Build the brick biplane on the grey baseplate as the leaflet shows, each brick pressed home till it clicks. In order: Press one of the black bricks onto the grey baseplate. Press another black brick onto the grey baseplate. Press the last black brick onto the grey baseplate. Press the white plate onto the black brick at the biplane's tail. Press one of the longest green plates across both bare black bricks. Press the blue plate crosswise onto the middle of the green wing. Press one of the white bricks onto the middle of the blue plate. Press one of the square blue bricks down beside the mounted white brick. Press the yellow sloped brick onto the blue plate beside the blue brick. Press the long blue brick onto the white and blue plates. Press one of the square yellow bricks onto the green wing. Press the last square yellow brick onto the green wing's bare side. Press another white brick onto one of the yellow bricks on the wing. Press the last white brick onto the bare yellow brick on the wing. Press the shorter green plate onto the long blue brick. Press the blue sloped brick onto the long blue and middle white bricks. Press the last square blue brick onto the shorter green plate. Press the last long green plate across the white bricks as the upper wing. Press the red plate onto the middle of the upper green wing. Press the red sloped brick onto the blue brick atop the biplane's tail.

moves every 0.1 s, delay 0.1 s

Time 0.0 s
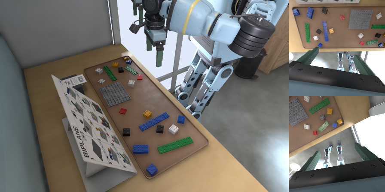C545 R493610516500600500472500596110e503560592 L512607414500600500472500596110e579565377

hold
B501502501
B502507502
B504515503
B507522505
B509527507
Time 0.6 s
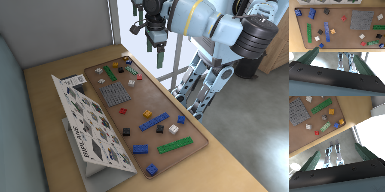C545 R493610510500600500471500596110e502560586 L513607408500600500471500596110e580565371

B510531508
B510532508
B510532508
B509530508
B508527507
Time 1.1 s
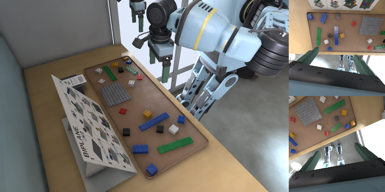C545 R493610490500600500469500595110e500560568 L515607389500600500468500595110e583565356

B507522506
B505516504
B502508502
hold
hold
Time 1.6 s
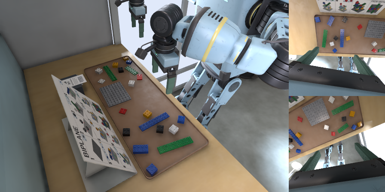C545 R493610478500600500467500594110e499560555 L517607377500600500467500594110e586565344

hold
hold
hold
hold
hold
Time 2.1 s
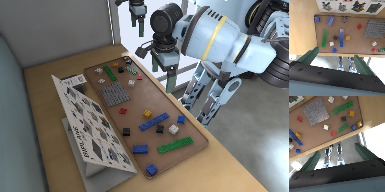C545 R493610479500600500467500594110e499560555 L517607378500600500467500594110e586565345

hold
hold
hold
R500503500e498506499 L500503500
R500511500500500499500e492522498 L499512500500500499500e494518497
R499521500501500498500e486539497 L499522500501500498500e490534493
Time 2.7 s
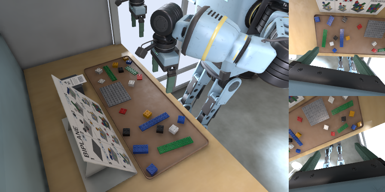C545 R493611479500600500467500594110e498564555 L517608378500600500467500594110e585568344

R498527500501500498500e483547496 L499527499501500498500e489541491
R499526499e484547497 L500526499e491541491
R501524500e487544497 L501524500e492539492
R501519501e489538497 L501519501e493534494
R500515500e490533496 L500515500e493530495
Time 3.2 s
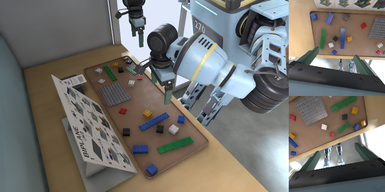C545 R493626479503600501467500594110e490589553 L517623378502600501467500594110e580590340

R500517500500500501500e491533496 L500517500e494531496
R500518500e492533496 L500518500500500501500e494531497
R500516500499500501500e493531495 L500516500e494530498
R500515500e494531495 L500514500499500501500e493530499
R500512500500500501500e494529493 L500511501e492527499
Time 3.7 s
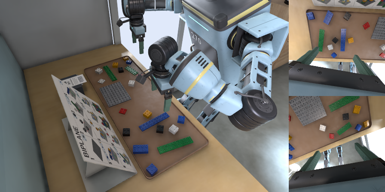C545 R493635479501600500467500594110e486604551 L517632378501600501467500594110e578604338

R500505500500500501500e496520493 L500505500e494520500
Re498509496 L500500500500500501500e497510501
L500499500
R500501500
R500501500
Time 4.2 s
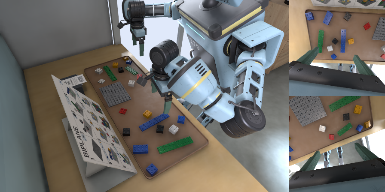C545 R493637479500600500467500594110e484613549 L517634378499600500467500594110e576612338

hold
R498504501500500500460 L500503500500501499460
R494508502500500500460e501500506 L501508500500503499460e503499499
R488515504500501500460e502497512 L501516500500506500460e508497497
R480523506500502500460e504494518 L502525499500510500460e512496494
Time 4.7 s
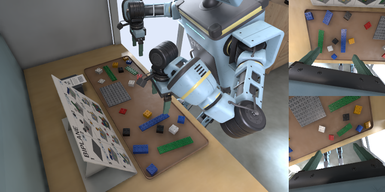C545 R491640480500600500467500594086e485612552 L517637378500600500470500595089e577612338

R474530508500502500467e504491521 L502532498500513500464e514496494
R470534509500502500500e505495519 L502537498500515500500e513498495
R469536510500503500500e505506514 L503539498500515500500e511505497
R469537510500503500500e505513510 L503539498500516500500
R470536510499503500500e505514509 L503539498500515499500
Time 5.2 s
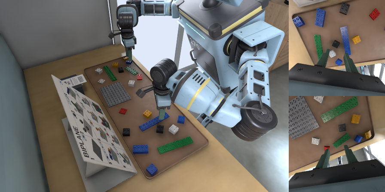C545 R476657485500600500472500596046e487613560 L519656377500600500496500600046e583613336

R473532508499502501500 L502536498500514500500
R479527507500502501500 L502530499501511500500
R487519504 L502521499500506500500
R494511502 L501512499500503500500
R499505500
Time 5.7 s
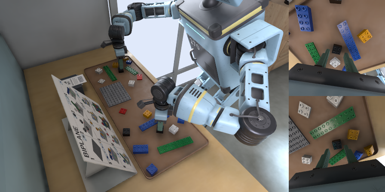C545 R465672488500600500475500597046e489618561 L520671376501600500516500599046e585618336

hold
hold
hold
hold
R499506500
R499512500
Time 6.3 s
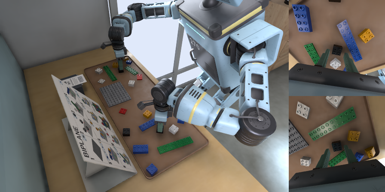C545 R465672488500600500475500597046e489618561 L520672376501600500516500599046e585618336

R500515500
R500514500
R500511500
R500505500
R500501500
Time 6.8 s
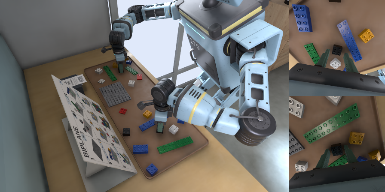C545 R464679488500600500475500597046e489621561 L520672376501600500516500599046e585618336

R500500500500500500460
R500500500500500500460
R500500500500500500464
hold
R500499500
R499494499
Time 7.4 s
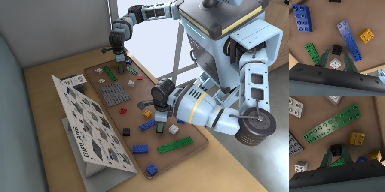C545 R465679488500600500475500597030e489621561 L520672376501600500516500599046e585618336

R498488495500499500500
R495486481500498500500
R491487466500496500500
R487492456500494500500e488494456
R486497452500494500500
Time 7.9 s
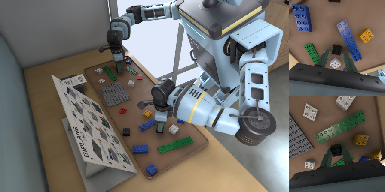C545 R461673478500600500471500596030e485619548 L520672376501600500516500599046e585618336

R486499451500494500500
R486499452500494501500
R485500451500494501500
R485501451500494501500
R487502454500495501500
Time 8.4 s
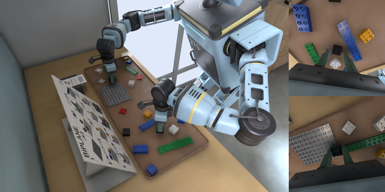C545 R453673451501600501460500591030e485617518 L520672376501600500516500599046e585618336

R488502458499495501500
R491504470
R494506483500498501500
hold
R499501499
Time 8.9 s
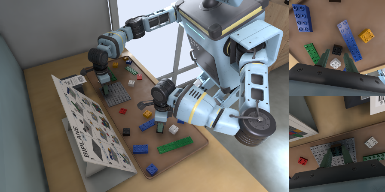C545 R448675435500600501454499589030e490616499 L520672376501600500516500599046e585618336

hold
hold
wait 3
R500503500
R499505501
R500505501
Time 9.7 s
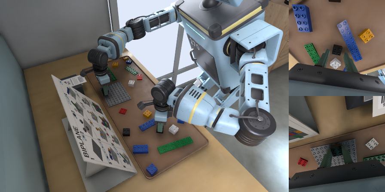C545 R448676435499600501454499589030e491617499 L520672376501600500516500599046e585618336

R500503500
R500502500
hold
R500501500
hold
R500501499
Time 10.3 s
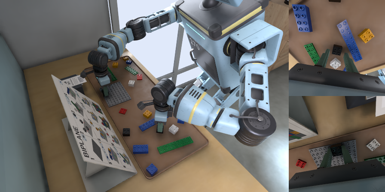C545 R448677435499600500454499589030e491617499 L520672376501600500516500599046e585618336

hold
R501501500
hold
R500502500
R500503500500500499500
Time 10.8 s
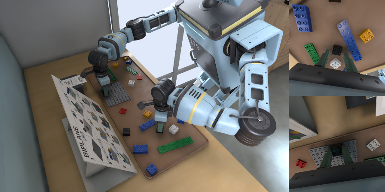C545 R448677435499600500454499589030e491617499 L520672376501600500516500599046e585618336

R500505500
R500507500
hold
hold
R500505500
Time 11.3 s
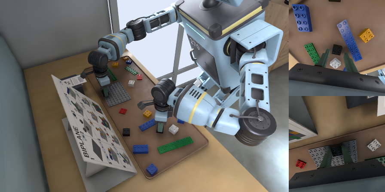C545 R448678435500600500454499589030e491617498 L520672376501600500516500599046e585618336

hold
hold
R500506500
hold
R500506500
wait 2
R500503500 L499507500
R500501500500500500510 L499513500
R500501500500500500507 L499516500
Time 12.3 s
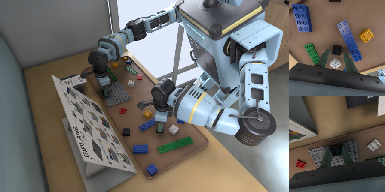C545 R448678435500600500454499589030e491618498 L520673376501600500516500599046e585619336

L499514500
L500510500
L500505500
hold
L500500500
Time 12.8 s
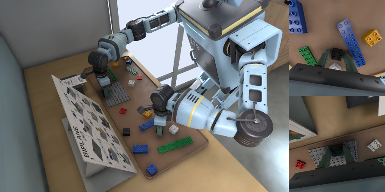C545 R448678435500600500454499589037e491618498 L519679376501600500516500599046e585621336

L500500500500500501460
L500500500500500501460
L500500500500500500460
hold
R500499500 L500499500
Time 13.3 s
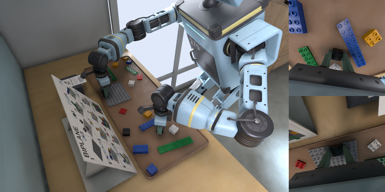C545 R448678435500600500454499589037e491618498 L519679377500600500516500599031e586621336

R500493500 L500493500
R500485502e496490505 L497485502500499500500
R501477511500497500500e490487519 L487479511500496500500
R502472523500494500500 L476478521500492500500
R504480536500490499500 L467485530500488499500
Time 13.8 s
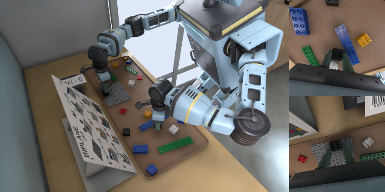C545 R449669440499600501450499587037e487613506 L514671381500600500510500599031e578620338

R506490546500486499508 L462494534500486500500
R507499551500485500500 L460500535499486500500
R507502552500485500500 L460502536499486500500
R507503552500485499500e499500554 L460503536500485501500
R507504551500485499500 L460503535500485501500
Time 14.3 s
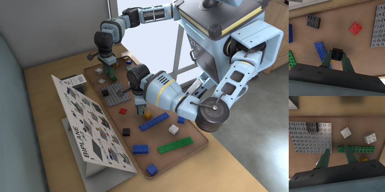C545 R453667467499600500428500570045e483614537 L492670401501600500482500598031e554622354

R507504551500485499500 L460503535500486501500
R507505551500485499500 L461503535500486500500
R506503548500486500500 L462504533500486501500
R506503543500487500500 L465506530500488501500
R505502531500490500500 L476509521500492501500
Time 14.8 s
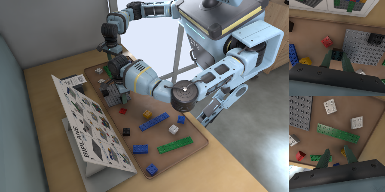C545 R456668491500600500413500550045e487615559 L473672418501600500459500591031e539622373

R503501519501494500500 L487510511500495501500
R501501509 L495507503
hold
hold
hold
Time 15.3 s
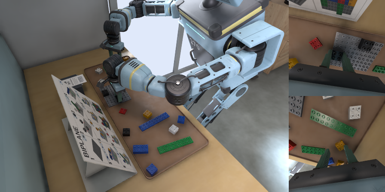C545 R457669499500600500410500543045e491615568 L468675422500600500454500589031e534623382

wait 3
L500501500
L501503501500500501500
L501504501
L500504500
hold
L499501500
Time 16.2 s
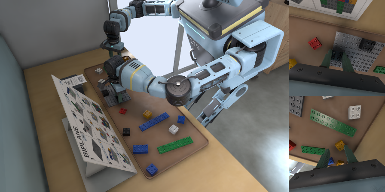C545 R457669499500600500410499543045e491615568 L468676423499600500453500589031e535624382

L499501500
hold
L500501499
L501501499
L501501500
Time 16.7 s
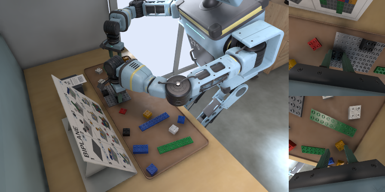C545 R457669499500600500410499543045e491615568 L468676423499600500454499589031e535624382

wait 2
L500503500
L500505500
L500506500
L500509500
L500510500
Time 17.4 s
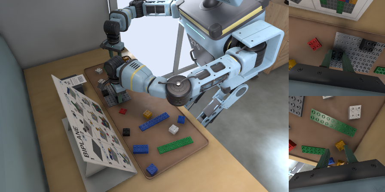C545 R457669499500600500410499543045e491615568 L468677423499600500454499589031e535624382

L500508500
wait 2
L500504500
L500502500500500500510
L500501500500500500507
hold
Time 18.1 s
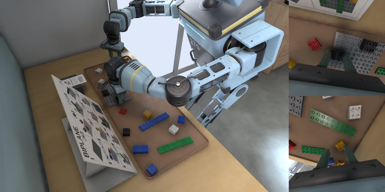C545 R457669499500600500410500543045e491615568 L468678423499600500454500589040e535624382

hold
L500498500
L500493500
L500486498500501500500
L503477490500503500500
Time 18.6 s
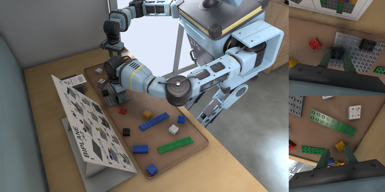C545 R457669499500600500410499543045e491615568 L468676422499600500454500589038e535623381

L506473479500505500500
L510481465500509500500
L513492455500512499508
L515502450500513499500
L514505451500513500500
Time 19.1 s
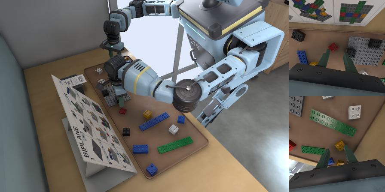C545 R457669499500600500410500543045e491615568 L473666405499600500468500595046e540618370

L515507451500513499500
L515507452500513499500
L514508453500512500500
L512508458500511500500
L508508471500507499500
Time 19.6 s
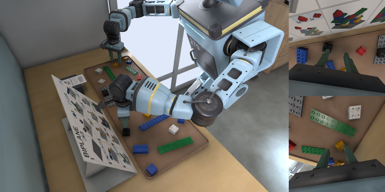C545 R457669499500600500410500543045e491615568 L481670379500600500492500600046e553619354

R500500500 L505507484500504499500
L502505494
hold
hold
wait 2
L500504500
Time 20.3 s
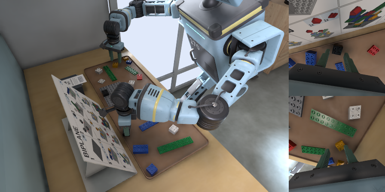C545 R457669499500600500410499543045e491615568 L483673372501600500498500600046e557619351

L500508500500501501500
L500511500
L500510500
L500507500
L500503500
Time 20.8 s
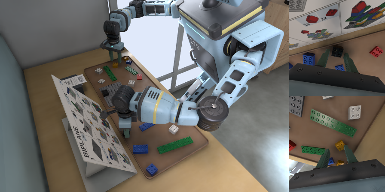C545 R457669499500600500410499543045e491615568 L483677373500600500498500600046e557621351

hold
L500501500500500500460
L500500500500500500460
L500500500500500500460
L500500500500500500469
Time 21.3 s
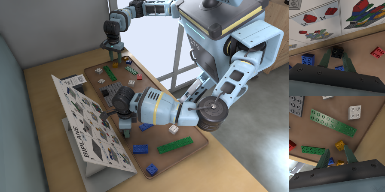C545 R457669499500600500410500543045e491615568 L483678372500600500498500600031e557621351

L500499500
L500494500
L500488501500499500500
L499487507500495500500
L497489513500490500500
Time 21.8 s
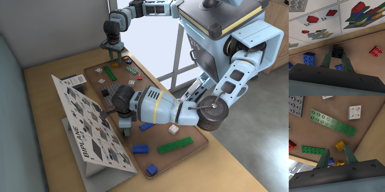C545 R457669499500600500410499543045e491615568 L483675373500600500497500600031e557620351

L496492519500486500500
L496494522500483500500
L495495523500482500500
L495495523500482500500
L496496523500482500500
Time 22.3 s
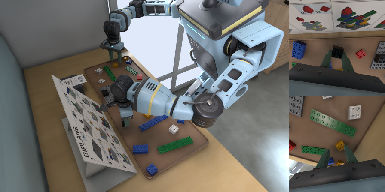C545 R457669499500600500410499543045e491615568 L480671384499600500468500595031e552620355

L496497523500482500500
L496498523500482500500
L496498523500482500500
L496497523500482500500
L496497523500482500500
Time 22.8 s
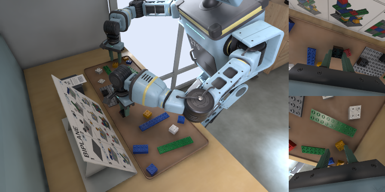C545 R457669499500600500410499543045e491615568 L479669396499600500440500580031e547620360

L495497523500482500500
L495497522500482500500
L496497523500482500500
L496497523500482500500
L496497523500482501500
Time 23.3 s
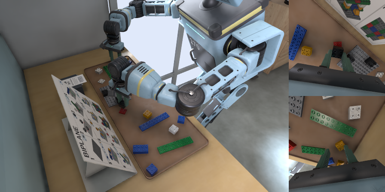C545 R457669499500600500410499543045e491615568 L476667410500600500415500552031e541621369

L496497523500482501500
L496497523500482500500
L495497523500482500500
L495497523500482500500
L496497523501482500500
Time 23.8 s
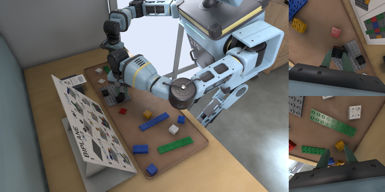C545 R457669499500600500410499543045e491615568 L474666422499600499402499520031e535621378

L496497523501482501500
L496498523500482501500
L496498523500482500500
L495499523500482500500
L495502523500482500500
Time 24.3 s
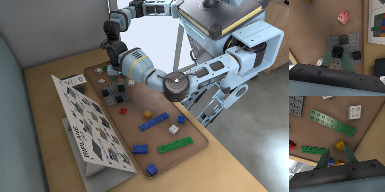C545 R457669499500600500410499543045e491615568 L472664434499600500401499488031e532621386

L496505523500483500500e495506522
L497512521500484500500
L497517518500485501500
L498518512500490501500
L499516505500496500500
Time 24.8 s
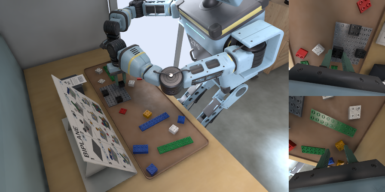C545 R457669499500600500410499543045e491615568 L470669446499600500410499457031e530624397

L500509501
L500503500
hold
L500500500
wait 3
L500502500
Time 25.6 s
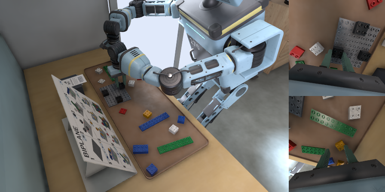C545 R457669499500600500410500543045e491615568 L469673447499600500411499454031e530626399

L499504500
L499504500
L500503500
L500503501
hold
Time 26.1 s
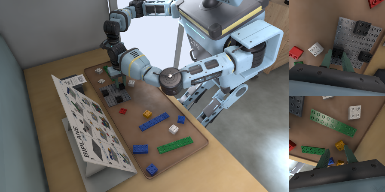C545 R457669499500600500410499543045e491615568 L469675447499600500411499454031e530627399

hold
L500501499
hold
L501501499
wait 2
L500501500500500499500
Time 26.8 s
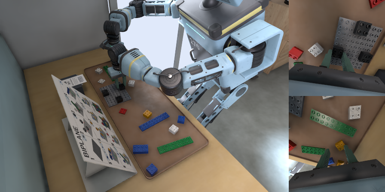C545 R457669499500600500410500543045e491615568 L469675447499600500411499454031e530627399

L500502500
L500504500
L500506500
L500508500
L500509500
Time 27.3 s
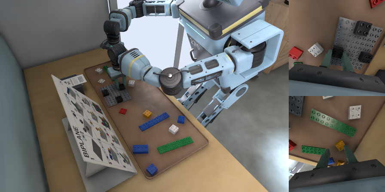C545 R457669499500600500410499543045e491615568 L469676447499600500411499454031e530627399

L500508500
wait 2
L500504500
L500501500500500500510
L500500500500500500507
hold
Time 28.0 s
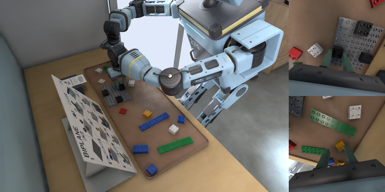C545 R457669499500600500410500543045e491615568 L469676447499600500411499454033e530627399

hold
L500499500
R499501498 L500493499500499500500
R498501496 L503485496500498500500
R497501495 L512482484500493500500
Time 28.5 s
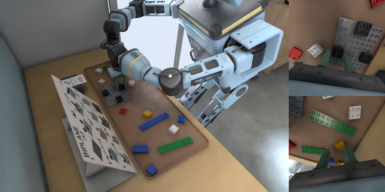C545 R457669498500600500410499543045e491615567 L469675447499600500411499454038e530627399

R496501492 L521484470500486500500
R494502486e494498487 L527490462500483500500e516501454
R490503481 L530496460500482500508e520497451
R486503474 L530500459500481499500e523498453
R483505467 L530502460500481499500e525495455
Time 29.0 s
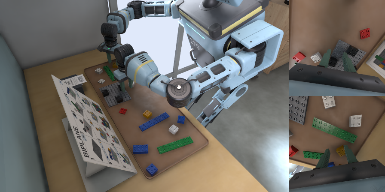C545 R454670492500600500410500543045e488614561 L481668431499600499425498433041e537626379

R480506462 L531503459500481499500e529496457
R478506458499500500500 L531502459500481499500
R479507458 L530502459500481500500
R480508461 L530502460500481500500
R485508472 L530501460500482499500
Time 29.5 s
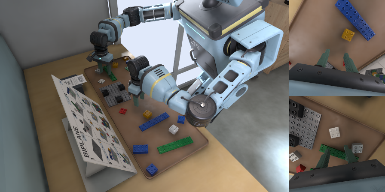C545 R442674470501600500410501543045e483616531 L499669406499600499458499409046e557626353

R491508484 L530502460500482499500
R495505493 L530501460500481500500
L530501460500481500500
L530502460500482499500
L530502460500482499500
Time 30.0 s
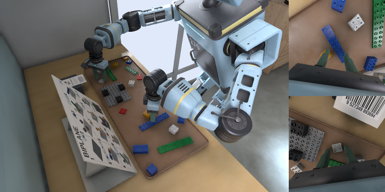C545 R438676463500600500410500543045e484617525 L514670386499600499489499401046e576625341

L530502460500481500500
L529502460500482500500
L528505461500482500500
L526508464500484500500
L518511476500489500500
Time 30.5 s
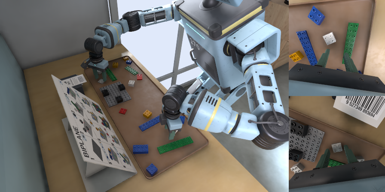C545 R438676463500600500410500543045e484617525 L530672364500600500524500403046e601619333

L510512488500494499500
L504508495
hold
hold
hold
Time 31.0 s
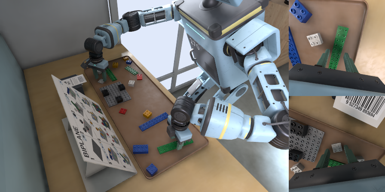C545 R438676463500600500410500543045e484617525 L535676357500600500535500406046e608617332

R500504500
R500508501
R500510501
R499510500
R499507500
hold
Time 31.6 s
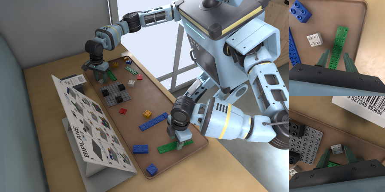C545 R438681463500600500410500543045e484619524 L535676357500600500534500406046e608617332

R500500500
R500500500500500500460
R500500500500500500460
R500500500500500500464
hold
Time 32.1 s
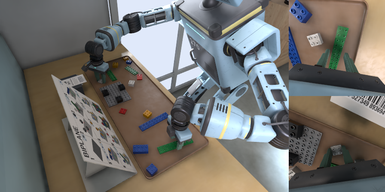C545 R438681463500600500410500543031e484619525 L535676357500600500534500406046e608617332

R500499500
R501494499
R502486497500501500500
R509479489500505500500
R517476478501510500500e500487491
R523482469501514500500e501490482
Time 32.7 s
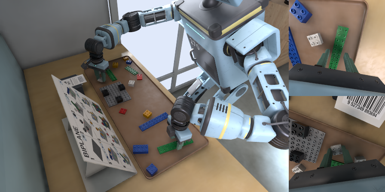C545 R440675461500600499411500546031e484617524 L535676357500600500534500406046e608617332

R527490464500517499500e503496477
R529497462500517499500
R528498462500517500500
R528500463500518500500
R528500463500518500500
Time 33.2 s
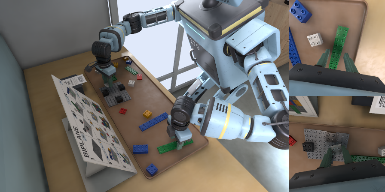C545 R454670442500600500429500570031e486615511 L535676357500600500534500406046e608617332

R527501465500516500500
R525502468500515500500
R518504477500511500500e509499480
R509505487500506500500
R503504495
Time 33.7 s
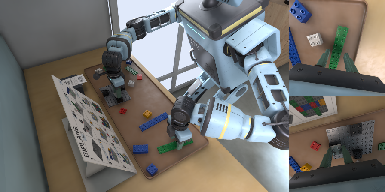C545 R467671424500600501453499588031e492616496 L535676357500600500534500406046e608617332

hold
R500500500
hold
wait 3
R500502500
R500503500
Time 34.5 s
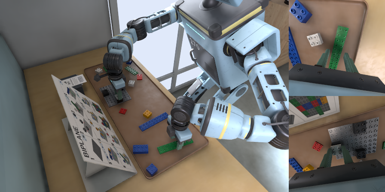C545 R468672423500600501454500589031e492616495 L535676357500600500534500406046e608617332

R500504500
R500504500
hold
R500501501
R499501500499501501500
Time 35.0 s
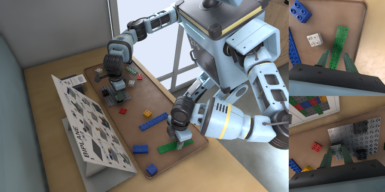C545 R468674423500600501454500589031e493617495 L535676357500600500534500406046e608617332

hold
R500501499500500500500
hold
R501501500
hold
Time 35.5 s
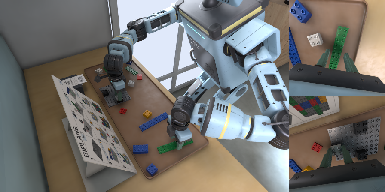C545 R468674423500600500454500589031e492617496 L535676357500600500534500406046e608617332

hold
R500503500
R500504500
R500506500
R500508500
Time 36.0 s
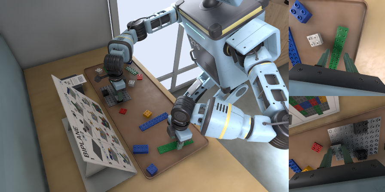C545 R468674423500600500454500589031e493617496 L535676357500600500534500406046e608617332

R500509500
hold
hold
R500504500 L499504500
R500501500500500500510 L499508500
R500500500500500500507 L500510500500501500500
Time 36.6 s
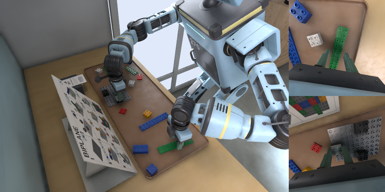C545 R468675423500600500454500589031e493618496 L535677357500600500534500406046e608618332

L500509500
L500506500
L500503500
hold
hold
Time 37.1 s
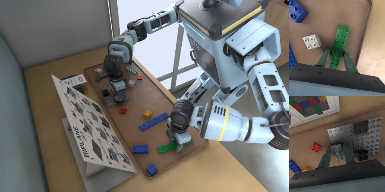C545 R468675423500600500454500589038e493618496 L535680357500600500534500406046e608619333

L500500500500500500460
L500500500500500500460
L500500500500500500460
L500500500500500500469
R500499500 L500499500
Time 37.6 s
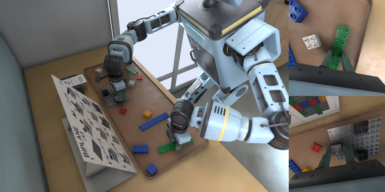C545 R468674423500600500454500589038e493618496 L535681357500600500534500406031e608619333

R500494501 L500494501
R499488504500502500500 L498486503
R497484515500506500500 L489478511500499500500
R494483528500511500500 L480475521
R491488538500515500500 L472481531500499500500
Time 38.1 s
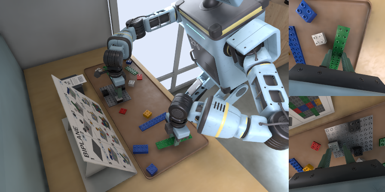C545 R467668429499600500462500593038e489616503 L531672362500600500534500406031e602619333

R491495542500516499507e486498541 L466490537500498500500
R491500542500517499500e489500541 L464496538500498500500
R491501542500517500500 L464498538500498500500
R491503542500517500500 L465498538500498501500
R491502542500517499500 L465498539500498501500e454505522
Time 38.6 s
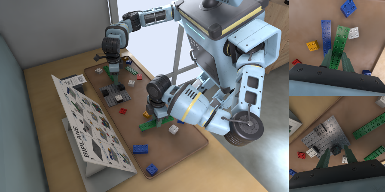C545 R462667452499600499494500600045e484617526 L512669383500600500538500407031e576627342

R492502542501517499500 L464499539
R491501542501517500500 L464499538500499500500
R490501542500517500500 L464498539500498501500e458492528
R491502542500517499500 L465498539500498501500e460488530
R492502542500516499500 L465498538500498501500
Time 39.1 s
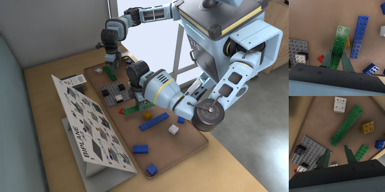C545 R457668476500600500526500596045e485619547 L492668404500600500541500409031e552625357

R491502541500516500500 L464499538500498500500
R492502539500516500500e508497532 L464499538500498500500
R492501536500514500500e508495528 L464498539
R494501526500510500500 L465498539500499501500
R497501515500506500500 L465499538500498501500
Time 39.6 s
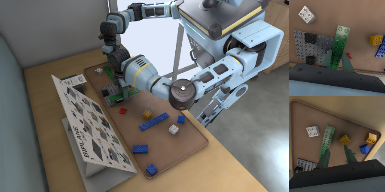C545 R453669495500600500550500587045e489618562 L474667424500600499543499410031e537623375

R499500507501503500500 L466503536500498501500
L469506531
R500500499500500500500 L479509521500499501500
L490510511
L496507503
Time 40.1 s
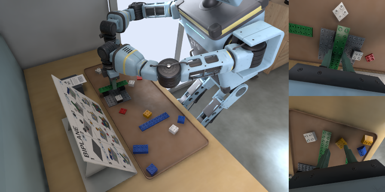C545 R453669498500600500554500584045e490618565 L460670441500600499546499411031e527618403

hold
R500500500
hold
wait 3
L500503500
L501505500501500499500
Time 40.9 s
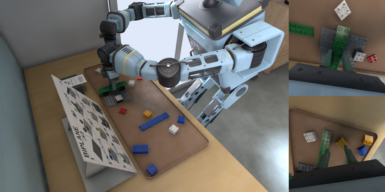C545 R453669497500600500553500584045e490618565 L459671440499600499546500411031e527618403

L501505500
L500503500
L499502500
hold
L500501500
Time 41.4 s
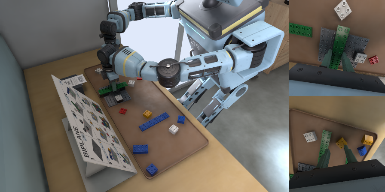C545 R453669497500600500554500584045e490618565 L459673440500600500546500411031e527619404

hold
L500501499
L501501499
L501501500
hold
L500502500
L500503500
L500506500
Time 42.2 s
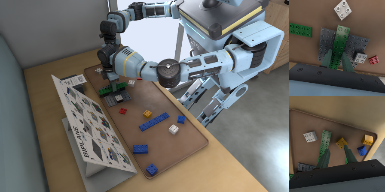C545 R453669497500600500554500584045e490618565 L459673440500600500546500411031e527619403

L500509500
L500511500
L500514500
L500514500
hold
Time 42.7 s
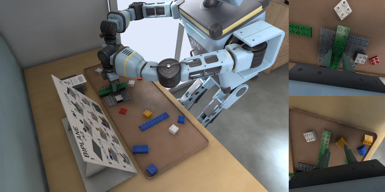C545 R453669497500600500553500584045e490618565 L459674440500600500546500411031e527620404

hold
L500506500
L500501500500500499510
L500500500500500499507
L500499500500500500500
hold
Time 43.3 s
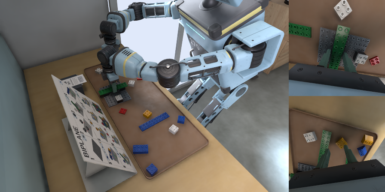C545 R453669497500600500554500584045e490618565 L459674440501600500546500411038e527620404

L500499500
L500494499
L503488498
L513484490500499500500
L525484480
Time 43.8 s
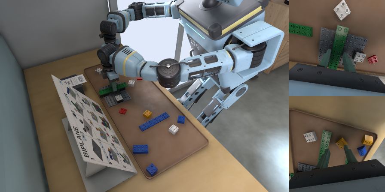C545 R453669498500600500554500584045e490618565 L461670440500600500546500411038e528619399

L534490472500498500500
L538498469500498500507
L539502468500498499500
L540504468500498499500
L540504468
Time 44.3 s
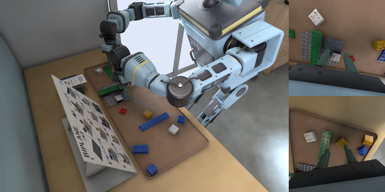C545 R453669497500600500554500584045e490618565 L479667424499600500549500413045e540624372

L540504468500498499500
L540504468
L540504468500498499500
L540504468
L540504469500498500500
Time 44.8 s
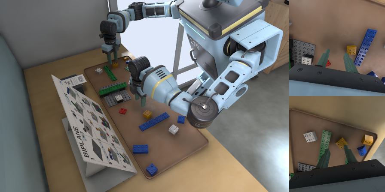C545 R453669497500600500554500584045e490618565 L499669408500600500552500414045e555627355

L537505471
L532505474500499499500
L523506481500499499500
L513507489
L505505496
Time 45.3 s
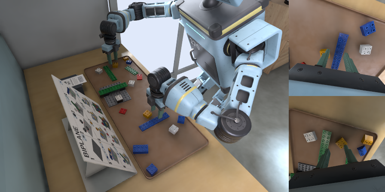C545 R453669497500600500554500584045e490618565 L518672392499600500554500416045e576627341

hold
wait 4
L500500500
hold
hold
L500507499
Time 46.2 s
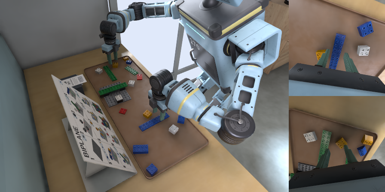C545 R453669497500600500554500584045e490618565 L518673392500600500554500416045e576627341

L500513499
L501516500
L500515500
L500511500
L500505500
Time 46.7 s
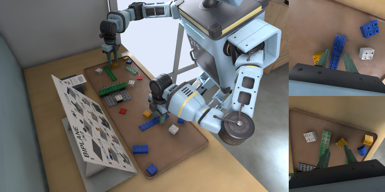C545 R453669497500600500553500584045e490618565 L519679392500600500554500416045e577630342

hold
L500500500
L500500500500500500460
L500500500500500500460
L500500500500500500463
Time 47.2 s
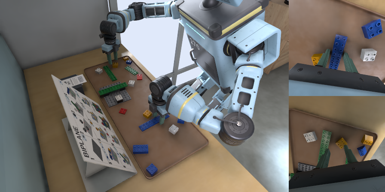C545 R453669497500600500554500584045e490618565 L518680392500600500554500416037e578630342

hold
R497500499 L500496500
R491501496 L500489500
R481502490 L496481502500504500500
R470503484 L490476507500509500500
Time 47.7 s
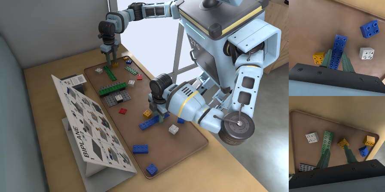C545 R449669495500600500553500585045e489618561 L518676392500600500552500415031e576628342

R463504481 L484476511500513500500
R461506480 L481483514500516499500
R467507483 L479490515500518500500
R479507490 L479495515500518500500
R490505496 L480497515501518500500
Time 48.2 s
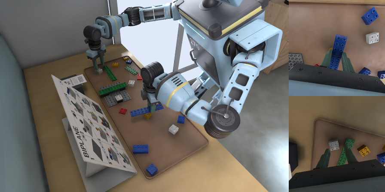C545 R431672487501600500553500585045e484618542 L508668399500600500524500403031e564626348

R497503499 L480499516501518500500
L479500515500518501500
L478500515500518501500
L479500515500518500500
L479500515500518500500
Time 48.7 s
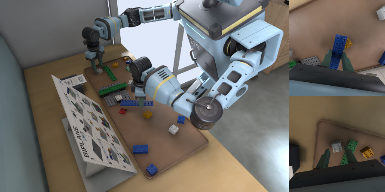C545 R431673486500600500553500585045e484618541 L496667408500600500489500401031e553625356

L479500515500518501500
L480500515500518501500
L479500515500518500500
L479500515500518500500
L479501515500517500500
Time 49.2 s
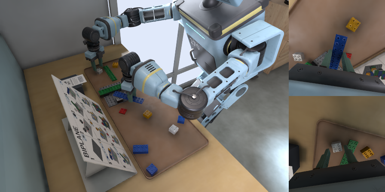C545 R431673486500600500553500584045e484618541 L486667416501600500459500409031e545623364

L479500515500518501500
L479500515501518501500
L479500515501518500500
L479500515500518500500
L480500515500518501500
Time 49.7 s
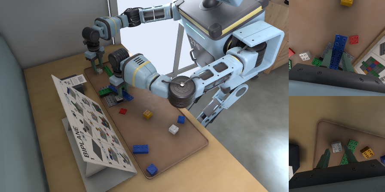C545 R431673486500600500553500584045e484618541 L474667424501600500430501428031e536620376

L480502515500518501500
L480502514500517500500
L484503512500513500500
L490504508500509501500
L495504503500505501500
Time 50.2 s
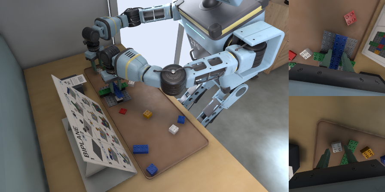C545 R431673486500600500553500584045e484618541 L464669432500600500412500453031e530617391

hold
hold
hold
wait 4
L500502500
L500504500499500500500
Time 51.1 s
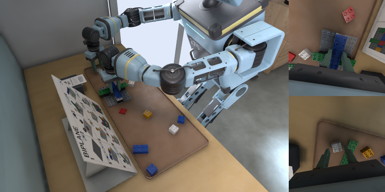C545 R431673486500600500553500584045e484618541 L464670432500600500411500454031e529617391

L501505500
L500504500
L500503500
L500501501
L499501500
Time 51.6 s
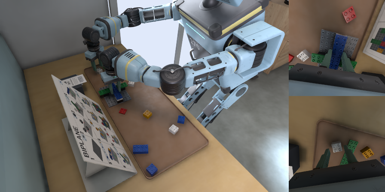C545 R431673486500600500553500584045e484618541 L464671432500600499411500454031e530618391

L499501500500500500500
L500501500
L501501500
hold
L501501501
L500502501
L500503500
L500506500
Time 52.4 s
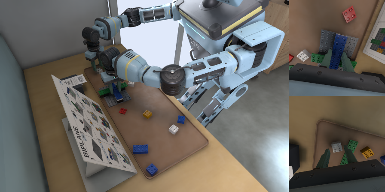C545 R431673486500600500553500584045e484618541 L464671432499600499411499454031e530618391

L500509500
L500512500
L500514500
L500513500
hold
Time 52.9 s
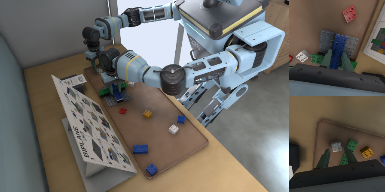C545 R431673486500600500553500584045e484618541 L464672432499600499411499454031e530618392

hold
R498506499 L500506500
R499511499500501500500 L500502500500500499510
R500513500e500502500 L500501500500500499507
R500511500 L500500500
R500507500
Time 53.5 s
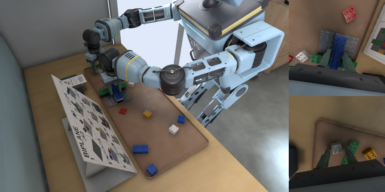C545 R431677486500600500554500584045e484620541 L464673432500600499411499454038e530618392

R500504500 L500499500
R500502500
hold
R500500500500500500460
R500500500500500500460
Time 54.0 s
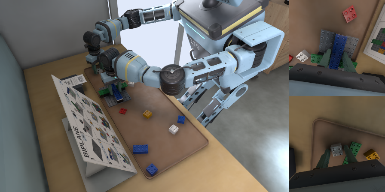C545 R431679486500600500554500584044e485620541 L464672432500600499411500454038e530618392

R500500500500500500460
R500500500500500500469
L500499500
R501496499 L501493499
R502490498500501500500 L505487498500499500500
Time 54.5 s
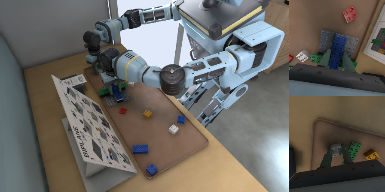C545 R431678486500600500554500584030e485620541 L464671432500600499411500454038e530618391

R505486493500502500500 L517484492500495500500
R509484486500504499500 L531485484500491500500
R513482477500507500500 L540491479501488500500
R518482471500509500500 L546499477501487500508
R522486466500510500500 L548503476500486500500
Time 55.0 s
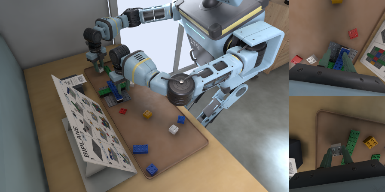C545 R437669476500600500563500578030e484617537 L481665423499600500420499439043e539619372

R523489462500511500500e498495476 L547504476500486499500
R525490459500512500500 L547504477500487499500
R526490458500513499500 L548504477500487499500
R527492457500513499500 L548504476500486499500
R527493457500513500500 L548505476500486499500
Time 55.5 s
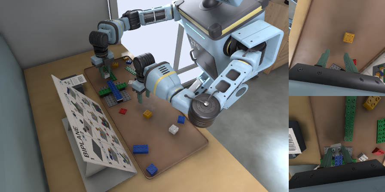C545 R450664454500600500579500561030e484616522 L507667410499600499439499421046e557623352

R526497458500513500500e506498467 L548505476500486499500
R524502461500512500500e507499469 L548504477500486499500
R516508474500508500500 L547504477500487499500
R508512488 L547504477500487499500
R502509497499501500500 L544505478500487500500
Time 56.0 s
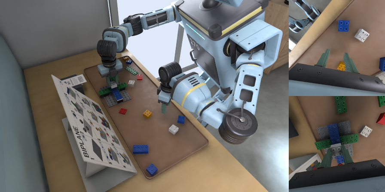C545 R460665437500600500588500547030e487616509 L530669398500600499459499409046e576623340

L540506480500489500500
L528506486500492499500
L516506492500495499500
L506505497
hold
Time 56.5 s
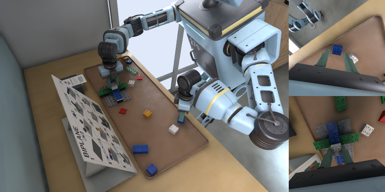C545 R461667437500600500589500546030e487618509 L546673390500600500474500403046e598620333

hold
hold
R500502500
R500504500
R500504500
R500504500
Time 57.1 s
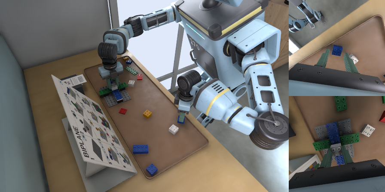C545 R461668437500600500589500546030e487618509 L546673390500600500474500404046e598620333

hold
hold
R499501500 L500500500
R499502499
R500502499
hold
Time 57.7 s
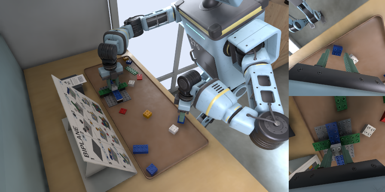C545 R460669437500600500589500546030e487619509 L546673390500600500474500404046e598620334

R501501500
R501501501
R501502501
R500503500
R500505500
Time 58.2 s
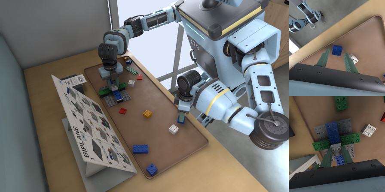C545 R460669437500600499589501546030e487619509 L546673390500600500474500404046e598620333

R500507500
R500508500
R500508500
R500508500
hold
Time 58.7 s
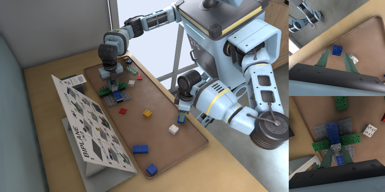C545 R460669437500600500589500546030e488619509 L546673390500600500474500404046e598620334

hold
R500504500500500500500 L500505499
R500501500500500500510 L500509499
R500500500500500500507 L500511500
L500510500
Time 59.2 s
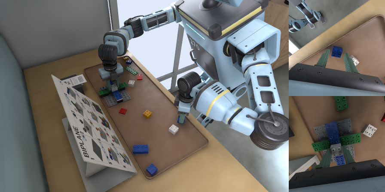C545 R460670437500600500589500546040e487619509 L546675390500600500474500404046e599621334

L500507500
L500504500
hold
hold
L500500500500501500460
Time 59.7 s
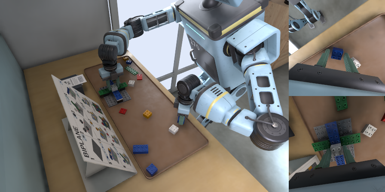C545 R460669437500600500589500546037e487619509 L546678390500600500474500404046e599622334

L500500500500501500460
L500500500500500500460
L500500500500500500469
R500499500 L500499500
R500494501 L498493501e497494499
R500487503 L494486504500501500500
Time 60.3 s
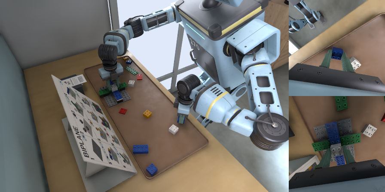C545 R460669437500600500589500546037e487619509 L546678390500600500473500404031e599622334

R501482514 L481482512500505500500
R503481527500499500500 L467482520500509500500
R503488539 L457484526500511500500
R504497546500499500508e493502547 L454488528500511500500
R506504549e496504550 L454491528500512500500
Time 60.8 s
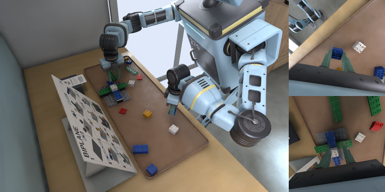C545 R462661450499600500588501547037e484618526 L530668400500600500460500408031e575623341

R506506549500499499500e500505550 L454491528500513501500
R506508549 L454491529500512501500
R505507549501499499500 L453491529500512501500
R505507549 L453492528500512500500
R505507548500499500500 L454492527500512500500
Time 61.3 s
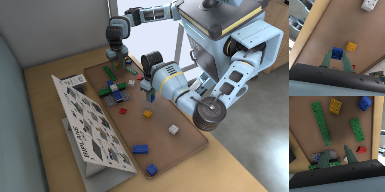C545 R465665478500600500587500549045e487620553 L505663416500600500439500420031e550622358

R505508549500499500500 L454491528500512501500
R505508549e518496546 L453491528500512501500
R505507549500499499500 L453492528500512501500
R505507548500498499500 L454492528500512501500
R505508543 L455493527500512501500
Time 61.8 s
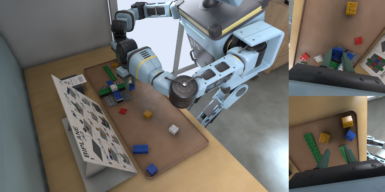C545 R468668502500600500586500550045e495619574 L482659430501600499424500435031e535617376

R505507539 L456495525500512501500
R503507528500499500500 L462504522500510501500
R502507516 L468513519500508501500
R501506507 L475518513500506501500
L486518506
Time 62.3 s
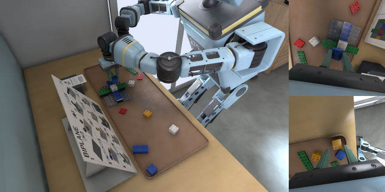C545 R470673520500600500585500552045e505617589 L459660444501600499412500452031e525610408

L495515501500501501500
R500500500 L499508499
hold
hold
hold
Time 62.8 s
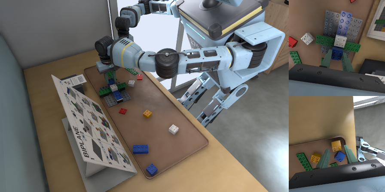C545 R470673521500600500585500552045e506617589 L457665445500600499411499454031e525612410

hold
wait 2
L501502498
L501503496
L501502495
L501501497
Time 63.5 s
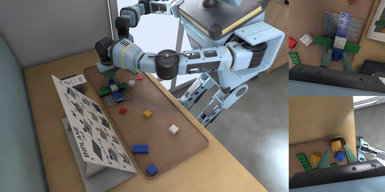C545 R470673521500600500585500552045e506617589 L457666444500600499411499454031e526612408

L500503499
L500504500
hold
L500501501
L499501500
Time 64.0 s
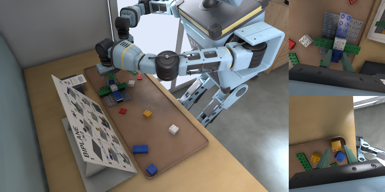C545 R470673521500600500585500552045e506617589 L457667444500600499411499454031e526613408

hold
L500501499
hold
L501501500
hold
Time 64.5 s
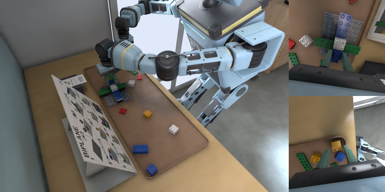C545 R470673521500600500585500552045e506617589 L457667444499600499411499454031e526613408

L500502500
L500503500
L500505500
L500507500
L500508500
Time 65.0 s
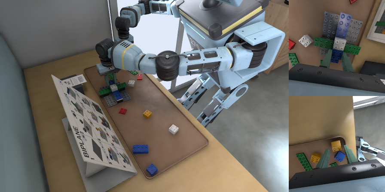C545 R470673521500600500585500552045e506617589 L457667444499600499411499454031e526613408

L500509500
L500508500
hold
hold
R499505499 L500504500
R499509499500501500500 L500501500500500500510
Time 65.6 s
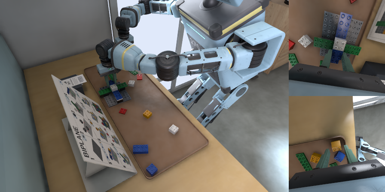C545 R471673521500600500585500552045e506618589 L457668444499600499411499454031e526614408

R500511500 L500500500500500500507
R500510500
R500506500
R500503500
hold
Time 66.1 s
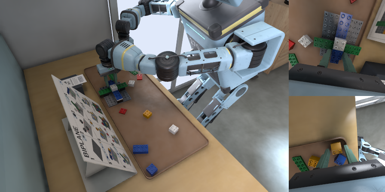C545 R470678520500600500586500551045e506619589 L457668444499600499411499454038e526614408

hold
R500500500500500500460
R500500500500500500460
R500500500500500500460
R500500500500500500469
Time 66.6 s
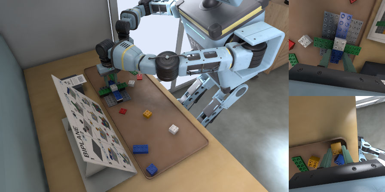C545 R470678520500600500586500551031e506619589 L457668444499600499411499454038e526614408

L500499500
R500498500 L500493499
R500496500 L502486496500502500500
R500495499 L506484487501508500500
R500494499 L509487479501514500500
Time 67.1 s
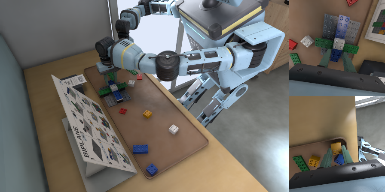C545 R470677521500600500586500551030e506619589 L458664442499600499410499456038e526612406

R500491497 L512493472500517499500
R499488495 L513498471500518499508
R498484492e492494492 L513501471500518500500
R497481488 L513503471500518500500
R495483480501501500500 L514504470500519499500
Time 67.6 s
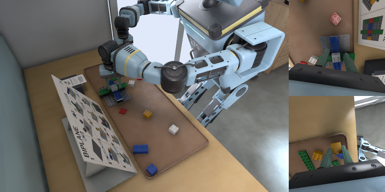C545 R470670517500600500586500551030e504617587 L464661427499600499401499488046e530612388

R493488473 L513504471500519499500
R492492467500501500500 L513504470500518500500
R491494464 L513504470500518500500
R491496462 L513503471500518500500
R490498460500501500500 L513503471500518500500
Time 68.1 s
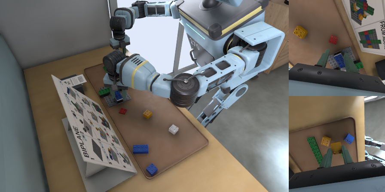C545 R465664499500600500587500550030e492619570 L472664409499600499404499527046e539614369

R489500459e484500461 L513504470500519499500
R489500458500501501500 L513504470500519499500
R489499456 L513503471500518500500
R490500455500501500500 L514504471500518500500
R489499455 L513504470500518500500
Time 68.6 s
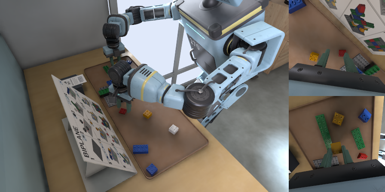C545 R459664477500600501588500548030e486619551 L479665394499600500417500556046e547614359

R489500454499501501500 L513504470500518500500
R489501456499501501500 L513503471500519499500
R490502461500501501500 L513503471500519499500
R493503473 L513503471500518500500
R496505485e501497485 L514504471500518500500
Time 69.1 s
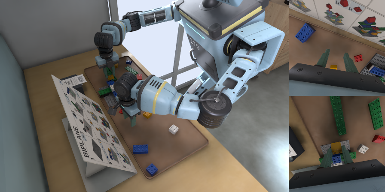C545 R453665453500600501589500547030e484618523 L487668376499600500445500583046e559614348

R498503494 L514504471500519500500
L513504471500519500500
L513503471500518500500
L513504470500518499500
L513505472500518499500
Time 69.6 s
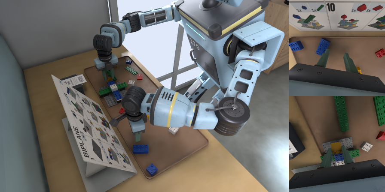C545 R453666452499600500588500547030e484617521 L493669361500600500474500597046e568614342

L512506474500516500500
L508506481500512500500
L504506489500507500500
L502504496
hold
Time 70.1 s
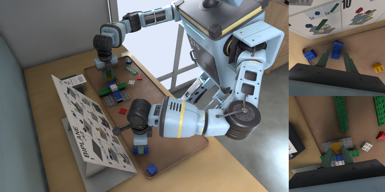C545 R453666452500600500588500547030e484618521 L498673351500600501496499600046e574614339

hold
R500501499
R501502497
R501502497
R501502498
R501502499
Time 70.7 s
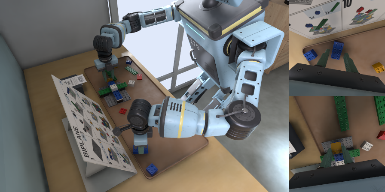C545 R453666451500600500588500547030e485618521 L498673351500600500496500600046e574614339

R500503500
hold
R499503501
R499503500
hold
R500503499500500500500
hold
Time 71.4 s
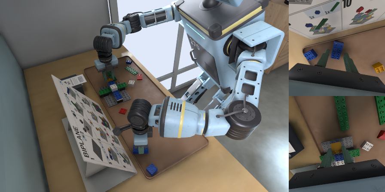C545 R453667451500600500588500547030e485618520 L498673351500600500496500600046e574614339

R500504500
hold
hold
R500506500
R500508500
R500510500
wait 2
R500506500
R500502500500500500500
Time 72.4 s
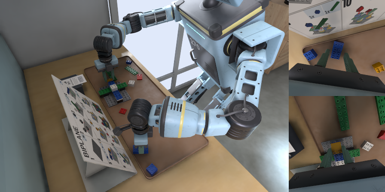C545 R453667451500600500588500547030e485618520 L498673351500600500496500600046e574614339

hold
R499503500
R500503499
hold
R501503499
R501503500
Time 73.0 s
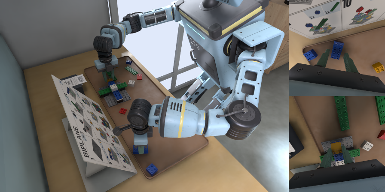C545 R453667451500600500588500547030e485618520 L498673351500600500496500600046e574614339

R500503501
hold
R499503501
R499504500
R499507500
R499509500
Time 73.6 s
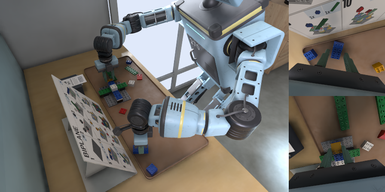C545 R453667451500600500588500547030e485619520 L498673351500600500496500600046e574614339

hold
hold
R499503501 L499506500500501500500
R499501501499500500510 L498511500
R499500501499500500507 L498513499
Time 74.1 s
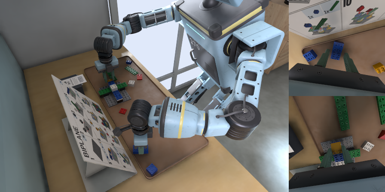C545 R453668451500600500588500547030e485619520 L498674351500600500497500600046e574615339

L499511500
R501500499500500500500 L501508500
R501500499 L501504500
hold
L499500500500500500460
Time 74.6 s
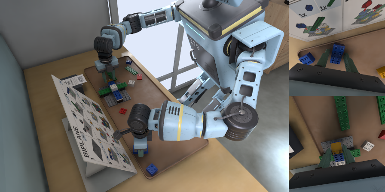C545 R453668451500600499589501547037e485619521 L498679351500600500497500600046e574617340

L500500500500500500460
L500500500500500500460
L500500500500500500469
R500499501 L500499500
R500493502500499500500 L500493501
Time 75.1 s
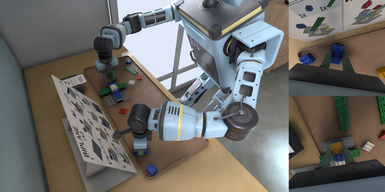C545 R453668451500600499589501547037e485619521 L498678351500600500497500600031e574617340

R500487504500497500500 L499487502500499500500
R500486513500492500500 L497485508500493500500
R500490524500487500500 L494486515500488500500
R500496530500484500500e497496530 L491489520499485500500
R501501532500482500508 L490492523499482500500
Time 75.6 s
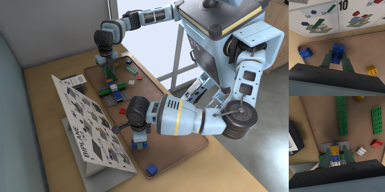C545 R453662460500600499579501562037e483617530 L495671357500600500481500598031e571614341

R501504532500482500500 L489495524500481500500
R501507532501482500500 L490496524501481500500
R501507532501481500500 L490497524500481500500
R501508533500481499500 L490497524500482500500
R501508533500482499500 L490497524500482500500
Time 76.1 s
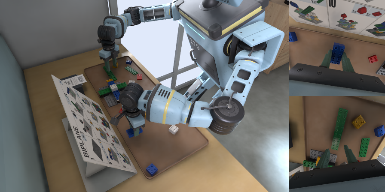C545 R454665476499600500555501584045e484618545 L490669369500600500450500587031e565615344

R500507532500482500500 L490497523500481500500
R501507531500482500500e507498528 L490498523500481500500e485498511
R501508532501482500500e508497528 L490498524500481500500
R501508531501482500500e509498526 L490497524500481500500
R501509528500484500500 L490498524500481500500
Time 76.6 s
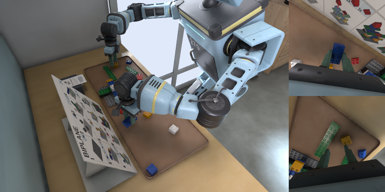C545 R455670495500600500519500598045e490618564 L484668383500600500421501561031e555615352

R500508520500488500500 L489497524500481501500
R500508512500493499500 L490498523500482501500
R500505505 L490497523500482500500
L490497524500481500500
L490497524500481500500
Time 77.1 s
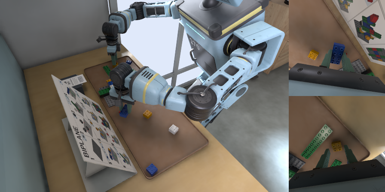C545 R455673502500600500507500600045e492619569 L479666397500600500404500529031e547615360

L490497524500481500500
L490498523500481500500
L490498523500481501500
L490497523500482501500
L490497524500482500500
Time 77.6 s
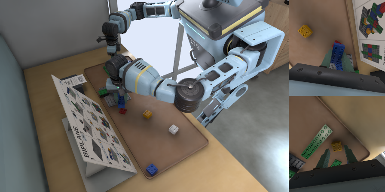C545 R455673502500600500507500600045e492619569 L473665410499600500400499493031e539615369

L490498524500481500500
L490499523500481500500
L491500522500482500500
L492502521500484501500
L494505515500489501500
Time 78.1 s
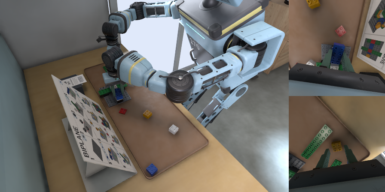C545 R455673502500600500507500600045e492619569 L469664421500600500407500462031e534615378

L496507509500493500500
hold
hold
L500500500500500500500
hold
hold
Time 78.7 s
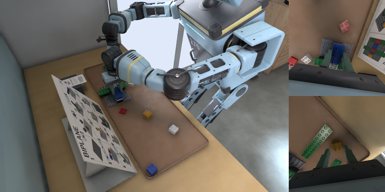C545 R455673502500600500507500600045e492619569 L467666425500600500411499454031e532616383

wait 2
L499501502
L499502503
L499502503
L499502503
L499503502
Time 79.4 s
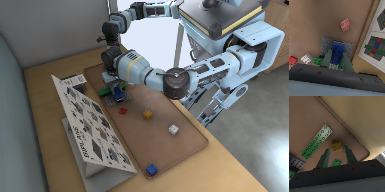C545 R455673502500600500507500600045e492619569 L467667426500600499411499454031e532616384

L500504500
L500503499
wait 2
L501501500
L500501501
hold
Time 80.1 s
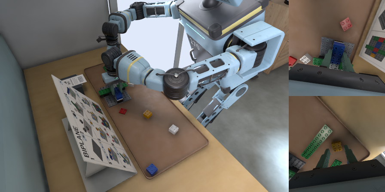C545 R455673502500600500507500600045e492619569 L467668426499600500411499454031e532617384

L499501500
L499501499500500500500
L500502499
L500503500
L500506500
L500509500
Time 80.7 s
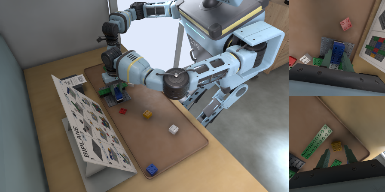C545 R455673502500600500507500600045e492619569 L467668426499600500411499454031e532617384

L500513500
L500515500
L500514500
hold
hold
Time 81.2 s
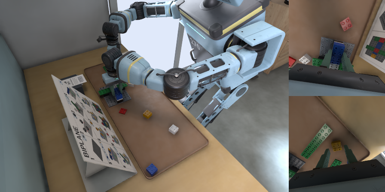C545 R455673502500600500507500600045e492619569 L467669426499600499411499454031e532617385

R498506500 L500507500
R498512500 L500501500500500499510
R499514500 L500500500500500499507
R500512500
R500508500
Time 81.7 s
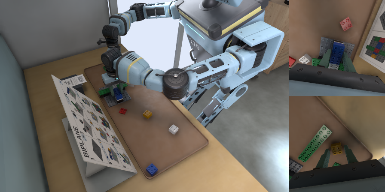C545 R455678502501600500507500600045e492621569 L467669426500600499411500454038e532617385

R500504500
hold
hold
R500500500500500501460
R500500500500500501460
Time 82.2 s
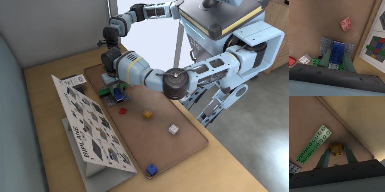C545 R455679502500600500507500600042e493621569 L467669426500600499411500454038e532617385

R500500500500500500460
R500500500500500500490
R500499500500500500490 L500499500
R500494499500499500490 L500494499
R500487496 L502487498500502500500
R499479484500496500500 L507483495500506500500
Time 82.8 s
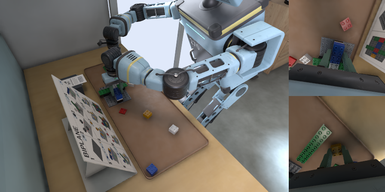C545 R455677501500600500507500600030e492620568 L467667426500600499411500454038e532616384

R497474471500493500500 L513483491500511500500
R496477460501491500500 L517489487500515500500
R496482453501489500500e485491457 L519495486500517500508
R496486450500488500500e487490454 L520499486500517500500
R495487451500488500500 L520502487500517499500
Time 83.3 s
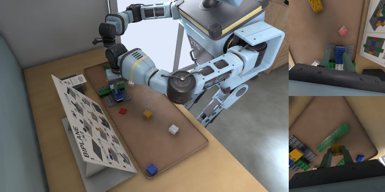C545 R453666482500600501491499600031e485616548 L475661420499600499403499477046e537614372

R495487450499488500500 L520504487500517499500
R495487450499489501500 L520505486500517500500
R495488450500489501500 L520505486501517500500
R496489450500488501500 L520504486501517499500
R496493450500488501500 L520505486500517499500
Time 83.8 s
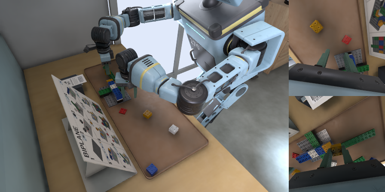C545 R450659454500600500469500595030e484611520 L486663412499600500401499510046e546616361

R495501453500489501500 L520505487500517500500
R496515464499491501500 L520506487500517500500
R498526478499494500500 L520506486500517499500
R498526491500498500500 L519506486500517499500
R498518498 L519507487500517500500
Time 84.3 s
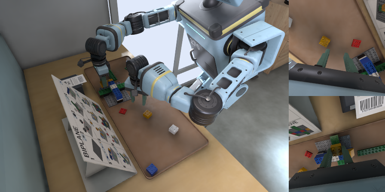C545 R448665435500600500453500589030e490612499 L497666405500600500409500542046e555617352

R500510500 L519509487500517500500
L517511488500515500500
L512511492500510500500
L506511496500505499500
L502507499
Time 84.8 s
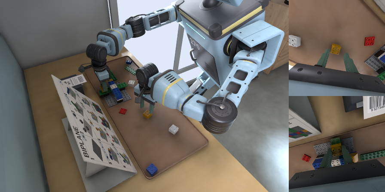C545 R448668435499600500454500589030e490614499 L506671399500600500423500564046e563619347

L500503499500500500500
hold
hold
L500499500
hold
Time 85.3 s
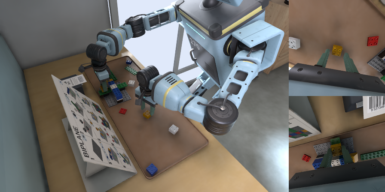C545 R448668435500600500454500589030e490614499 L506673399500600500424500565046e563619346

hold
hold
R500502500
R500504501500500499500
R500504501
R500503500
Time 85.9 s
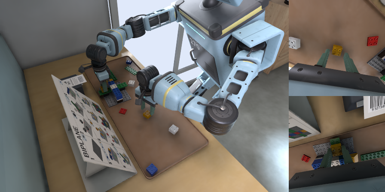C545 R448670435500600500454500589030e490614499 L506673399500600500424500564046e563619346

R500503500
hold
hold
R500501499
hold
R501501499
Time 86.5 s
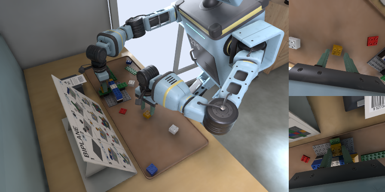C545 R448670435501600500454500589030e491615499 L506673399500600500424500564046e563619346

R501501500
R501501501e498497503
R500502501
R500503500
R500505500
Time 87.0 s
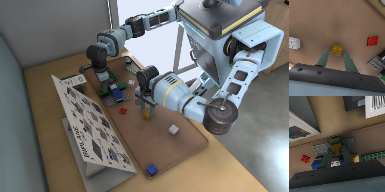C545 R448670435500600500454500589030e490614499 L506673399500600500424500564046e563619346

R500507500
R500509500
R500509500
hold
hold
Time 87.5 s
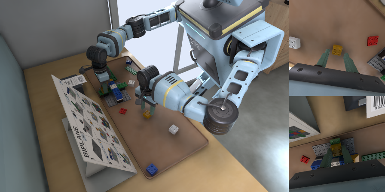C545 R448671435500600500454500589030e490614499 L506672399500600500424500564046e563619346

R500504500 L499506499
R500501500501500500510 L499511499
R500500500500500500507 L500513499
L500512500
L500508501
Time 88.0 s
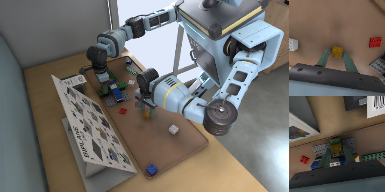C545 R448671435500600500454500589037e490614499 L506677398500600500424500564046e563622347

L500504501
hold
hold
L500500500500500500460
L500500500500500500460
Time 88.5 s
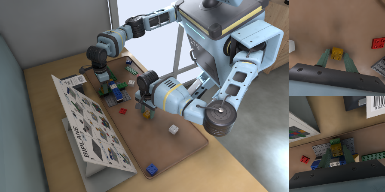C545 R448671435500600500454500589037e490614499 L506679399500600500424500564046e563622347

L500500500500500500460
L500500500500500500490
R500499500 L500500500500500500490
R500493500 L500498500500500500490
R501486502 L499495501
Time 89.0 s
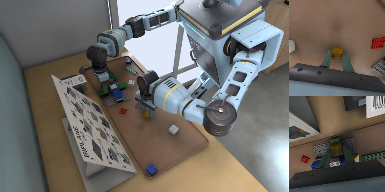C545 R448670435500600500454500589037e490614499 L506678399500600500424500564031e563622347

R506478510500503500500 L498493503500501500500
R512475519501506500500 L497492505
R518482529500509499500 L492492510500502500500
R524493536500511499508 L487492517500504500500
R527503541500512500500e491508553 L482491523500505500500
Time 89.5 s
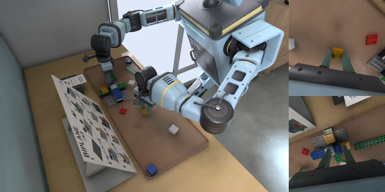C545 R456660447500600500465500594043e484613518 L502674403500600500426500567031e558621350

R528507543500513500500 L479490527500506500500
R529509544500514499500 L477491531500507500500
R529509543500514499500 L475493533500508500500
R529509543500513499500 L472493535500509501500
R529509543500513499500 L471493537500509501500
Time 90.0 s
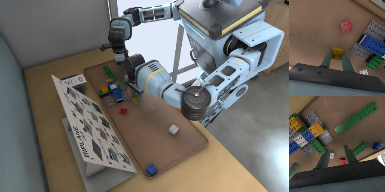C545 R472664470499600500490500599045e485619546 L489670420500600500436500577031e543619365

R529509543501514499500e511505545 L471493538499509500500
R528509543501514499500e513502544 L470493539499509500500
R527510541500513499500e515502542 L471495539500509501500
R526511538500512499500 L472497536500509501500
R519510528500509499500 L479501527500507501500
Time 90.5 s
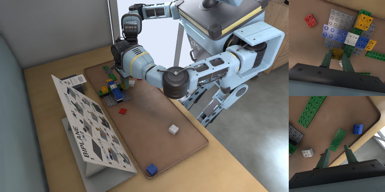C545 R485669491499600500513500599045e491620565 L475667440500600499449501586031e531616384

R511509516500505499500 L488505516
R505506507 L495506506500501500500
hold
hold
L500500500
hold
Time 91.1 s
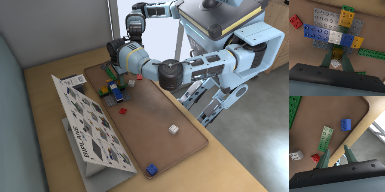C545 R490672497500600500519500598045e495621574 L470668446500600499453501588031e528615395

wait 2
L500502500501500500500
L499503500501500501500
L499504500
L500504500
hold
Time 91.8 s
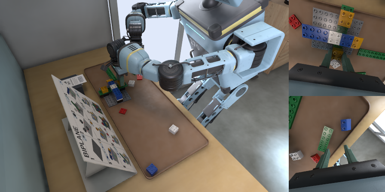C545 R490672497500600500519500598045e495621574 L470669446499600500453500588031e528616395

hold
L500502500
hold
L500502499
L501502499
L501502500
hold
L500503500
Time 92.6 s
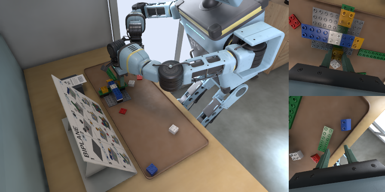C545 R490672497500600500519500598045e495621574 L470670446499600500453500588031e528616395

L500504500
L500505500
L500507500
L500509500
L500509500
L500509500
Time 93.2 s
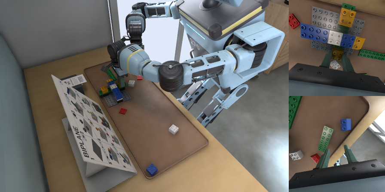C545 R490672497500600500519500598045e495621574 L470671446499600500453500588031e528616395

hold
hold
L500505500
L500501500500500500510
L500500500500500500507
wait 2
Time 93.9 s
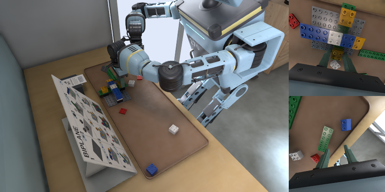C545 R490672497500600500519500598045e495621574 L470671446499600500453500588038e528617395

L500499500
R500500498 L499493500
R499500496 L501486498
R499500494 L507478492
R499499491 L515474484500498500500
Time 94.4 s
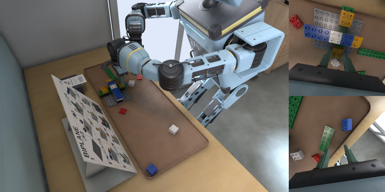C545 R490672496500600500520500598045e494622572 L471665445499600500453500588038e528614392

R498498485 L524481475500496500500
R497498479 L531493467500495499508
R496498470 L535501463500495499500
R494497463 L535506463500494499500
R493496457 L535508463500494499500
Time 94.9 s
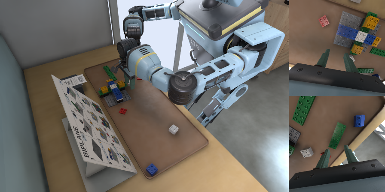C545 R487671482501600500519500598045e489623558 L487661427499600499445500584046e539614369

R493495454e488497453 L535507463500495499500
R493496453 L536507463500495499500
R493497456 L535507464500495500500
R495501467 L535507464500494500500
R497504481 L535507464500494499500
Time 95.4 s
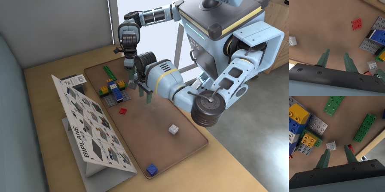C545 R484669459501600500519500598045e485623535 L507665407499600500437500578046e558617349

R499503492 L535507464500495499500
L535507464500495499500
L534507463500495499500
L534508463500495500500
L533508465500495500500e549491485
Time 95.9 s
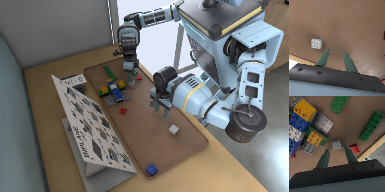C545 R483670457500600500519500598045e485623533 L526669386499600500429500571046e585616336

L530508469500495499500
L520507479500497499500
L511508488500498500500
L504505495
hold
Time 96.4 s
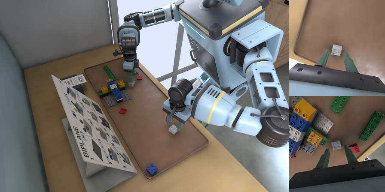C545 R483670457500600500519500598045e485623533 L535673376500600500426500567046e600613332

hold
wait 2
R499508499
R499517499500501500500
R500521500
R500519500
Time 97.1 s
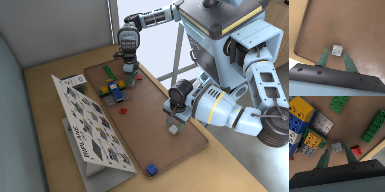C545 R483675457500600500520500598045e485625533 L535673376500600500426500567046e599613332

R500512500
R500506500
hold
hold
R500500500500500500460
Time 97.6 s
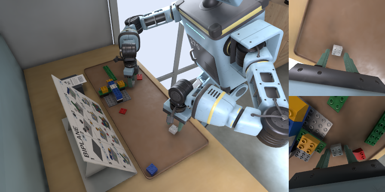C545 R483679457500600500520500598045e486628533 L535672376500600500426500567046e599613332

R500500500500500500460
R500500500500500500463
hold
R500499500
R500493500
R500484500
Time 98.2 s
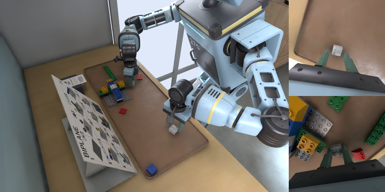C545 R483679457500600500520500598030e486627533 L535673376500600500426500567046e599613332

R499471499
R497461498500498500500e494478496
R488462493500493500500
R479470487501488500500
R472483482501485500500
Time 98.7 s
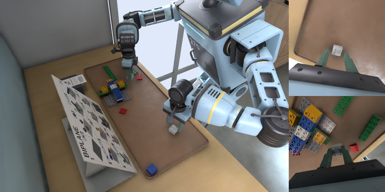C545 R479662454500600500513500599030e484617529 L535672376500600500426500567046e599614332

R469493480500483500500 L500500500
R468499480499482501500
R468502481499482501500
R468504481500482501500
R468504480500482501500
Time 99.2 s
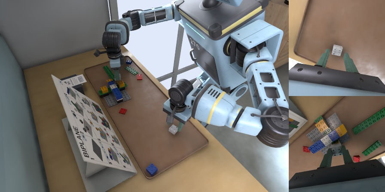C545 R462659444501600500480500598030e485613515 L535672376500600500426500567046e599614332

R469505480500483501500
R473508482500484500500
R481509488500489500500
R488509493499494501500
R494506498
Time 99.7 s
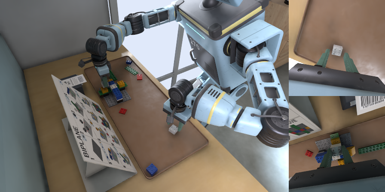C545 R449663435501600501455500589030e490611499 L535673376500600500426500567046e599613332

hold
hold
hold
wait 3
R500502499
R501504499
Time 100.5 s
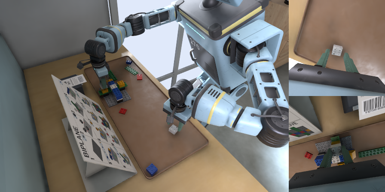C545 R448664435501600500454500589030e490611499 L535672376500600500426500567046e599613332

R501504500
R500504501
hold
R499502500
hold
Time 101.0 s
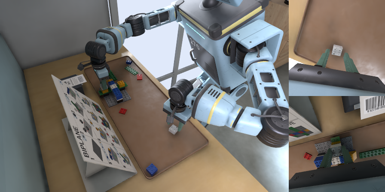C545 R448665435501600500454500589030e490612499 L535672376500600500426500567046e599613332

R499501499
R500501499
hold
R501501500
hold
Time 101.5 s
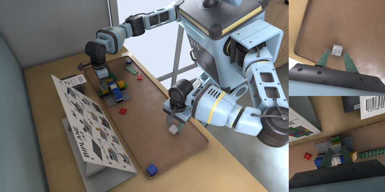C545 R448666435500600500454500589030e490612499 L535672376500600500426500567046e599613332

R500502500
R500503500
R500505500
R500507500
R500509500
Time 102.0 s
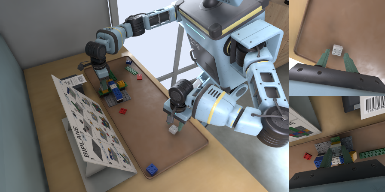C545 R448666435500600500454500589030e490612499 L536672376500600500426500567046e599613332

R500509500
R500508500
hold
hold
R500504500 L499506500
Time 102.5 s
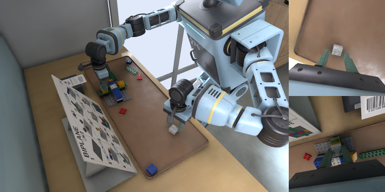C545 R448666435500600500454500589030e490613499 L536672376500600500426500567046e599613332

R500501500500500500510 L499511500
R500500500500500500507 L499513500
L500512500
L500509500
hold
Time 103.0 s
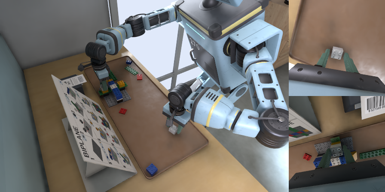C545 R448666435500600500454500589037e490613499 L535678376500600500426500567046e599616333

L500501500
L500500500500500500460
L500500500500500500460
L500500500500500500464
hold
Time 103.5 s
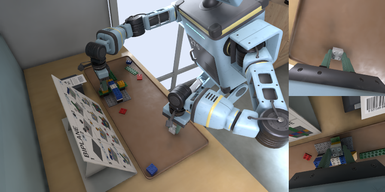C545 R448666435500600500454500589037e490613499 L535679376500600500426500567031e599616333

R500499500
R500493501e498493502 L498495503500501500500
R502486504500499500500 L494490507
R507482516500498500500 L483488517500503500500
R512482529500497500500 L473489527500504500500
R516491541500495500500 L467490535500505500500
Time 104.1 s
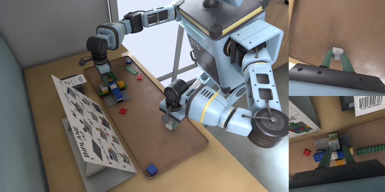C545 R451659442500600500451500587037e486610510 L528674383500600500428500570031e589617335

R520502548500494499540 L465491538500505500500e448503518
R522508551500494499540 L463491539500506500500
R522509550500494499540 L463491538499506500500
R522510550500494499540e503507556 L464492538500505501500
R522511551500494500540e506503554 L463492538500505501500
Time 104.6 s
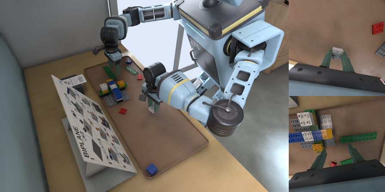C545 R462662468500600500442500581082e484615542 L509669404500600500436500577031e561619348

R522511551501494500527 L464492538500506500500
R522511550501494499500 L464491539500506500500
R521509548500494499500 L464492539500506501500
R520509545500494499500 L463492538500506501500
R515507534500496499500 L463492538500505501500
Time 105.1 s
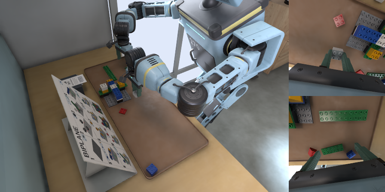C545 R474667495500600500433500574109e492617570 L489664426500600499445501584031e540616369

R509505521500498500500 L464492538500505501500
R504502510 L465494536500506501500
L467497534500505501500
L476501524500503501500
L486505513500502501500
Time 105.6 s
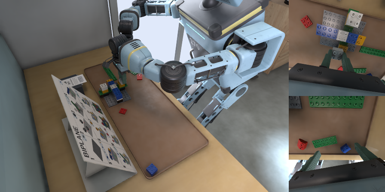C545 R477669501500600500431500573109e495617575 L472662444500600499452501588031e529613389

L494505505
hold
hold
hold
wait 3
L500502500
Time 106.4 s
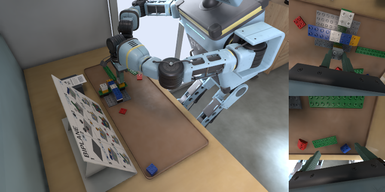C545 R477669501500600500431500573109e495617575 L470663446499600499453500589031e528613395

L500503500
L500504500
L500504500
hold
L499501501
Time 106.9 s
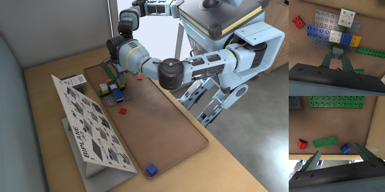C545 R477669501500600500431500573109e495617575 L470665446499600499453500588031e528613395

L499501500
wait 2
L500501499
L500501500
hold
L500502500
L500503500
L500505500
L499507500
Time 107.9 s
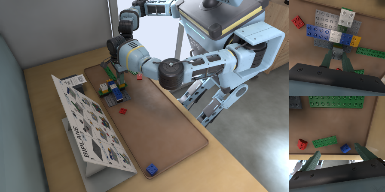C545 R477669501500600500431500573109e495617575 L470665446499600499453500588031e528614395

L500509500
L500510500
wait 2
L500505500
L500501500500500500510
L500500500500500500507
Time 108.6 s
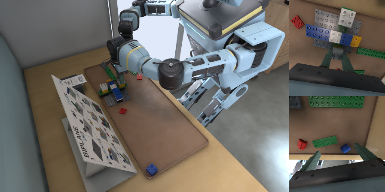C545 R477669501500600500431500573109e495617575 L470666446499600499453500588034e528614395

hold
hold
L500499500
R501501498 L499493500
R502501495 L500485498
R503502492 L504477489
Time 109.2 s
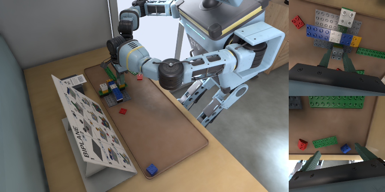C545 R477669500500600500431500573109e495617575 L470663446499600499453500588038e528612394

R504503489 L508474477500498499500
R507504482 L512482464501497499500
R509506477 L516495455501497500508
R507508481 L517503450500497500500
R504508489 L517506450500497499500
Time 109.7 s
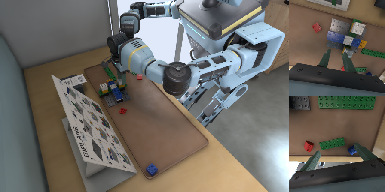C545 R480671492500600500431500573109e492619568 L475655431499600500450500587045e533609380

R502505496 L517508451500497499500
Re499497499 L517508451500497500500
L518508450500497500500
L517508451500497499500
L517508451499497499500
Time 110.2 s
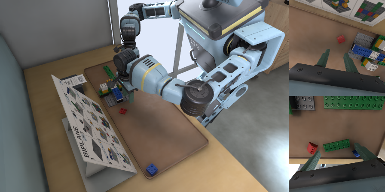C545 R481673489500600500432500573109e491620566 L484659404499600500445499584046e547612358

L517508451499497500500
L517508451500497500500
L517508451500497500500
L517507451500497500500
L517507451500497499500
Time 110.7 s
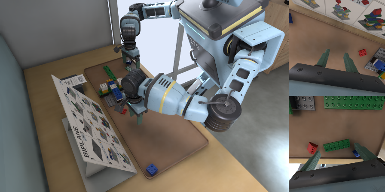C545 R481673489500600500431500573109e491620566 L494664373499600500440500580046e567614343

L517508450500496499500
L517508451500496500500
L517508451500497500500
L517508451500497500500
L516508453499497500500
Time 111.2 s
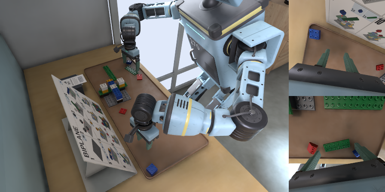C545 R481673489500600500431500573109e491620566 L502668349500600500436500576046e579614337

L514508458499497500500
L510509471
L506508484
L502505493
hold
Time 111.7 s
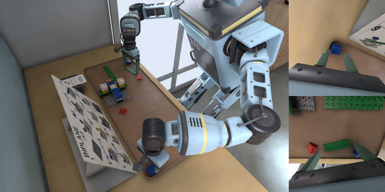C545 R481673489500600500431500573109e491620566 L509672329500600500433500574046e586614335

L500500500
hold
hold
R499507500
R499514500
R500518500
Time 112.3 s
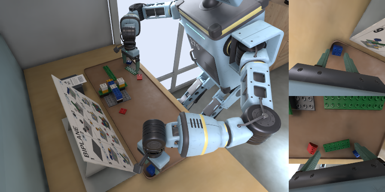C545 R481674489500600500431500573109e491620566 L509673329500600500433500574046e586614335

R500516500
R500511500
R500505500
hold
hold
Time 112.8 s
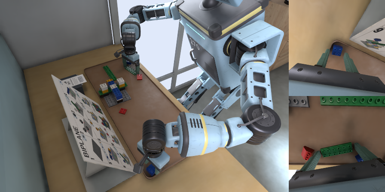C545 R481681489500600500431500573109e492623566 L509673329500600500433500574046e586614335

R501500500500500500460
R500500500500500500460
R500500500500500499460
R500500500500500500490
R500497500500500500490
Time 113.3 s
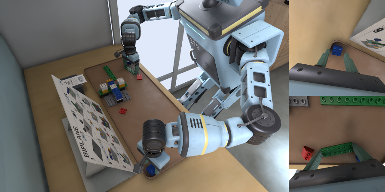C545 R481681489500600500431500573095e492624566 L509673329500600500433500574046e586614335

R500490500500500500490
R499478497500498500500
R498465492500495500500
R497463484500491500500
R496471475501486500500
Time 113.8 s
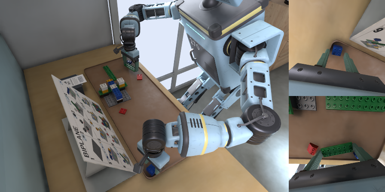C545 R480669487500600500428500569095e489618562 L509672329500600500433500574046e586614335

R494481469501483500500e488488468
R493487467500482500500
R494492467499482500500
R495494467500482500500
R494494468500482500500
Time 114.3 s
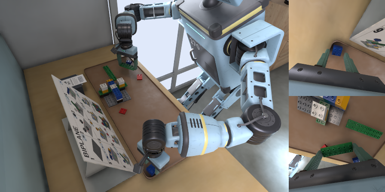C545 R477661470501600500409500542095e484614544 L509673329500600500433500574046e586614335

R494494468499482500500
R494495468499482501500
R494495467500482501500
R494495467500482500500
R494494468500482500500
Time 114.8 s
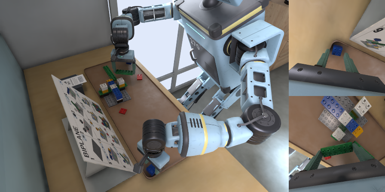C545 R474658452500600501400500508095e483612525 L509672329500600500433500574046e586614335

R494495468500482501500
R494495468499482501500
R494496468499482500500
R493499467500482500500
R494506469500483500500e511494466
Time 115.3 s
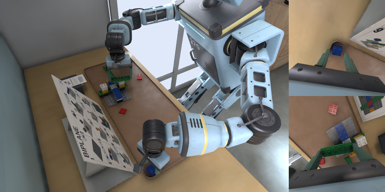C545 R470655434501600500404501474095e487608506 L509672329500600500433500574046e586614335

R495514471499484501500
R496518479499488501500
R498518489500494500500
R499513497500498500500
R500506500
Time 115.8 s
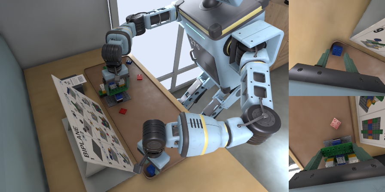C545 R468662423501600501411501454095e491610496 L509673329500600500433500574046e586614335

hold
R500500500
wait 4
R500502500
R500504500
R500504500
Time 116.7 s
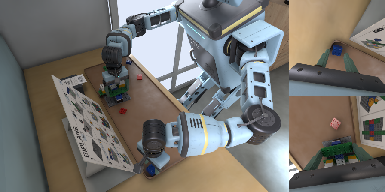C545 R468664423501600501412501453095e491611496 L509673329500600500433500574046e586614335

R500503500
R499502501
R499501501
R499501500
R500501499
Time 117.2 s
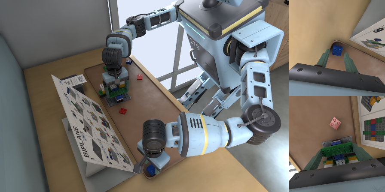C545 R468665423501600500412501453095e492612496 L509673329500600500433500574046e586614335

hold
hold
R501501500
hold
hold
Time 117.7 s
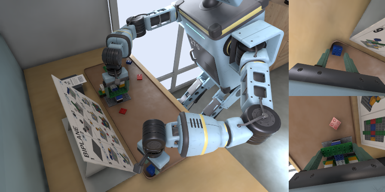C545 R468666423500600501411500453095e492612496 L509673329500600500433500574046e586614335

R500502500
R500504500
R500506500
R500508500500500500500
R501509500
R501508500
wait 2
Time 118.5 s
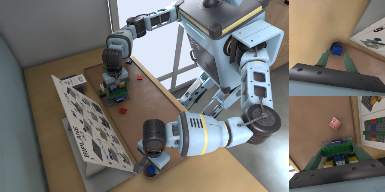C545 R468666423500600500411500454095e492612496 L509672329500600500433500574046e586614335

R500504500
R500501500500500500510
R500500500500500500507
hold
hold
R500499500
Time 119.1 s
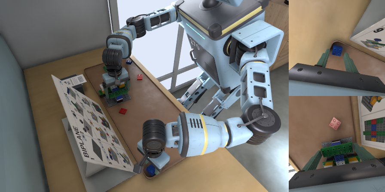C545 R468666423500600500411500453102e492612496 L509672329500600500433500574046e586614335

R500493501
R501486504500501500500
R501481516500504500500
R502481529500508500500e485492533
R503490541500511500500e484498545
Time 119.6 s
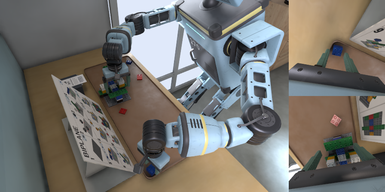C545 R468659430500600500409500459102e488609504 L509673329500600500433500574046e586614335

R504500549500513499460e486505553
R505505552500513499460e489507554
R505509552501513499460
R505509551501514500465
R505509551500514500500
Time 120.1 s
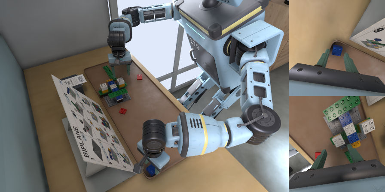C545 R471661454500600500402500481059e483612527 L509673329500600500433500574046e586614335

R505509552500514499500
R504508552500513499500
R504509552501513499500e511501550
R504509551501513499500
R504509550500514500500
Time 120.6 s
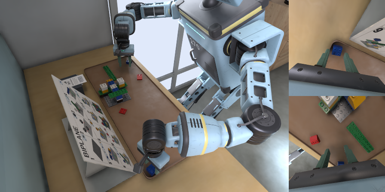C545 R474666486500600500400500509046e488615561 L509672329500600500433500574046e586614335

R505509550500514500500
R505510548500512500500
R504511542500511500500
R502511528501508499500
R501510515501504499500
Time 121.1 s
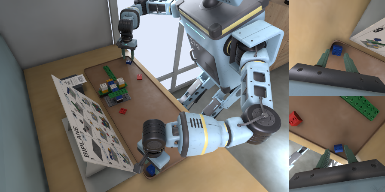C545 R476671509500600500405500531046e500616582 L509672329500600500433500574046e586614335

R500507506
R500503501500500500500
R500500500
hold
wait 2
R500504500
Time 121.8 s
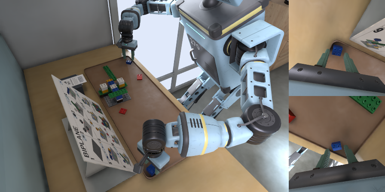C545 R476673511500600500405500532046e501616584 L509673329500600500433500574046e586614335

R500509500
R500511500500501500500
R500510500
R501507500
R501503500
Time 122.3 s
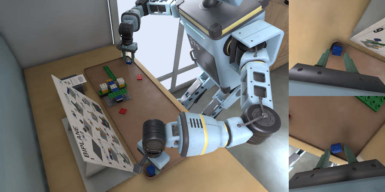C545 R476678511500600500405500533046e501618583 L509673329500600500433500574046e586614335

R500501500
R500500500500500500460
R500500500500500500460
R500500500500500500460
hold
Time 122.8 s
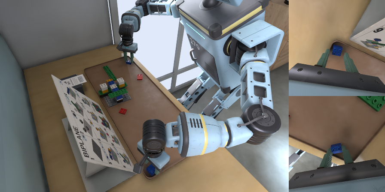C545 R477678511500600500405500533031e501618583 L509673329500600500433500574046e586614335

R500499500
R500493500e499494501
R499486499500501500500
R499481493500506500500
R498480487500511500500
R497484482500515500500
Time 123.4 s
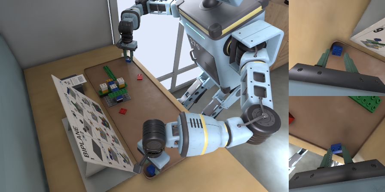C545 R476673510500600500407500536030e500615583 L509672329500600500433500574046e586614335

R496488480500517500500
R496491479500518500500
R496492479500518500500
R496493479500518500500
R496494479500518500500
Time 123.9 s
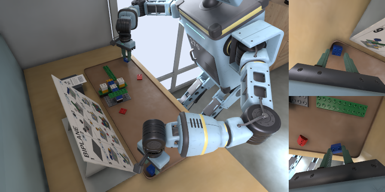C545 R474666498500600500425500566030e492616571 L509673329500600500433500574046e586614335

R497495480500518500500e490497479
R497495479500518500500
R496495479500518500500
R496495479500518500500
R496495479500518500500
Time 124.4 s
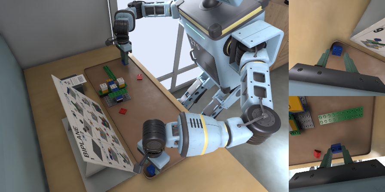C545 R472663486500600500453500588030e487615559 L509673329500600500433500574046e586614335

R497495479500518500500
R497495479500518501500
R496495479500518501500
R496495480500517500500
R496495480500518500500
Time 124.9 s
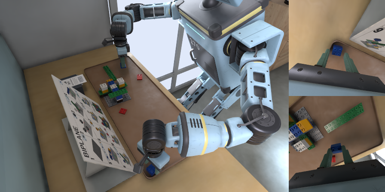C545 R470660474500600501485499599030e484615548 L509673329500600500433500574046e586614335

R496495479500518500500
R496495479500518500500
R496495479500518500500e498495480
R497495479499518501500
R497495480500518501500
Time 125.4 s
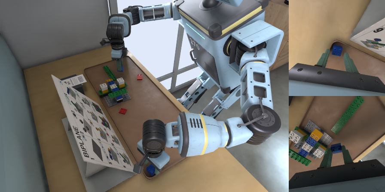C545 R467657463500600501520499598030e483614536 L509672329500600500433500574046e586614335

R496495480500518500500
R496495479500517500500
R497495479500517500500
R496495479500518500500
R496495479499518501500
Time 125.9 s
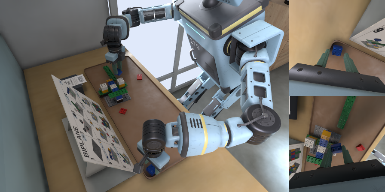C545 R466655453500600501549499587030e483613526 L509673329500600500433500574046e586614335

R496497479500518501500
R496498479500518500500
R497500479500518500500e504495478
R497503480500518500500
R496509481500516500500
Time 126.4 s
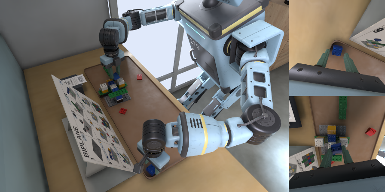C545 R463653440500600501578499562030e486611511 L509673329500600500433500574046e586614335

R497514483499514501500
R498517489499509501500
R499516495500504500500
R500509499
R500503500
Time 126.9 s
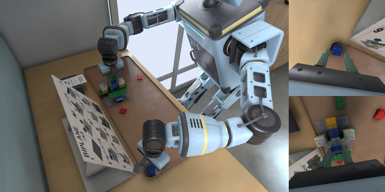C545 R462661434500600501588500547030e488614505 L509673329500600500433500574046e586614335

R500500500500500500500
hold
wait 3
R500502500
R499504500499501500500
R499505500
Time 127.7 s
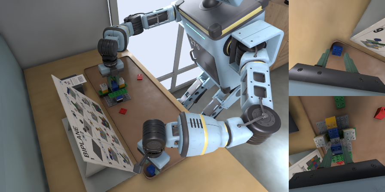C545 R462662434500600501588500547030e488614506 L509673329500600500433500574046e586614335

R500504500
hold
R500501501
hold
R499501499
R500501499
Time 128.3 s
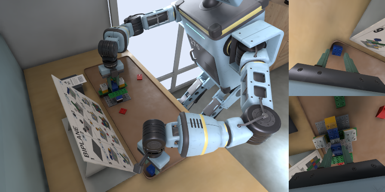C545 R462663434500600500589500546030e488615506 L509673329500600500433500574046e586614335

hold
R501501500
hold
R500502500
R500503500
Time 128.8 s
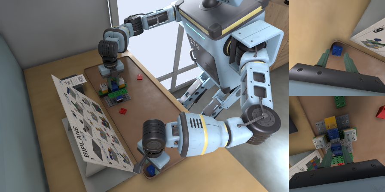C545 R462663434500600500589500546030e488615506 L509672329500600500433500574046e586614335

R500505500
R500507500
R500508500
R500508500
R500508500
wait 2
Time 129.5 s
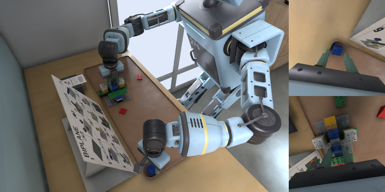C545 R462664434500600500589500546030e488616506 L509672329500600500433500574046e586614335

R500504500 L499505500
R500501500500500500510 L499509500
R500500500500500500507 L500511500
L500510500
L500506500
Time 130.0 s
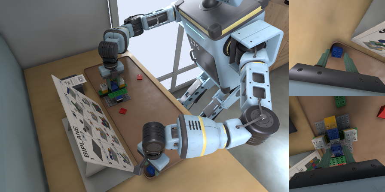C545 R462664434500600500589500546037e488616506 L509676329500600500433500574046e586615335

L500503500
hold
L500500500500500500460
L500500500500500500460
L500500500500500500463
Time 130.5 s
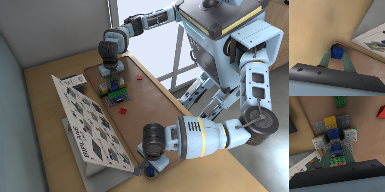C545 R462664434500600500589500546037e488616506 L509678329500600500433500574031e586616335

hold
R500497500 L499496501500499500500
R500491501 L498490503
R498486508 L494484513500495500500e496492500
R494483519e493491518 L488481528500489500500
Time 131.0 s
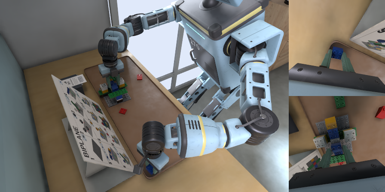C545 R462661434500600500589500546037e488615506 L508675330500600500431500573031e586615335

R489489531500499500500e491494529 L483483540500484500500
R486500540e491501537 L480488545500482500500
R485510545500499499508e493507541 L479491545500482500500
R485513546 L479492546500481500500
R485515546 L479492547501481500500
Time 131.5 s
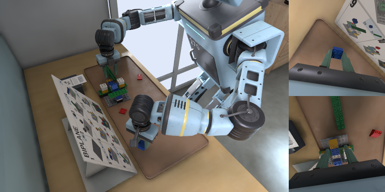C545 R455660454500600500588500547045e484614523 L498667353500600499412500548031e576614338

R485516545501499500500 L480493546501481500500
R485516544 L480493545500481500500
R485516544e504504537 L479493546500481501500
R486517543500499500500e505503534 L479492546500482501500
R487519539 L480492546500482500500
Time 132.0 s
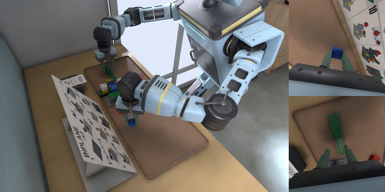C545 R447670481500600500587500549045e485619548 L486662381499600500401499511031e557615350

R491519529 L480492546500481500500
R495517516 L479493546500481500500
R498510506 L479493545500481501500
L480493546500481501500
L481494545500482501500
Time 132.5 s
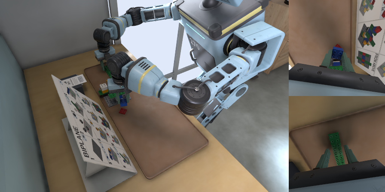C545 R444677490500600500587500549045e487622554 L475658407499600499403499474031e541613366

L481495543500483500500
L484499535500486500500
L490505522500491501500
L495506510501495501500
R500500499 L499503503
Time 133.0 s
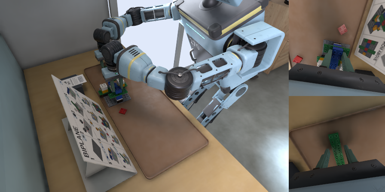C545 R444677490500600500587500549045e487622554 L468659423499600500411499454031e533613380

L500500500500500500500
hold
L500500500
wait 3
L500502500
L499504500500500499500
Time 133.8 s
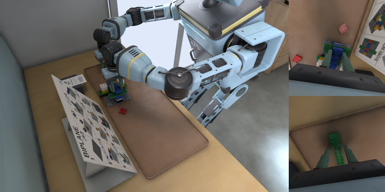C545 R444677490500600500587500549045e487622553 L468659423499600500411499454031e533613380

L499504500
L500504500
hold
L500501501
L499501500
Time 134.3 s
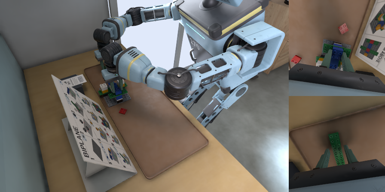C545 R444677490500600500587500549045e487622553 L468660423500600500411500454031e533614381

hold
L500501499
L501501499
L501501500
hold
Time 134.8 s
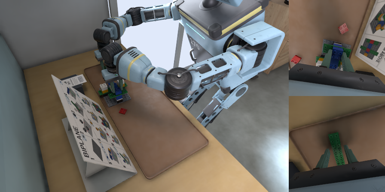C545 R444677490500600500587500549045e487622553 L468661423500600500411499454031e533614381

L500502500
L500503500
L500505500
L500507500
L500508500
L500508500
L500508500
hold
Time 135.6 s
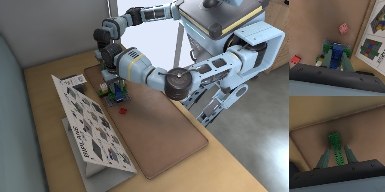C545 R444676490500600500587500549045e487622553 L468661423499600500411499454031e533614381

hold
R499504500 L500504500
R499508499 L500501500499500500510
R499509499 L500500500499500500507
R500508500 L500499500
R500506500
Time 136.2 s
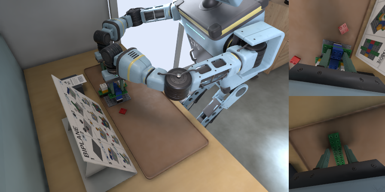C545 R444679490500600500587500549045e487623553 L468662423500600499411499454038e533614381

R500503500
hold
R500500500500500500460
R500500500500500500460
R500500500500500500460
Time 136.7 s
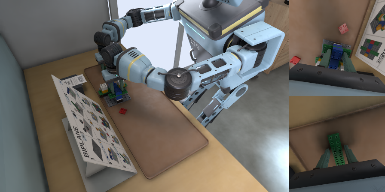C545 R444681490500600500587500549036e487624553 L468661423500600499411499454038e533614381

R500500500500500500469
R500499500 L500499500
R500493500 L500493500
R500484500 L501486499500501500500
R500471499 L503482494500505500500
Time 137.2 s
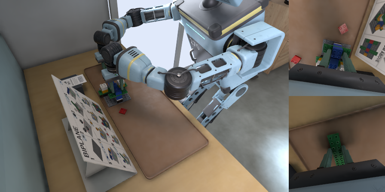C545 R444677490500600500587500549031e487622553 L468658423500600499411499454038e533613381

R501461498500498500500e496481500 L506483488500510500500
R502464491500492500500e495481495 L510491483501514499500
R502473485500487499500 L512500480501517499508
R503483481500484499500 L512508479500518500500
R503488479500482500500 L511511478500518500500
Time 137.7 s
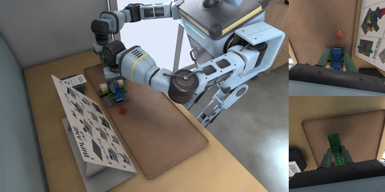C545 R445662485500600500579500561031e485615551 L473655415500600500403500476046e536611374

R503494479500482500500 L512514479500518500500
R502496480500482500500 L512515479500518500500
R503498480500482501500 L512516479500518500500
R503499479500482501500 L512517479500518499500
R503499479500482500500 L512518480500517499500
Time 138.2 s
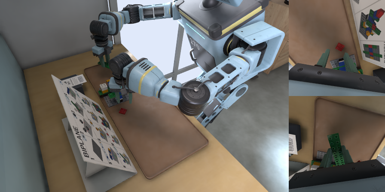C545 R447659472500600500551500586031e483613539 L480664402500600499401500515046e545615361

R503499479500482500500 L510518482501516500500
R503500479500482500500 L508517486501511500500
R503500479500482500500 L505513492500506500500
R503500480500482500500e500495482 L502508497499503500500
R503500480500482500500e500493481
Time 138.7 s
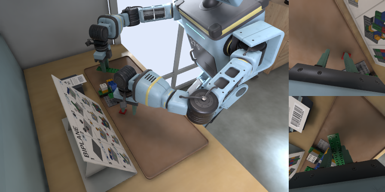C545 R448659461500600500518500598031e483612528 L483671395500600500405500532046e550619357

R503500479499482500500
R503500479500482500500
R503500480500483501500
R503500479500483501500
R503500479500482500500
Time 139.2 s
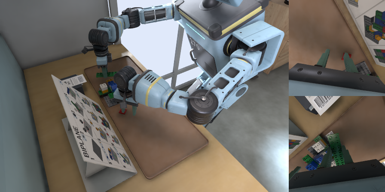C545 R450659449500600500484500599031e484610518 L483671396500600500405500532046e550619357

R503500479500482500500
R503502481500483500500
R503503482500484500500
R502504487500489500500
R501504493500494500500
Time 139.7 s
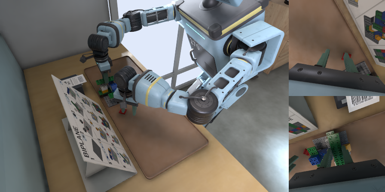C545 R451660439500600500456500590031e487610507 L483671395500600500405500532046e550619357

R500503497
hold
hold
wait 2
R500500501500499500500
hold
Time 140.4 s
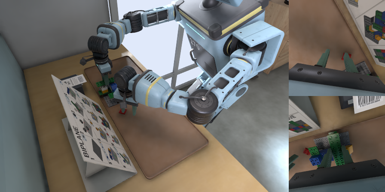C545 R451660438500600500454500589031e487610506 L483671396500600500405500532046e550619357

hold
hold
R501501498
R502502497
R502502497
R501502498
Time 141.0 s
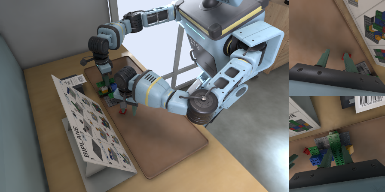C545 R452661438500600500453500588031e487610505 L483671396500600500405500532046e550619357

R501503499
R501504500
hold
R499501500
hold
R499502499
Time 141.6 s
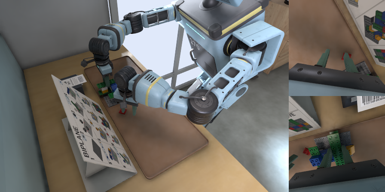C545 R452662437500600500453500588031e487611505 L483671396500600500405500532046e550619357

hold
R500501500
hold
R500501501
R500502501
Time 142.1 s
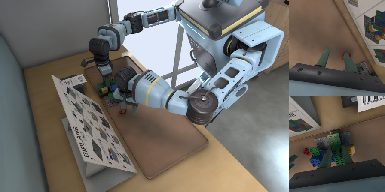C545 R452662437500600500453500588031e487611505 L483671395500600500405500532046e550619357

R500503501500499500500
R500504501
R500505501
hold
hold
R500503501
R500501501500499500510
R500500501500499500509
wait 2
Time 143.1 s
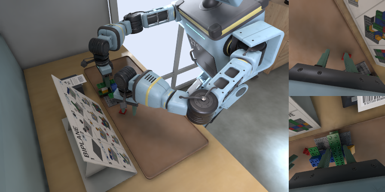C545 R452663438500600500453500588040e487611506 L483672396500600500405500532046e550619357

R500498499
R500493499
R502488501
R513491507e495496516
R522497512e493500524
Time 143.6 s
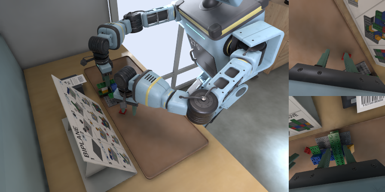C545 R453659438500600500453500588040e486610508 L483671395500600500405500532046e550619357

R516500509
R506501503
hold
R500500500500500500473
R500500500
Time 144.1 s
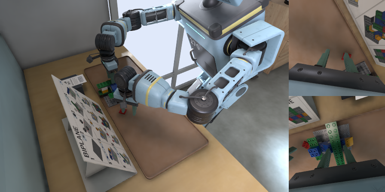C545 R458659441500600500453500588040e485610512 L483672395500600500405500532046e550619357

hold
hold
R500501500
R500503500
R500505500
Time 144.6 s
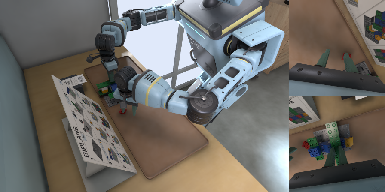C545 R458659441500600500453500588013e485610512 L483671396500600500405500532046e550618357

R500507500
R500509500
R500512500
R500515500
hold
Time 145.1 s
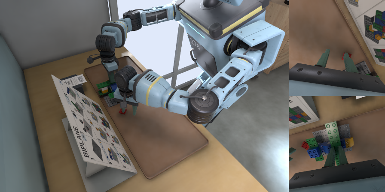C545 R458660441499600500453500588013e485611512 L484671396500600500405500532046e550618357

hold
R500506500
R500499501 L498500500
R503491505500496500500 L498500501
R507484511500492500500 L498500502
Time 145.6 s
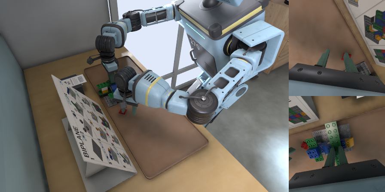C545 R459659441500600500451500587013e485611513 L483672396500600500405500532046e550619357

R512487518500488500500 L498500503
R515494523500484500532 L498501503
R516500524500483500500 L497501504
R516502524500483499500 L496501505
R516503524500483499500e498501528 L493502507
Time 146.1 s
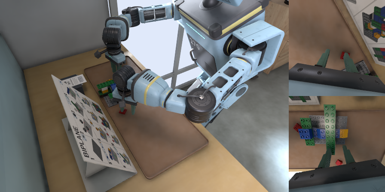C545 R467656453500600500428500569045e483611528 L482672398500600500405500532046e548619359

R516505525500483500500 L489503511
R516505525500483500500 L487505514
R517505525500482499500 L487505514
R517505524501483499500 L490507511
R516505524501483500500 L494507507
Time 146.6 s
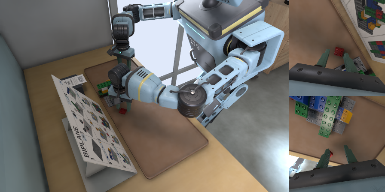C545 R476659467500600500409500542045e483613543 L475674404500600500405500532046e543620366

R516505524500483500500 L497505503
R516506524500483500500
R516508524500483500500
R516512524500483499500
R515518522500484499500e507503523
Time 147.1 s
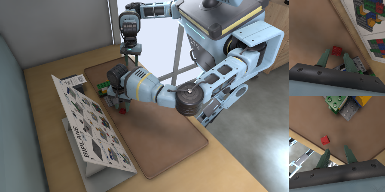C545 R485663480500600500401500510045e487615557 L475676405500600500405500532046e542620367

R513523519500486500500e508507520
R508521512500492500500e506508512
R504516505500497500500
R501509502
hold
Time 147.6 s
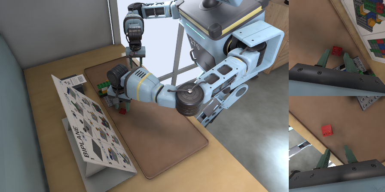C545 R489672486500600500400500496045e489618563 L475676405500600500405500532046e542620367

hold
hold
L500504500
L500507500
L501509500
L501508500500501500500
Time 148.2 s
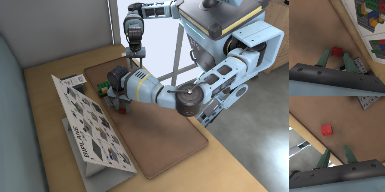C545 R489672486500600500400500496045e489618563 L475678405500600500405500532046e542621367

L500506500
hold
L500501500
L500500500501500500460
L500500500501500500460
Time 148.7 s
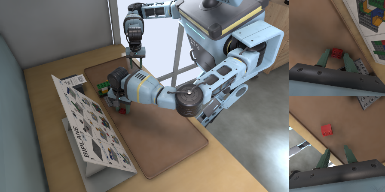C545 R489672486500600500400500496045e489618563 L475680405500600500406500533046e542622367

L500500500500500500460
hold
L500499500
R499500502 L500494500
R498500505 L500486500
R497500507 L500473500
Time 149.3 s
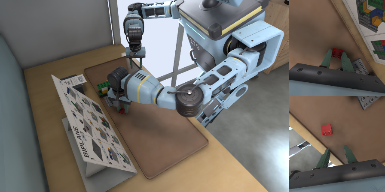C545 R489672486500600500400500496045e489618563 L475679405500600500406500533031e542622367

R497500506 L500462500
R499500503 L499455502500498500500
R500500501 L497455505500496499500
L494466513500492499500
L490479521500487500500
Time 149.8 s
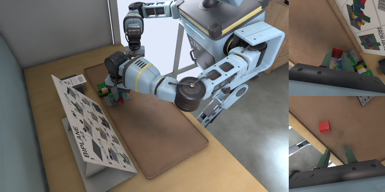C545 R488672488500600500400500496045e490618565 L474658406500600500405500530031e540612367

L489490525499484500500
L489496525499483500500
L489501525500483501500
L488503526500483501500
L488504526500483500500
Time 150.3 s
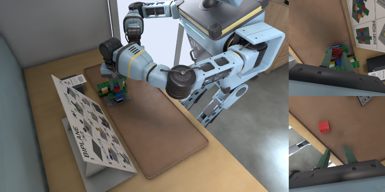C545 R488672488500600500400500496045e490618565 L468653420500600500400500498031e532609381

L488504525500483500500
L488505525500483501500
L489505525500484501500
L490506524500484500500
L490506522499486500500
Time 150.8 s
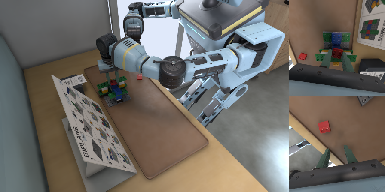C545 R488672488500600500400500496045e490618565 L462655433500600500405500469031e528609393

L493506515499490500500
L496506509500494501500
hold
hold
L500500500
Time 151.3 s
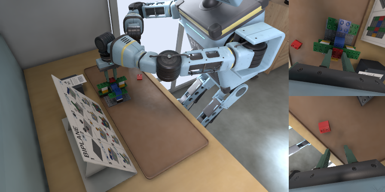C545 R488672488500600500400500496045e490618565 L459658440499600499411499454031e526609402

hold
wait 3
L500502500
L499503500500499499500
L499504500
L500503500
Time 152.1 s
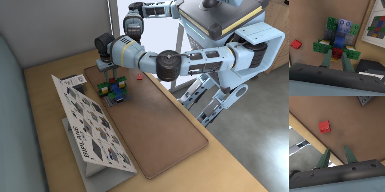C545 R488672488500600500400500496045e490618565 L459659440500600499412500453031e526609403

L500503500
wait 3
L500501499
L501501499
L501502500
L501502500500500500500
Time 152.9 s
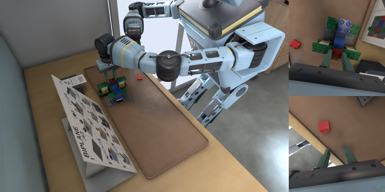C545 R488672489500600500400500496045e490618565 L459659441500600499412500453031e526610403

hold
L500503500
L500505500
L500506500
hold
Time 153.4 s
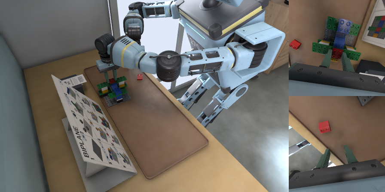C545 R488672488500600500400500496045e490618565 L459660441500600499412500453031e526610403

hold
L500502500
L500499500500500500510
L500499500500500500509
hold
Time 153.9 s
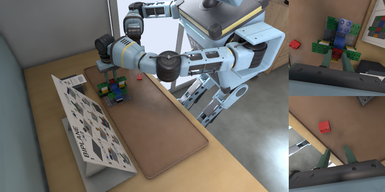C545 R488672488500600500400500496045e490618565 L459660441500600499412500453033e526610403

hold
L500499500
L500494500
L500489500
hold
L500498500
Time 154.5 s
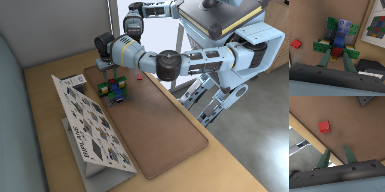C545 R488672488500600500400500496045e490618565 L459657441500600499412500453040e526609402

L500500500500500500473
hold
hold
hold
L500501500
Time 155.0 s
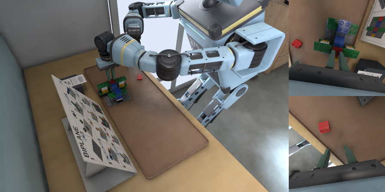C545 R488672488500600500400500496045e490618565 L459657441500600499412500453013e526608402

L500503500
L500505500
L500507500
L500507500
L500508500
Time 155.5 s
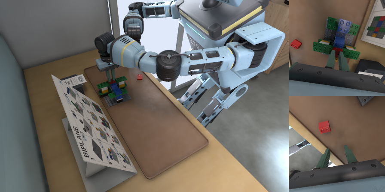C545 R488672488500600500400500496045e490618565 L459658441500600499412499453013e526609402

L500510500
hold
hold
R500500498 L502504498
R501500495 L506499493
R502499492 L515494481
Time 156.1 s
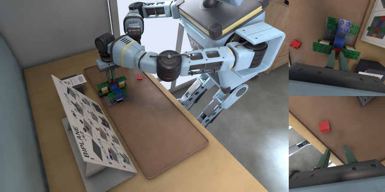C545 R488673488500600500400500496045e490618565 L459659440500600500412499453013e526610400

R504498488 L524489470
R507497482 L530489463
R509498477 L532491461
R510499474 L533491460
R510500474 L533491460500500499540
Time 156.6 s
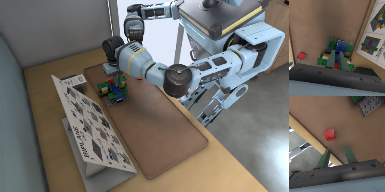C545 R492672479500600500400500496045e487620554 L474654422499600499412499453013e536611373

R507502481 L532491460500500499540e530496457
R504504490 L533491459500500499540e532490458
R502504496 L533491460500500499536e533491462
L533492460e536495465
L533491460
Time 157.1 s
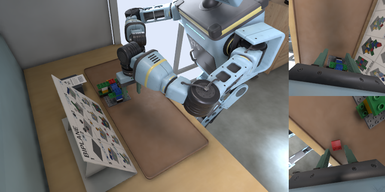C545 R494673472500600500400500496045e486621548 L490650402500600499412500453063e550608355

L533492460
L531492462
L528493465
L520495475
L512497485
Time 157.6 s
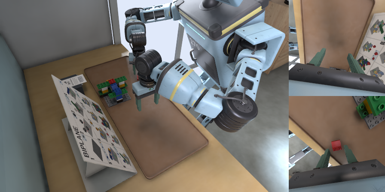C545 R494673471500600500400500496045e486621548 L507645381500600500412500453070e571607340

L506499493
hold
L500500500
hold
hold
R500505500
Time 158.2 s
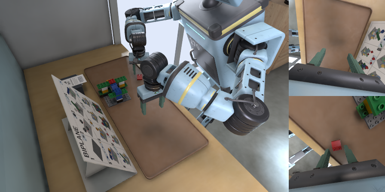C545 R494673472500600500400500496045e486621548 L510644377500600500412500453070e575606338

R500511499
R500514499
R500513500
R500509500
R500505500
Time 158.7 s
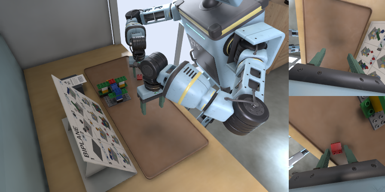C545 R494679471500600500400500496045e486624548 L510644377500600500412500453070e575606338

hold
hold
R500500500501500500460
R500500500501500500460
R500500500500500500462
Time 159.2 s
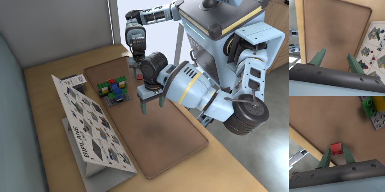C545 R494679471500600501400500496031e486624547 L510644377500600500412500453070e575606338

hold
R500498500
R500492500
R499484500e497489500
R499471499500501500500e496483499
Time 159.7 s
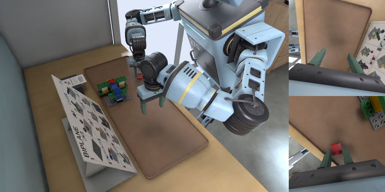C545 R494676471500600500400500496030e486622548 L510644377501600500412500453070e575606338

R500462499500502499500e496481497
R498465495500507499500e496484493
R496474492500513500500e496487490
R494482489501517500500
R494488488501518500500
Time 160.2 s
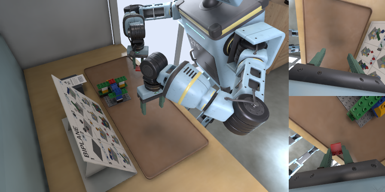C545 R492659468500600500401500514031e484614544 L510644377501600500412500453070e575606338

R493492488500518500500
R494495489500518500500
R494497489500519500500
R494497488499518500500
R494498488499518500500
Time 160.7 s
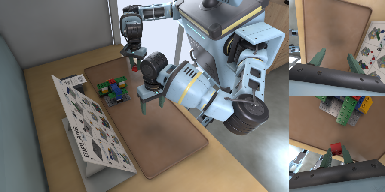C545 R489657462500600500411500545030e483613538 L510644377500600499412500453070e575606338

R494498488500518501500
R494499488500518501500
R494499489500518500500
R494499489500518500500
R494499489500518500500e500496489
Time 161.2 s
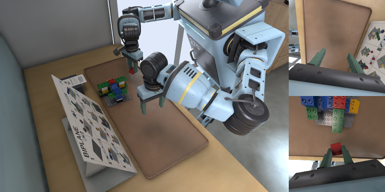C545 R486656455500600500434500575030e483613531 L510644377500600499412500453070e575606338

R494499488500518500500
R493499488500518500500
R494499488500518500500
R494499489500519500500
R494499488500518500500
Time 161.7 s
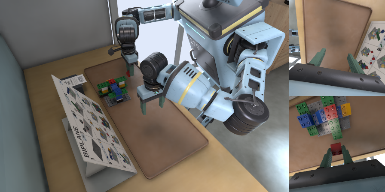C545 R482655449500600500464500593030e483613524 L510644377501600500412500453070e575606338

R494499488500518500500
R494499488500518501500
R494498489500518501500
R494498489500518500500
R494499488500518500500
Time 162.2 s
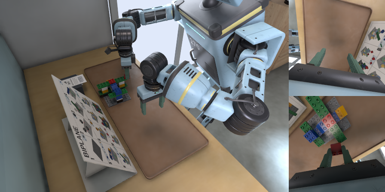C545 R479654443500600501495499600030e484612519 L510644377500600499412500453070e575606338

R494499488499518500500e502497488
R494499488499518500500e502496489
R494499489500518500500e502497488
R494499489500518500500
R494499488500518500500
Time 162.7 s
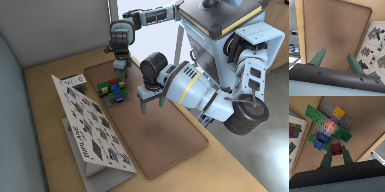C545 R476654437500600500530500595030e485611512 L510644377501600499412500453070e575606338

R494498488500518501500
R494499488500518501500
R494499488500518500500
R494500489500518500500
R494500489500518500500
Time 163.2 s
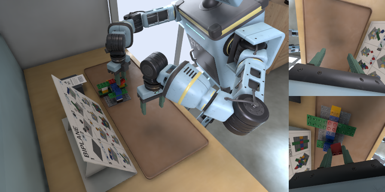C545 R472653429500600501564499577030e488610503 L510644377500600499412500453070e575606338

R494500488500518500500
R494500488500518501500
R494502489500518501500
R495503490500516500500e506497489
R496505493500511500500e504497492
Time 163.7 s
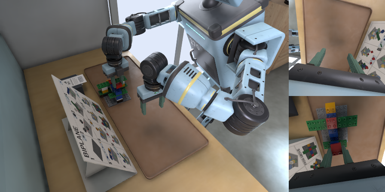C545 R469654423500600501586499552030e491609496 L510644377500600499412500453070e575606338

R498506496499506500500
R499505498500503500500
R499501499500501500500
hold
hold
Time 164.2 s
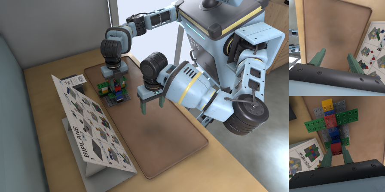C545 R468656422500600500589500546030e492609494 L510644377500600500412500453070e575606338

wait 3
R501502500
R501504500500499500500
R500505500
R499504500
hold
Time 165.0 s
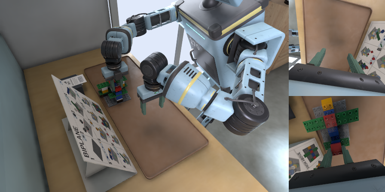C545 R468657422500600500588500547030e492611494 L510644377500600500412500453070e575606338

R500501501
R499501500
hold
R500501499
hold
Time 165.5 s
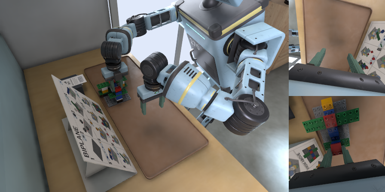C545 R468658422500600500588500547030e492611494 L510644377500600500412500453070e575606338

R501501500
hold
R500502500
R500503500
R500505500
R500507500
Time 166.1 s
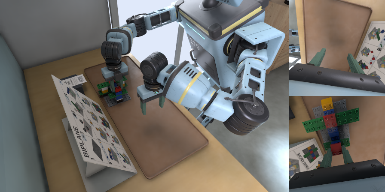C545 R468658422500600500588500547030e492611495 L510644377500600500412500453070e575606338

R500509500
R500510500500500500500
hold
hold
R500505500
R500501500500500500510
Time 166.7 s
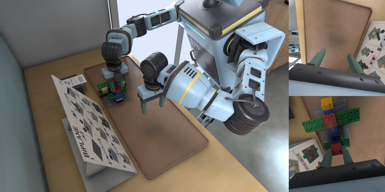C545 R468659422500600500588500547030e492611495 L510644377500600500412500453070e575606338

R500500500500500500507
R500500500
hold
R500499500
R500494500
R500487503
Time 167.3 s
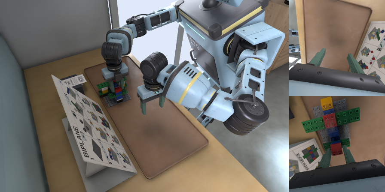C545 R468658422500600500588500547037e492611495 L510644377500600500412500453070e575606338

R500479514
R499474526 L500500500
R499476537
R500482543500500499532e485494544
R500486544e487488547
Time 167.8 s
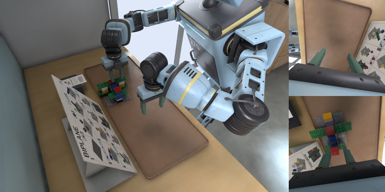C545 R468648432499600500588501547037e487608505 L510644377500600500412500453070e575606338

R500488540e490487540
R500493530e494493528
R500496518e497493517
R500498508
hold
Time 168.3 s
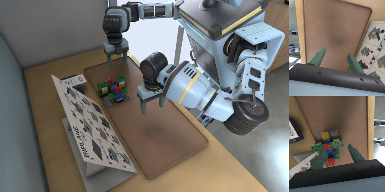C545 R468642451500600500588500547069e483603525 L510644377500600500412500453070e575606338

R500500500
hold
hold
hold
hold
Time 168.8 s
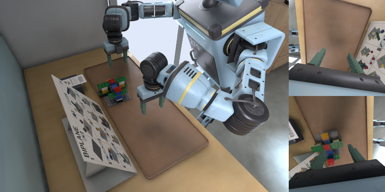C545 R468642451500600500588500547069e482603525 L510644377500600500412500453070e575606338

hold
hold
hold
hold
hold
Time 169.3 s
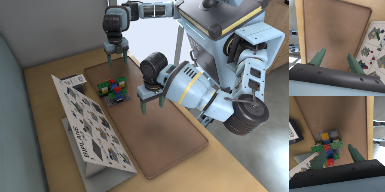C545 R468642451500600500588500547069e482603525 L510644377500600500412500453070e575606338

done
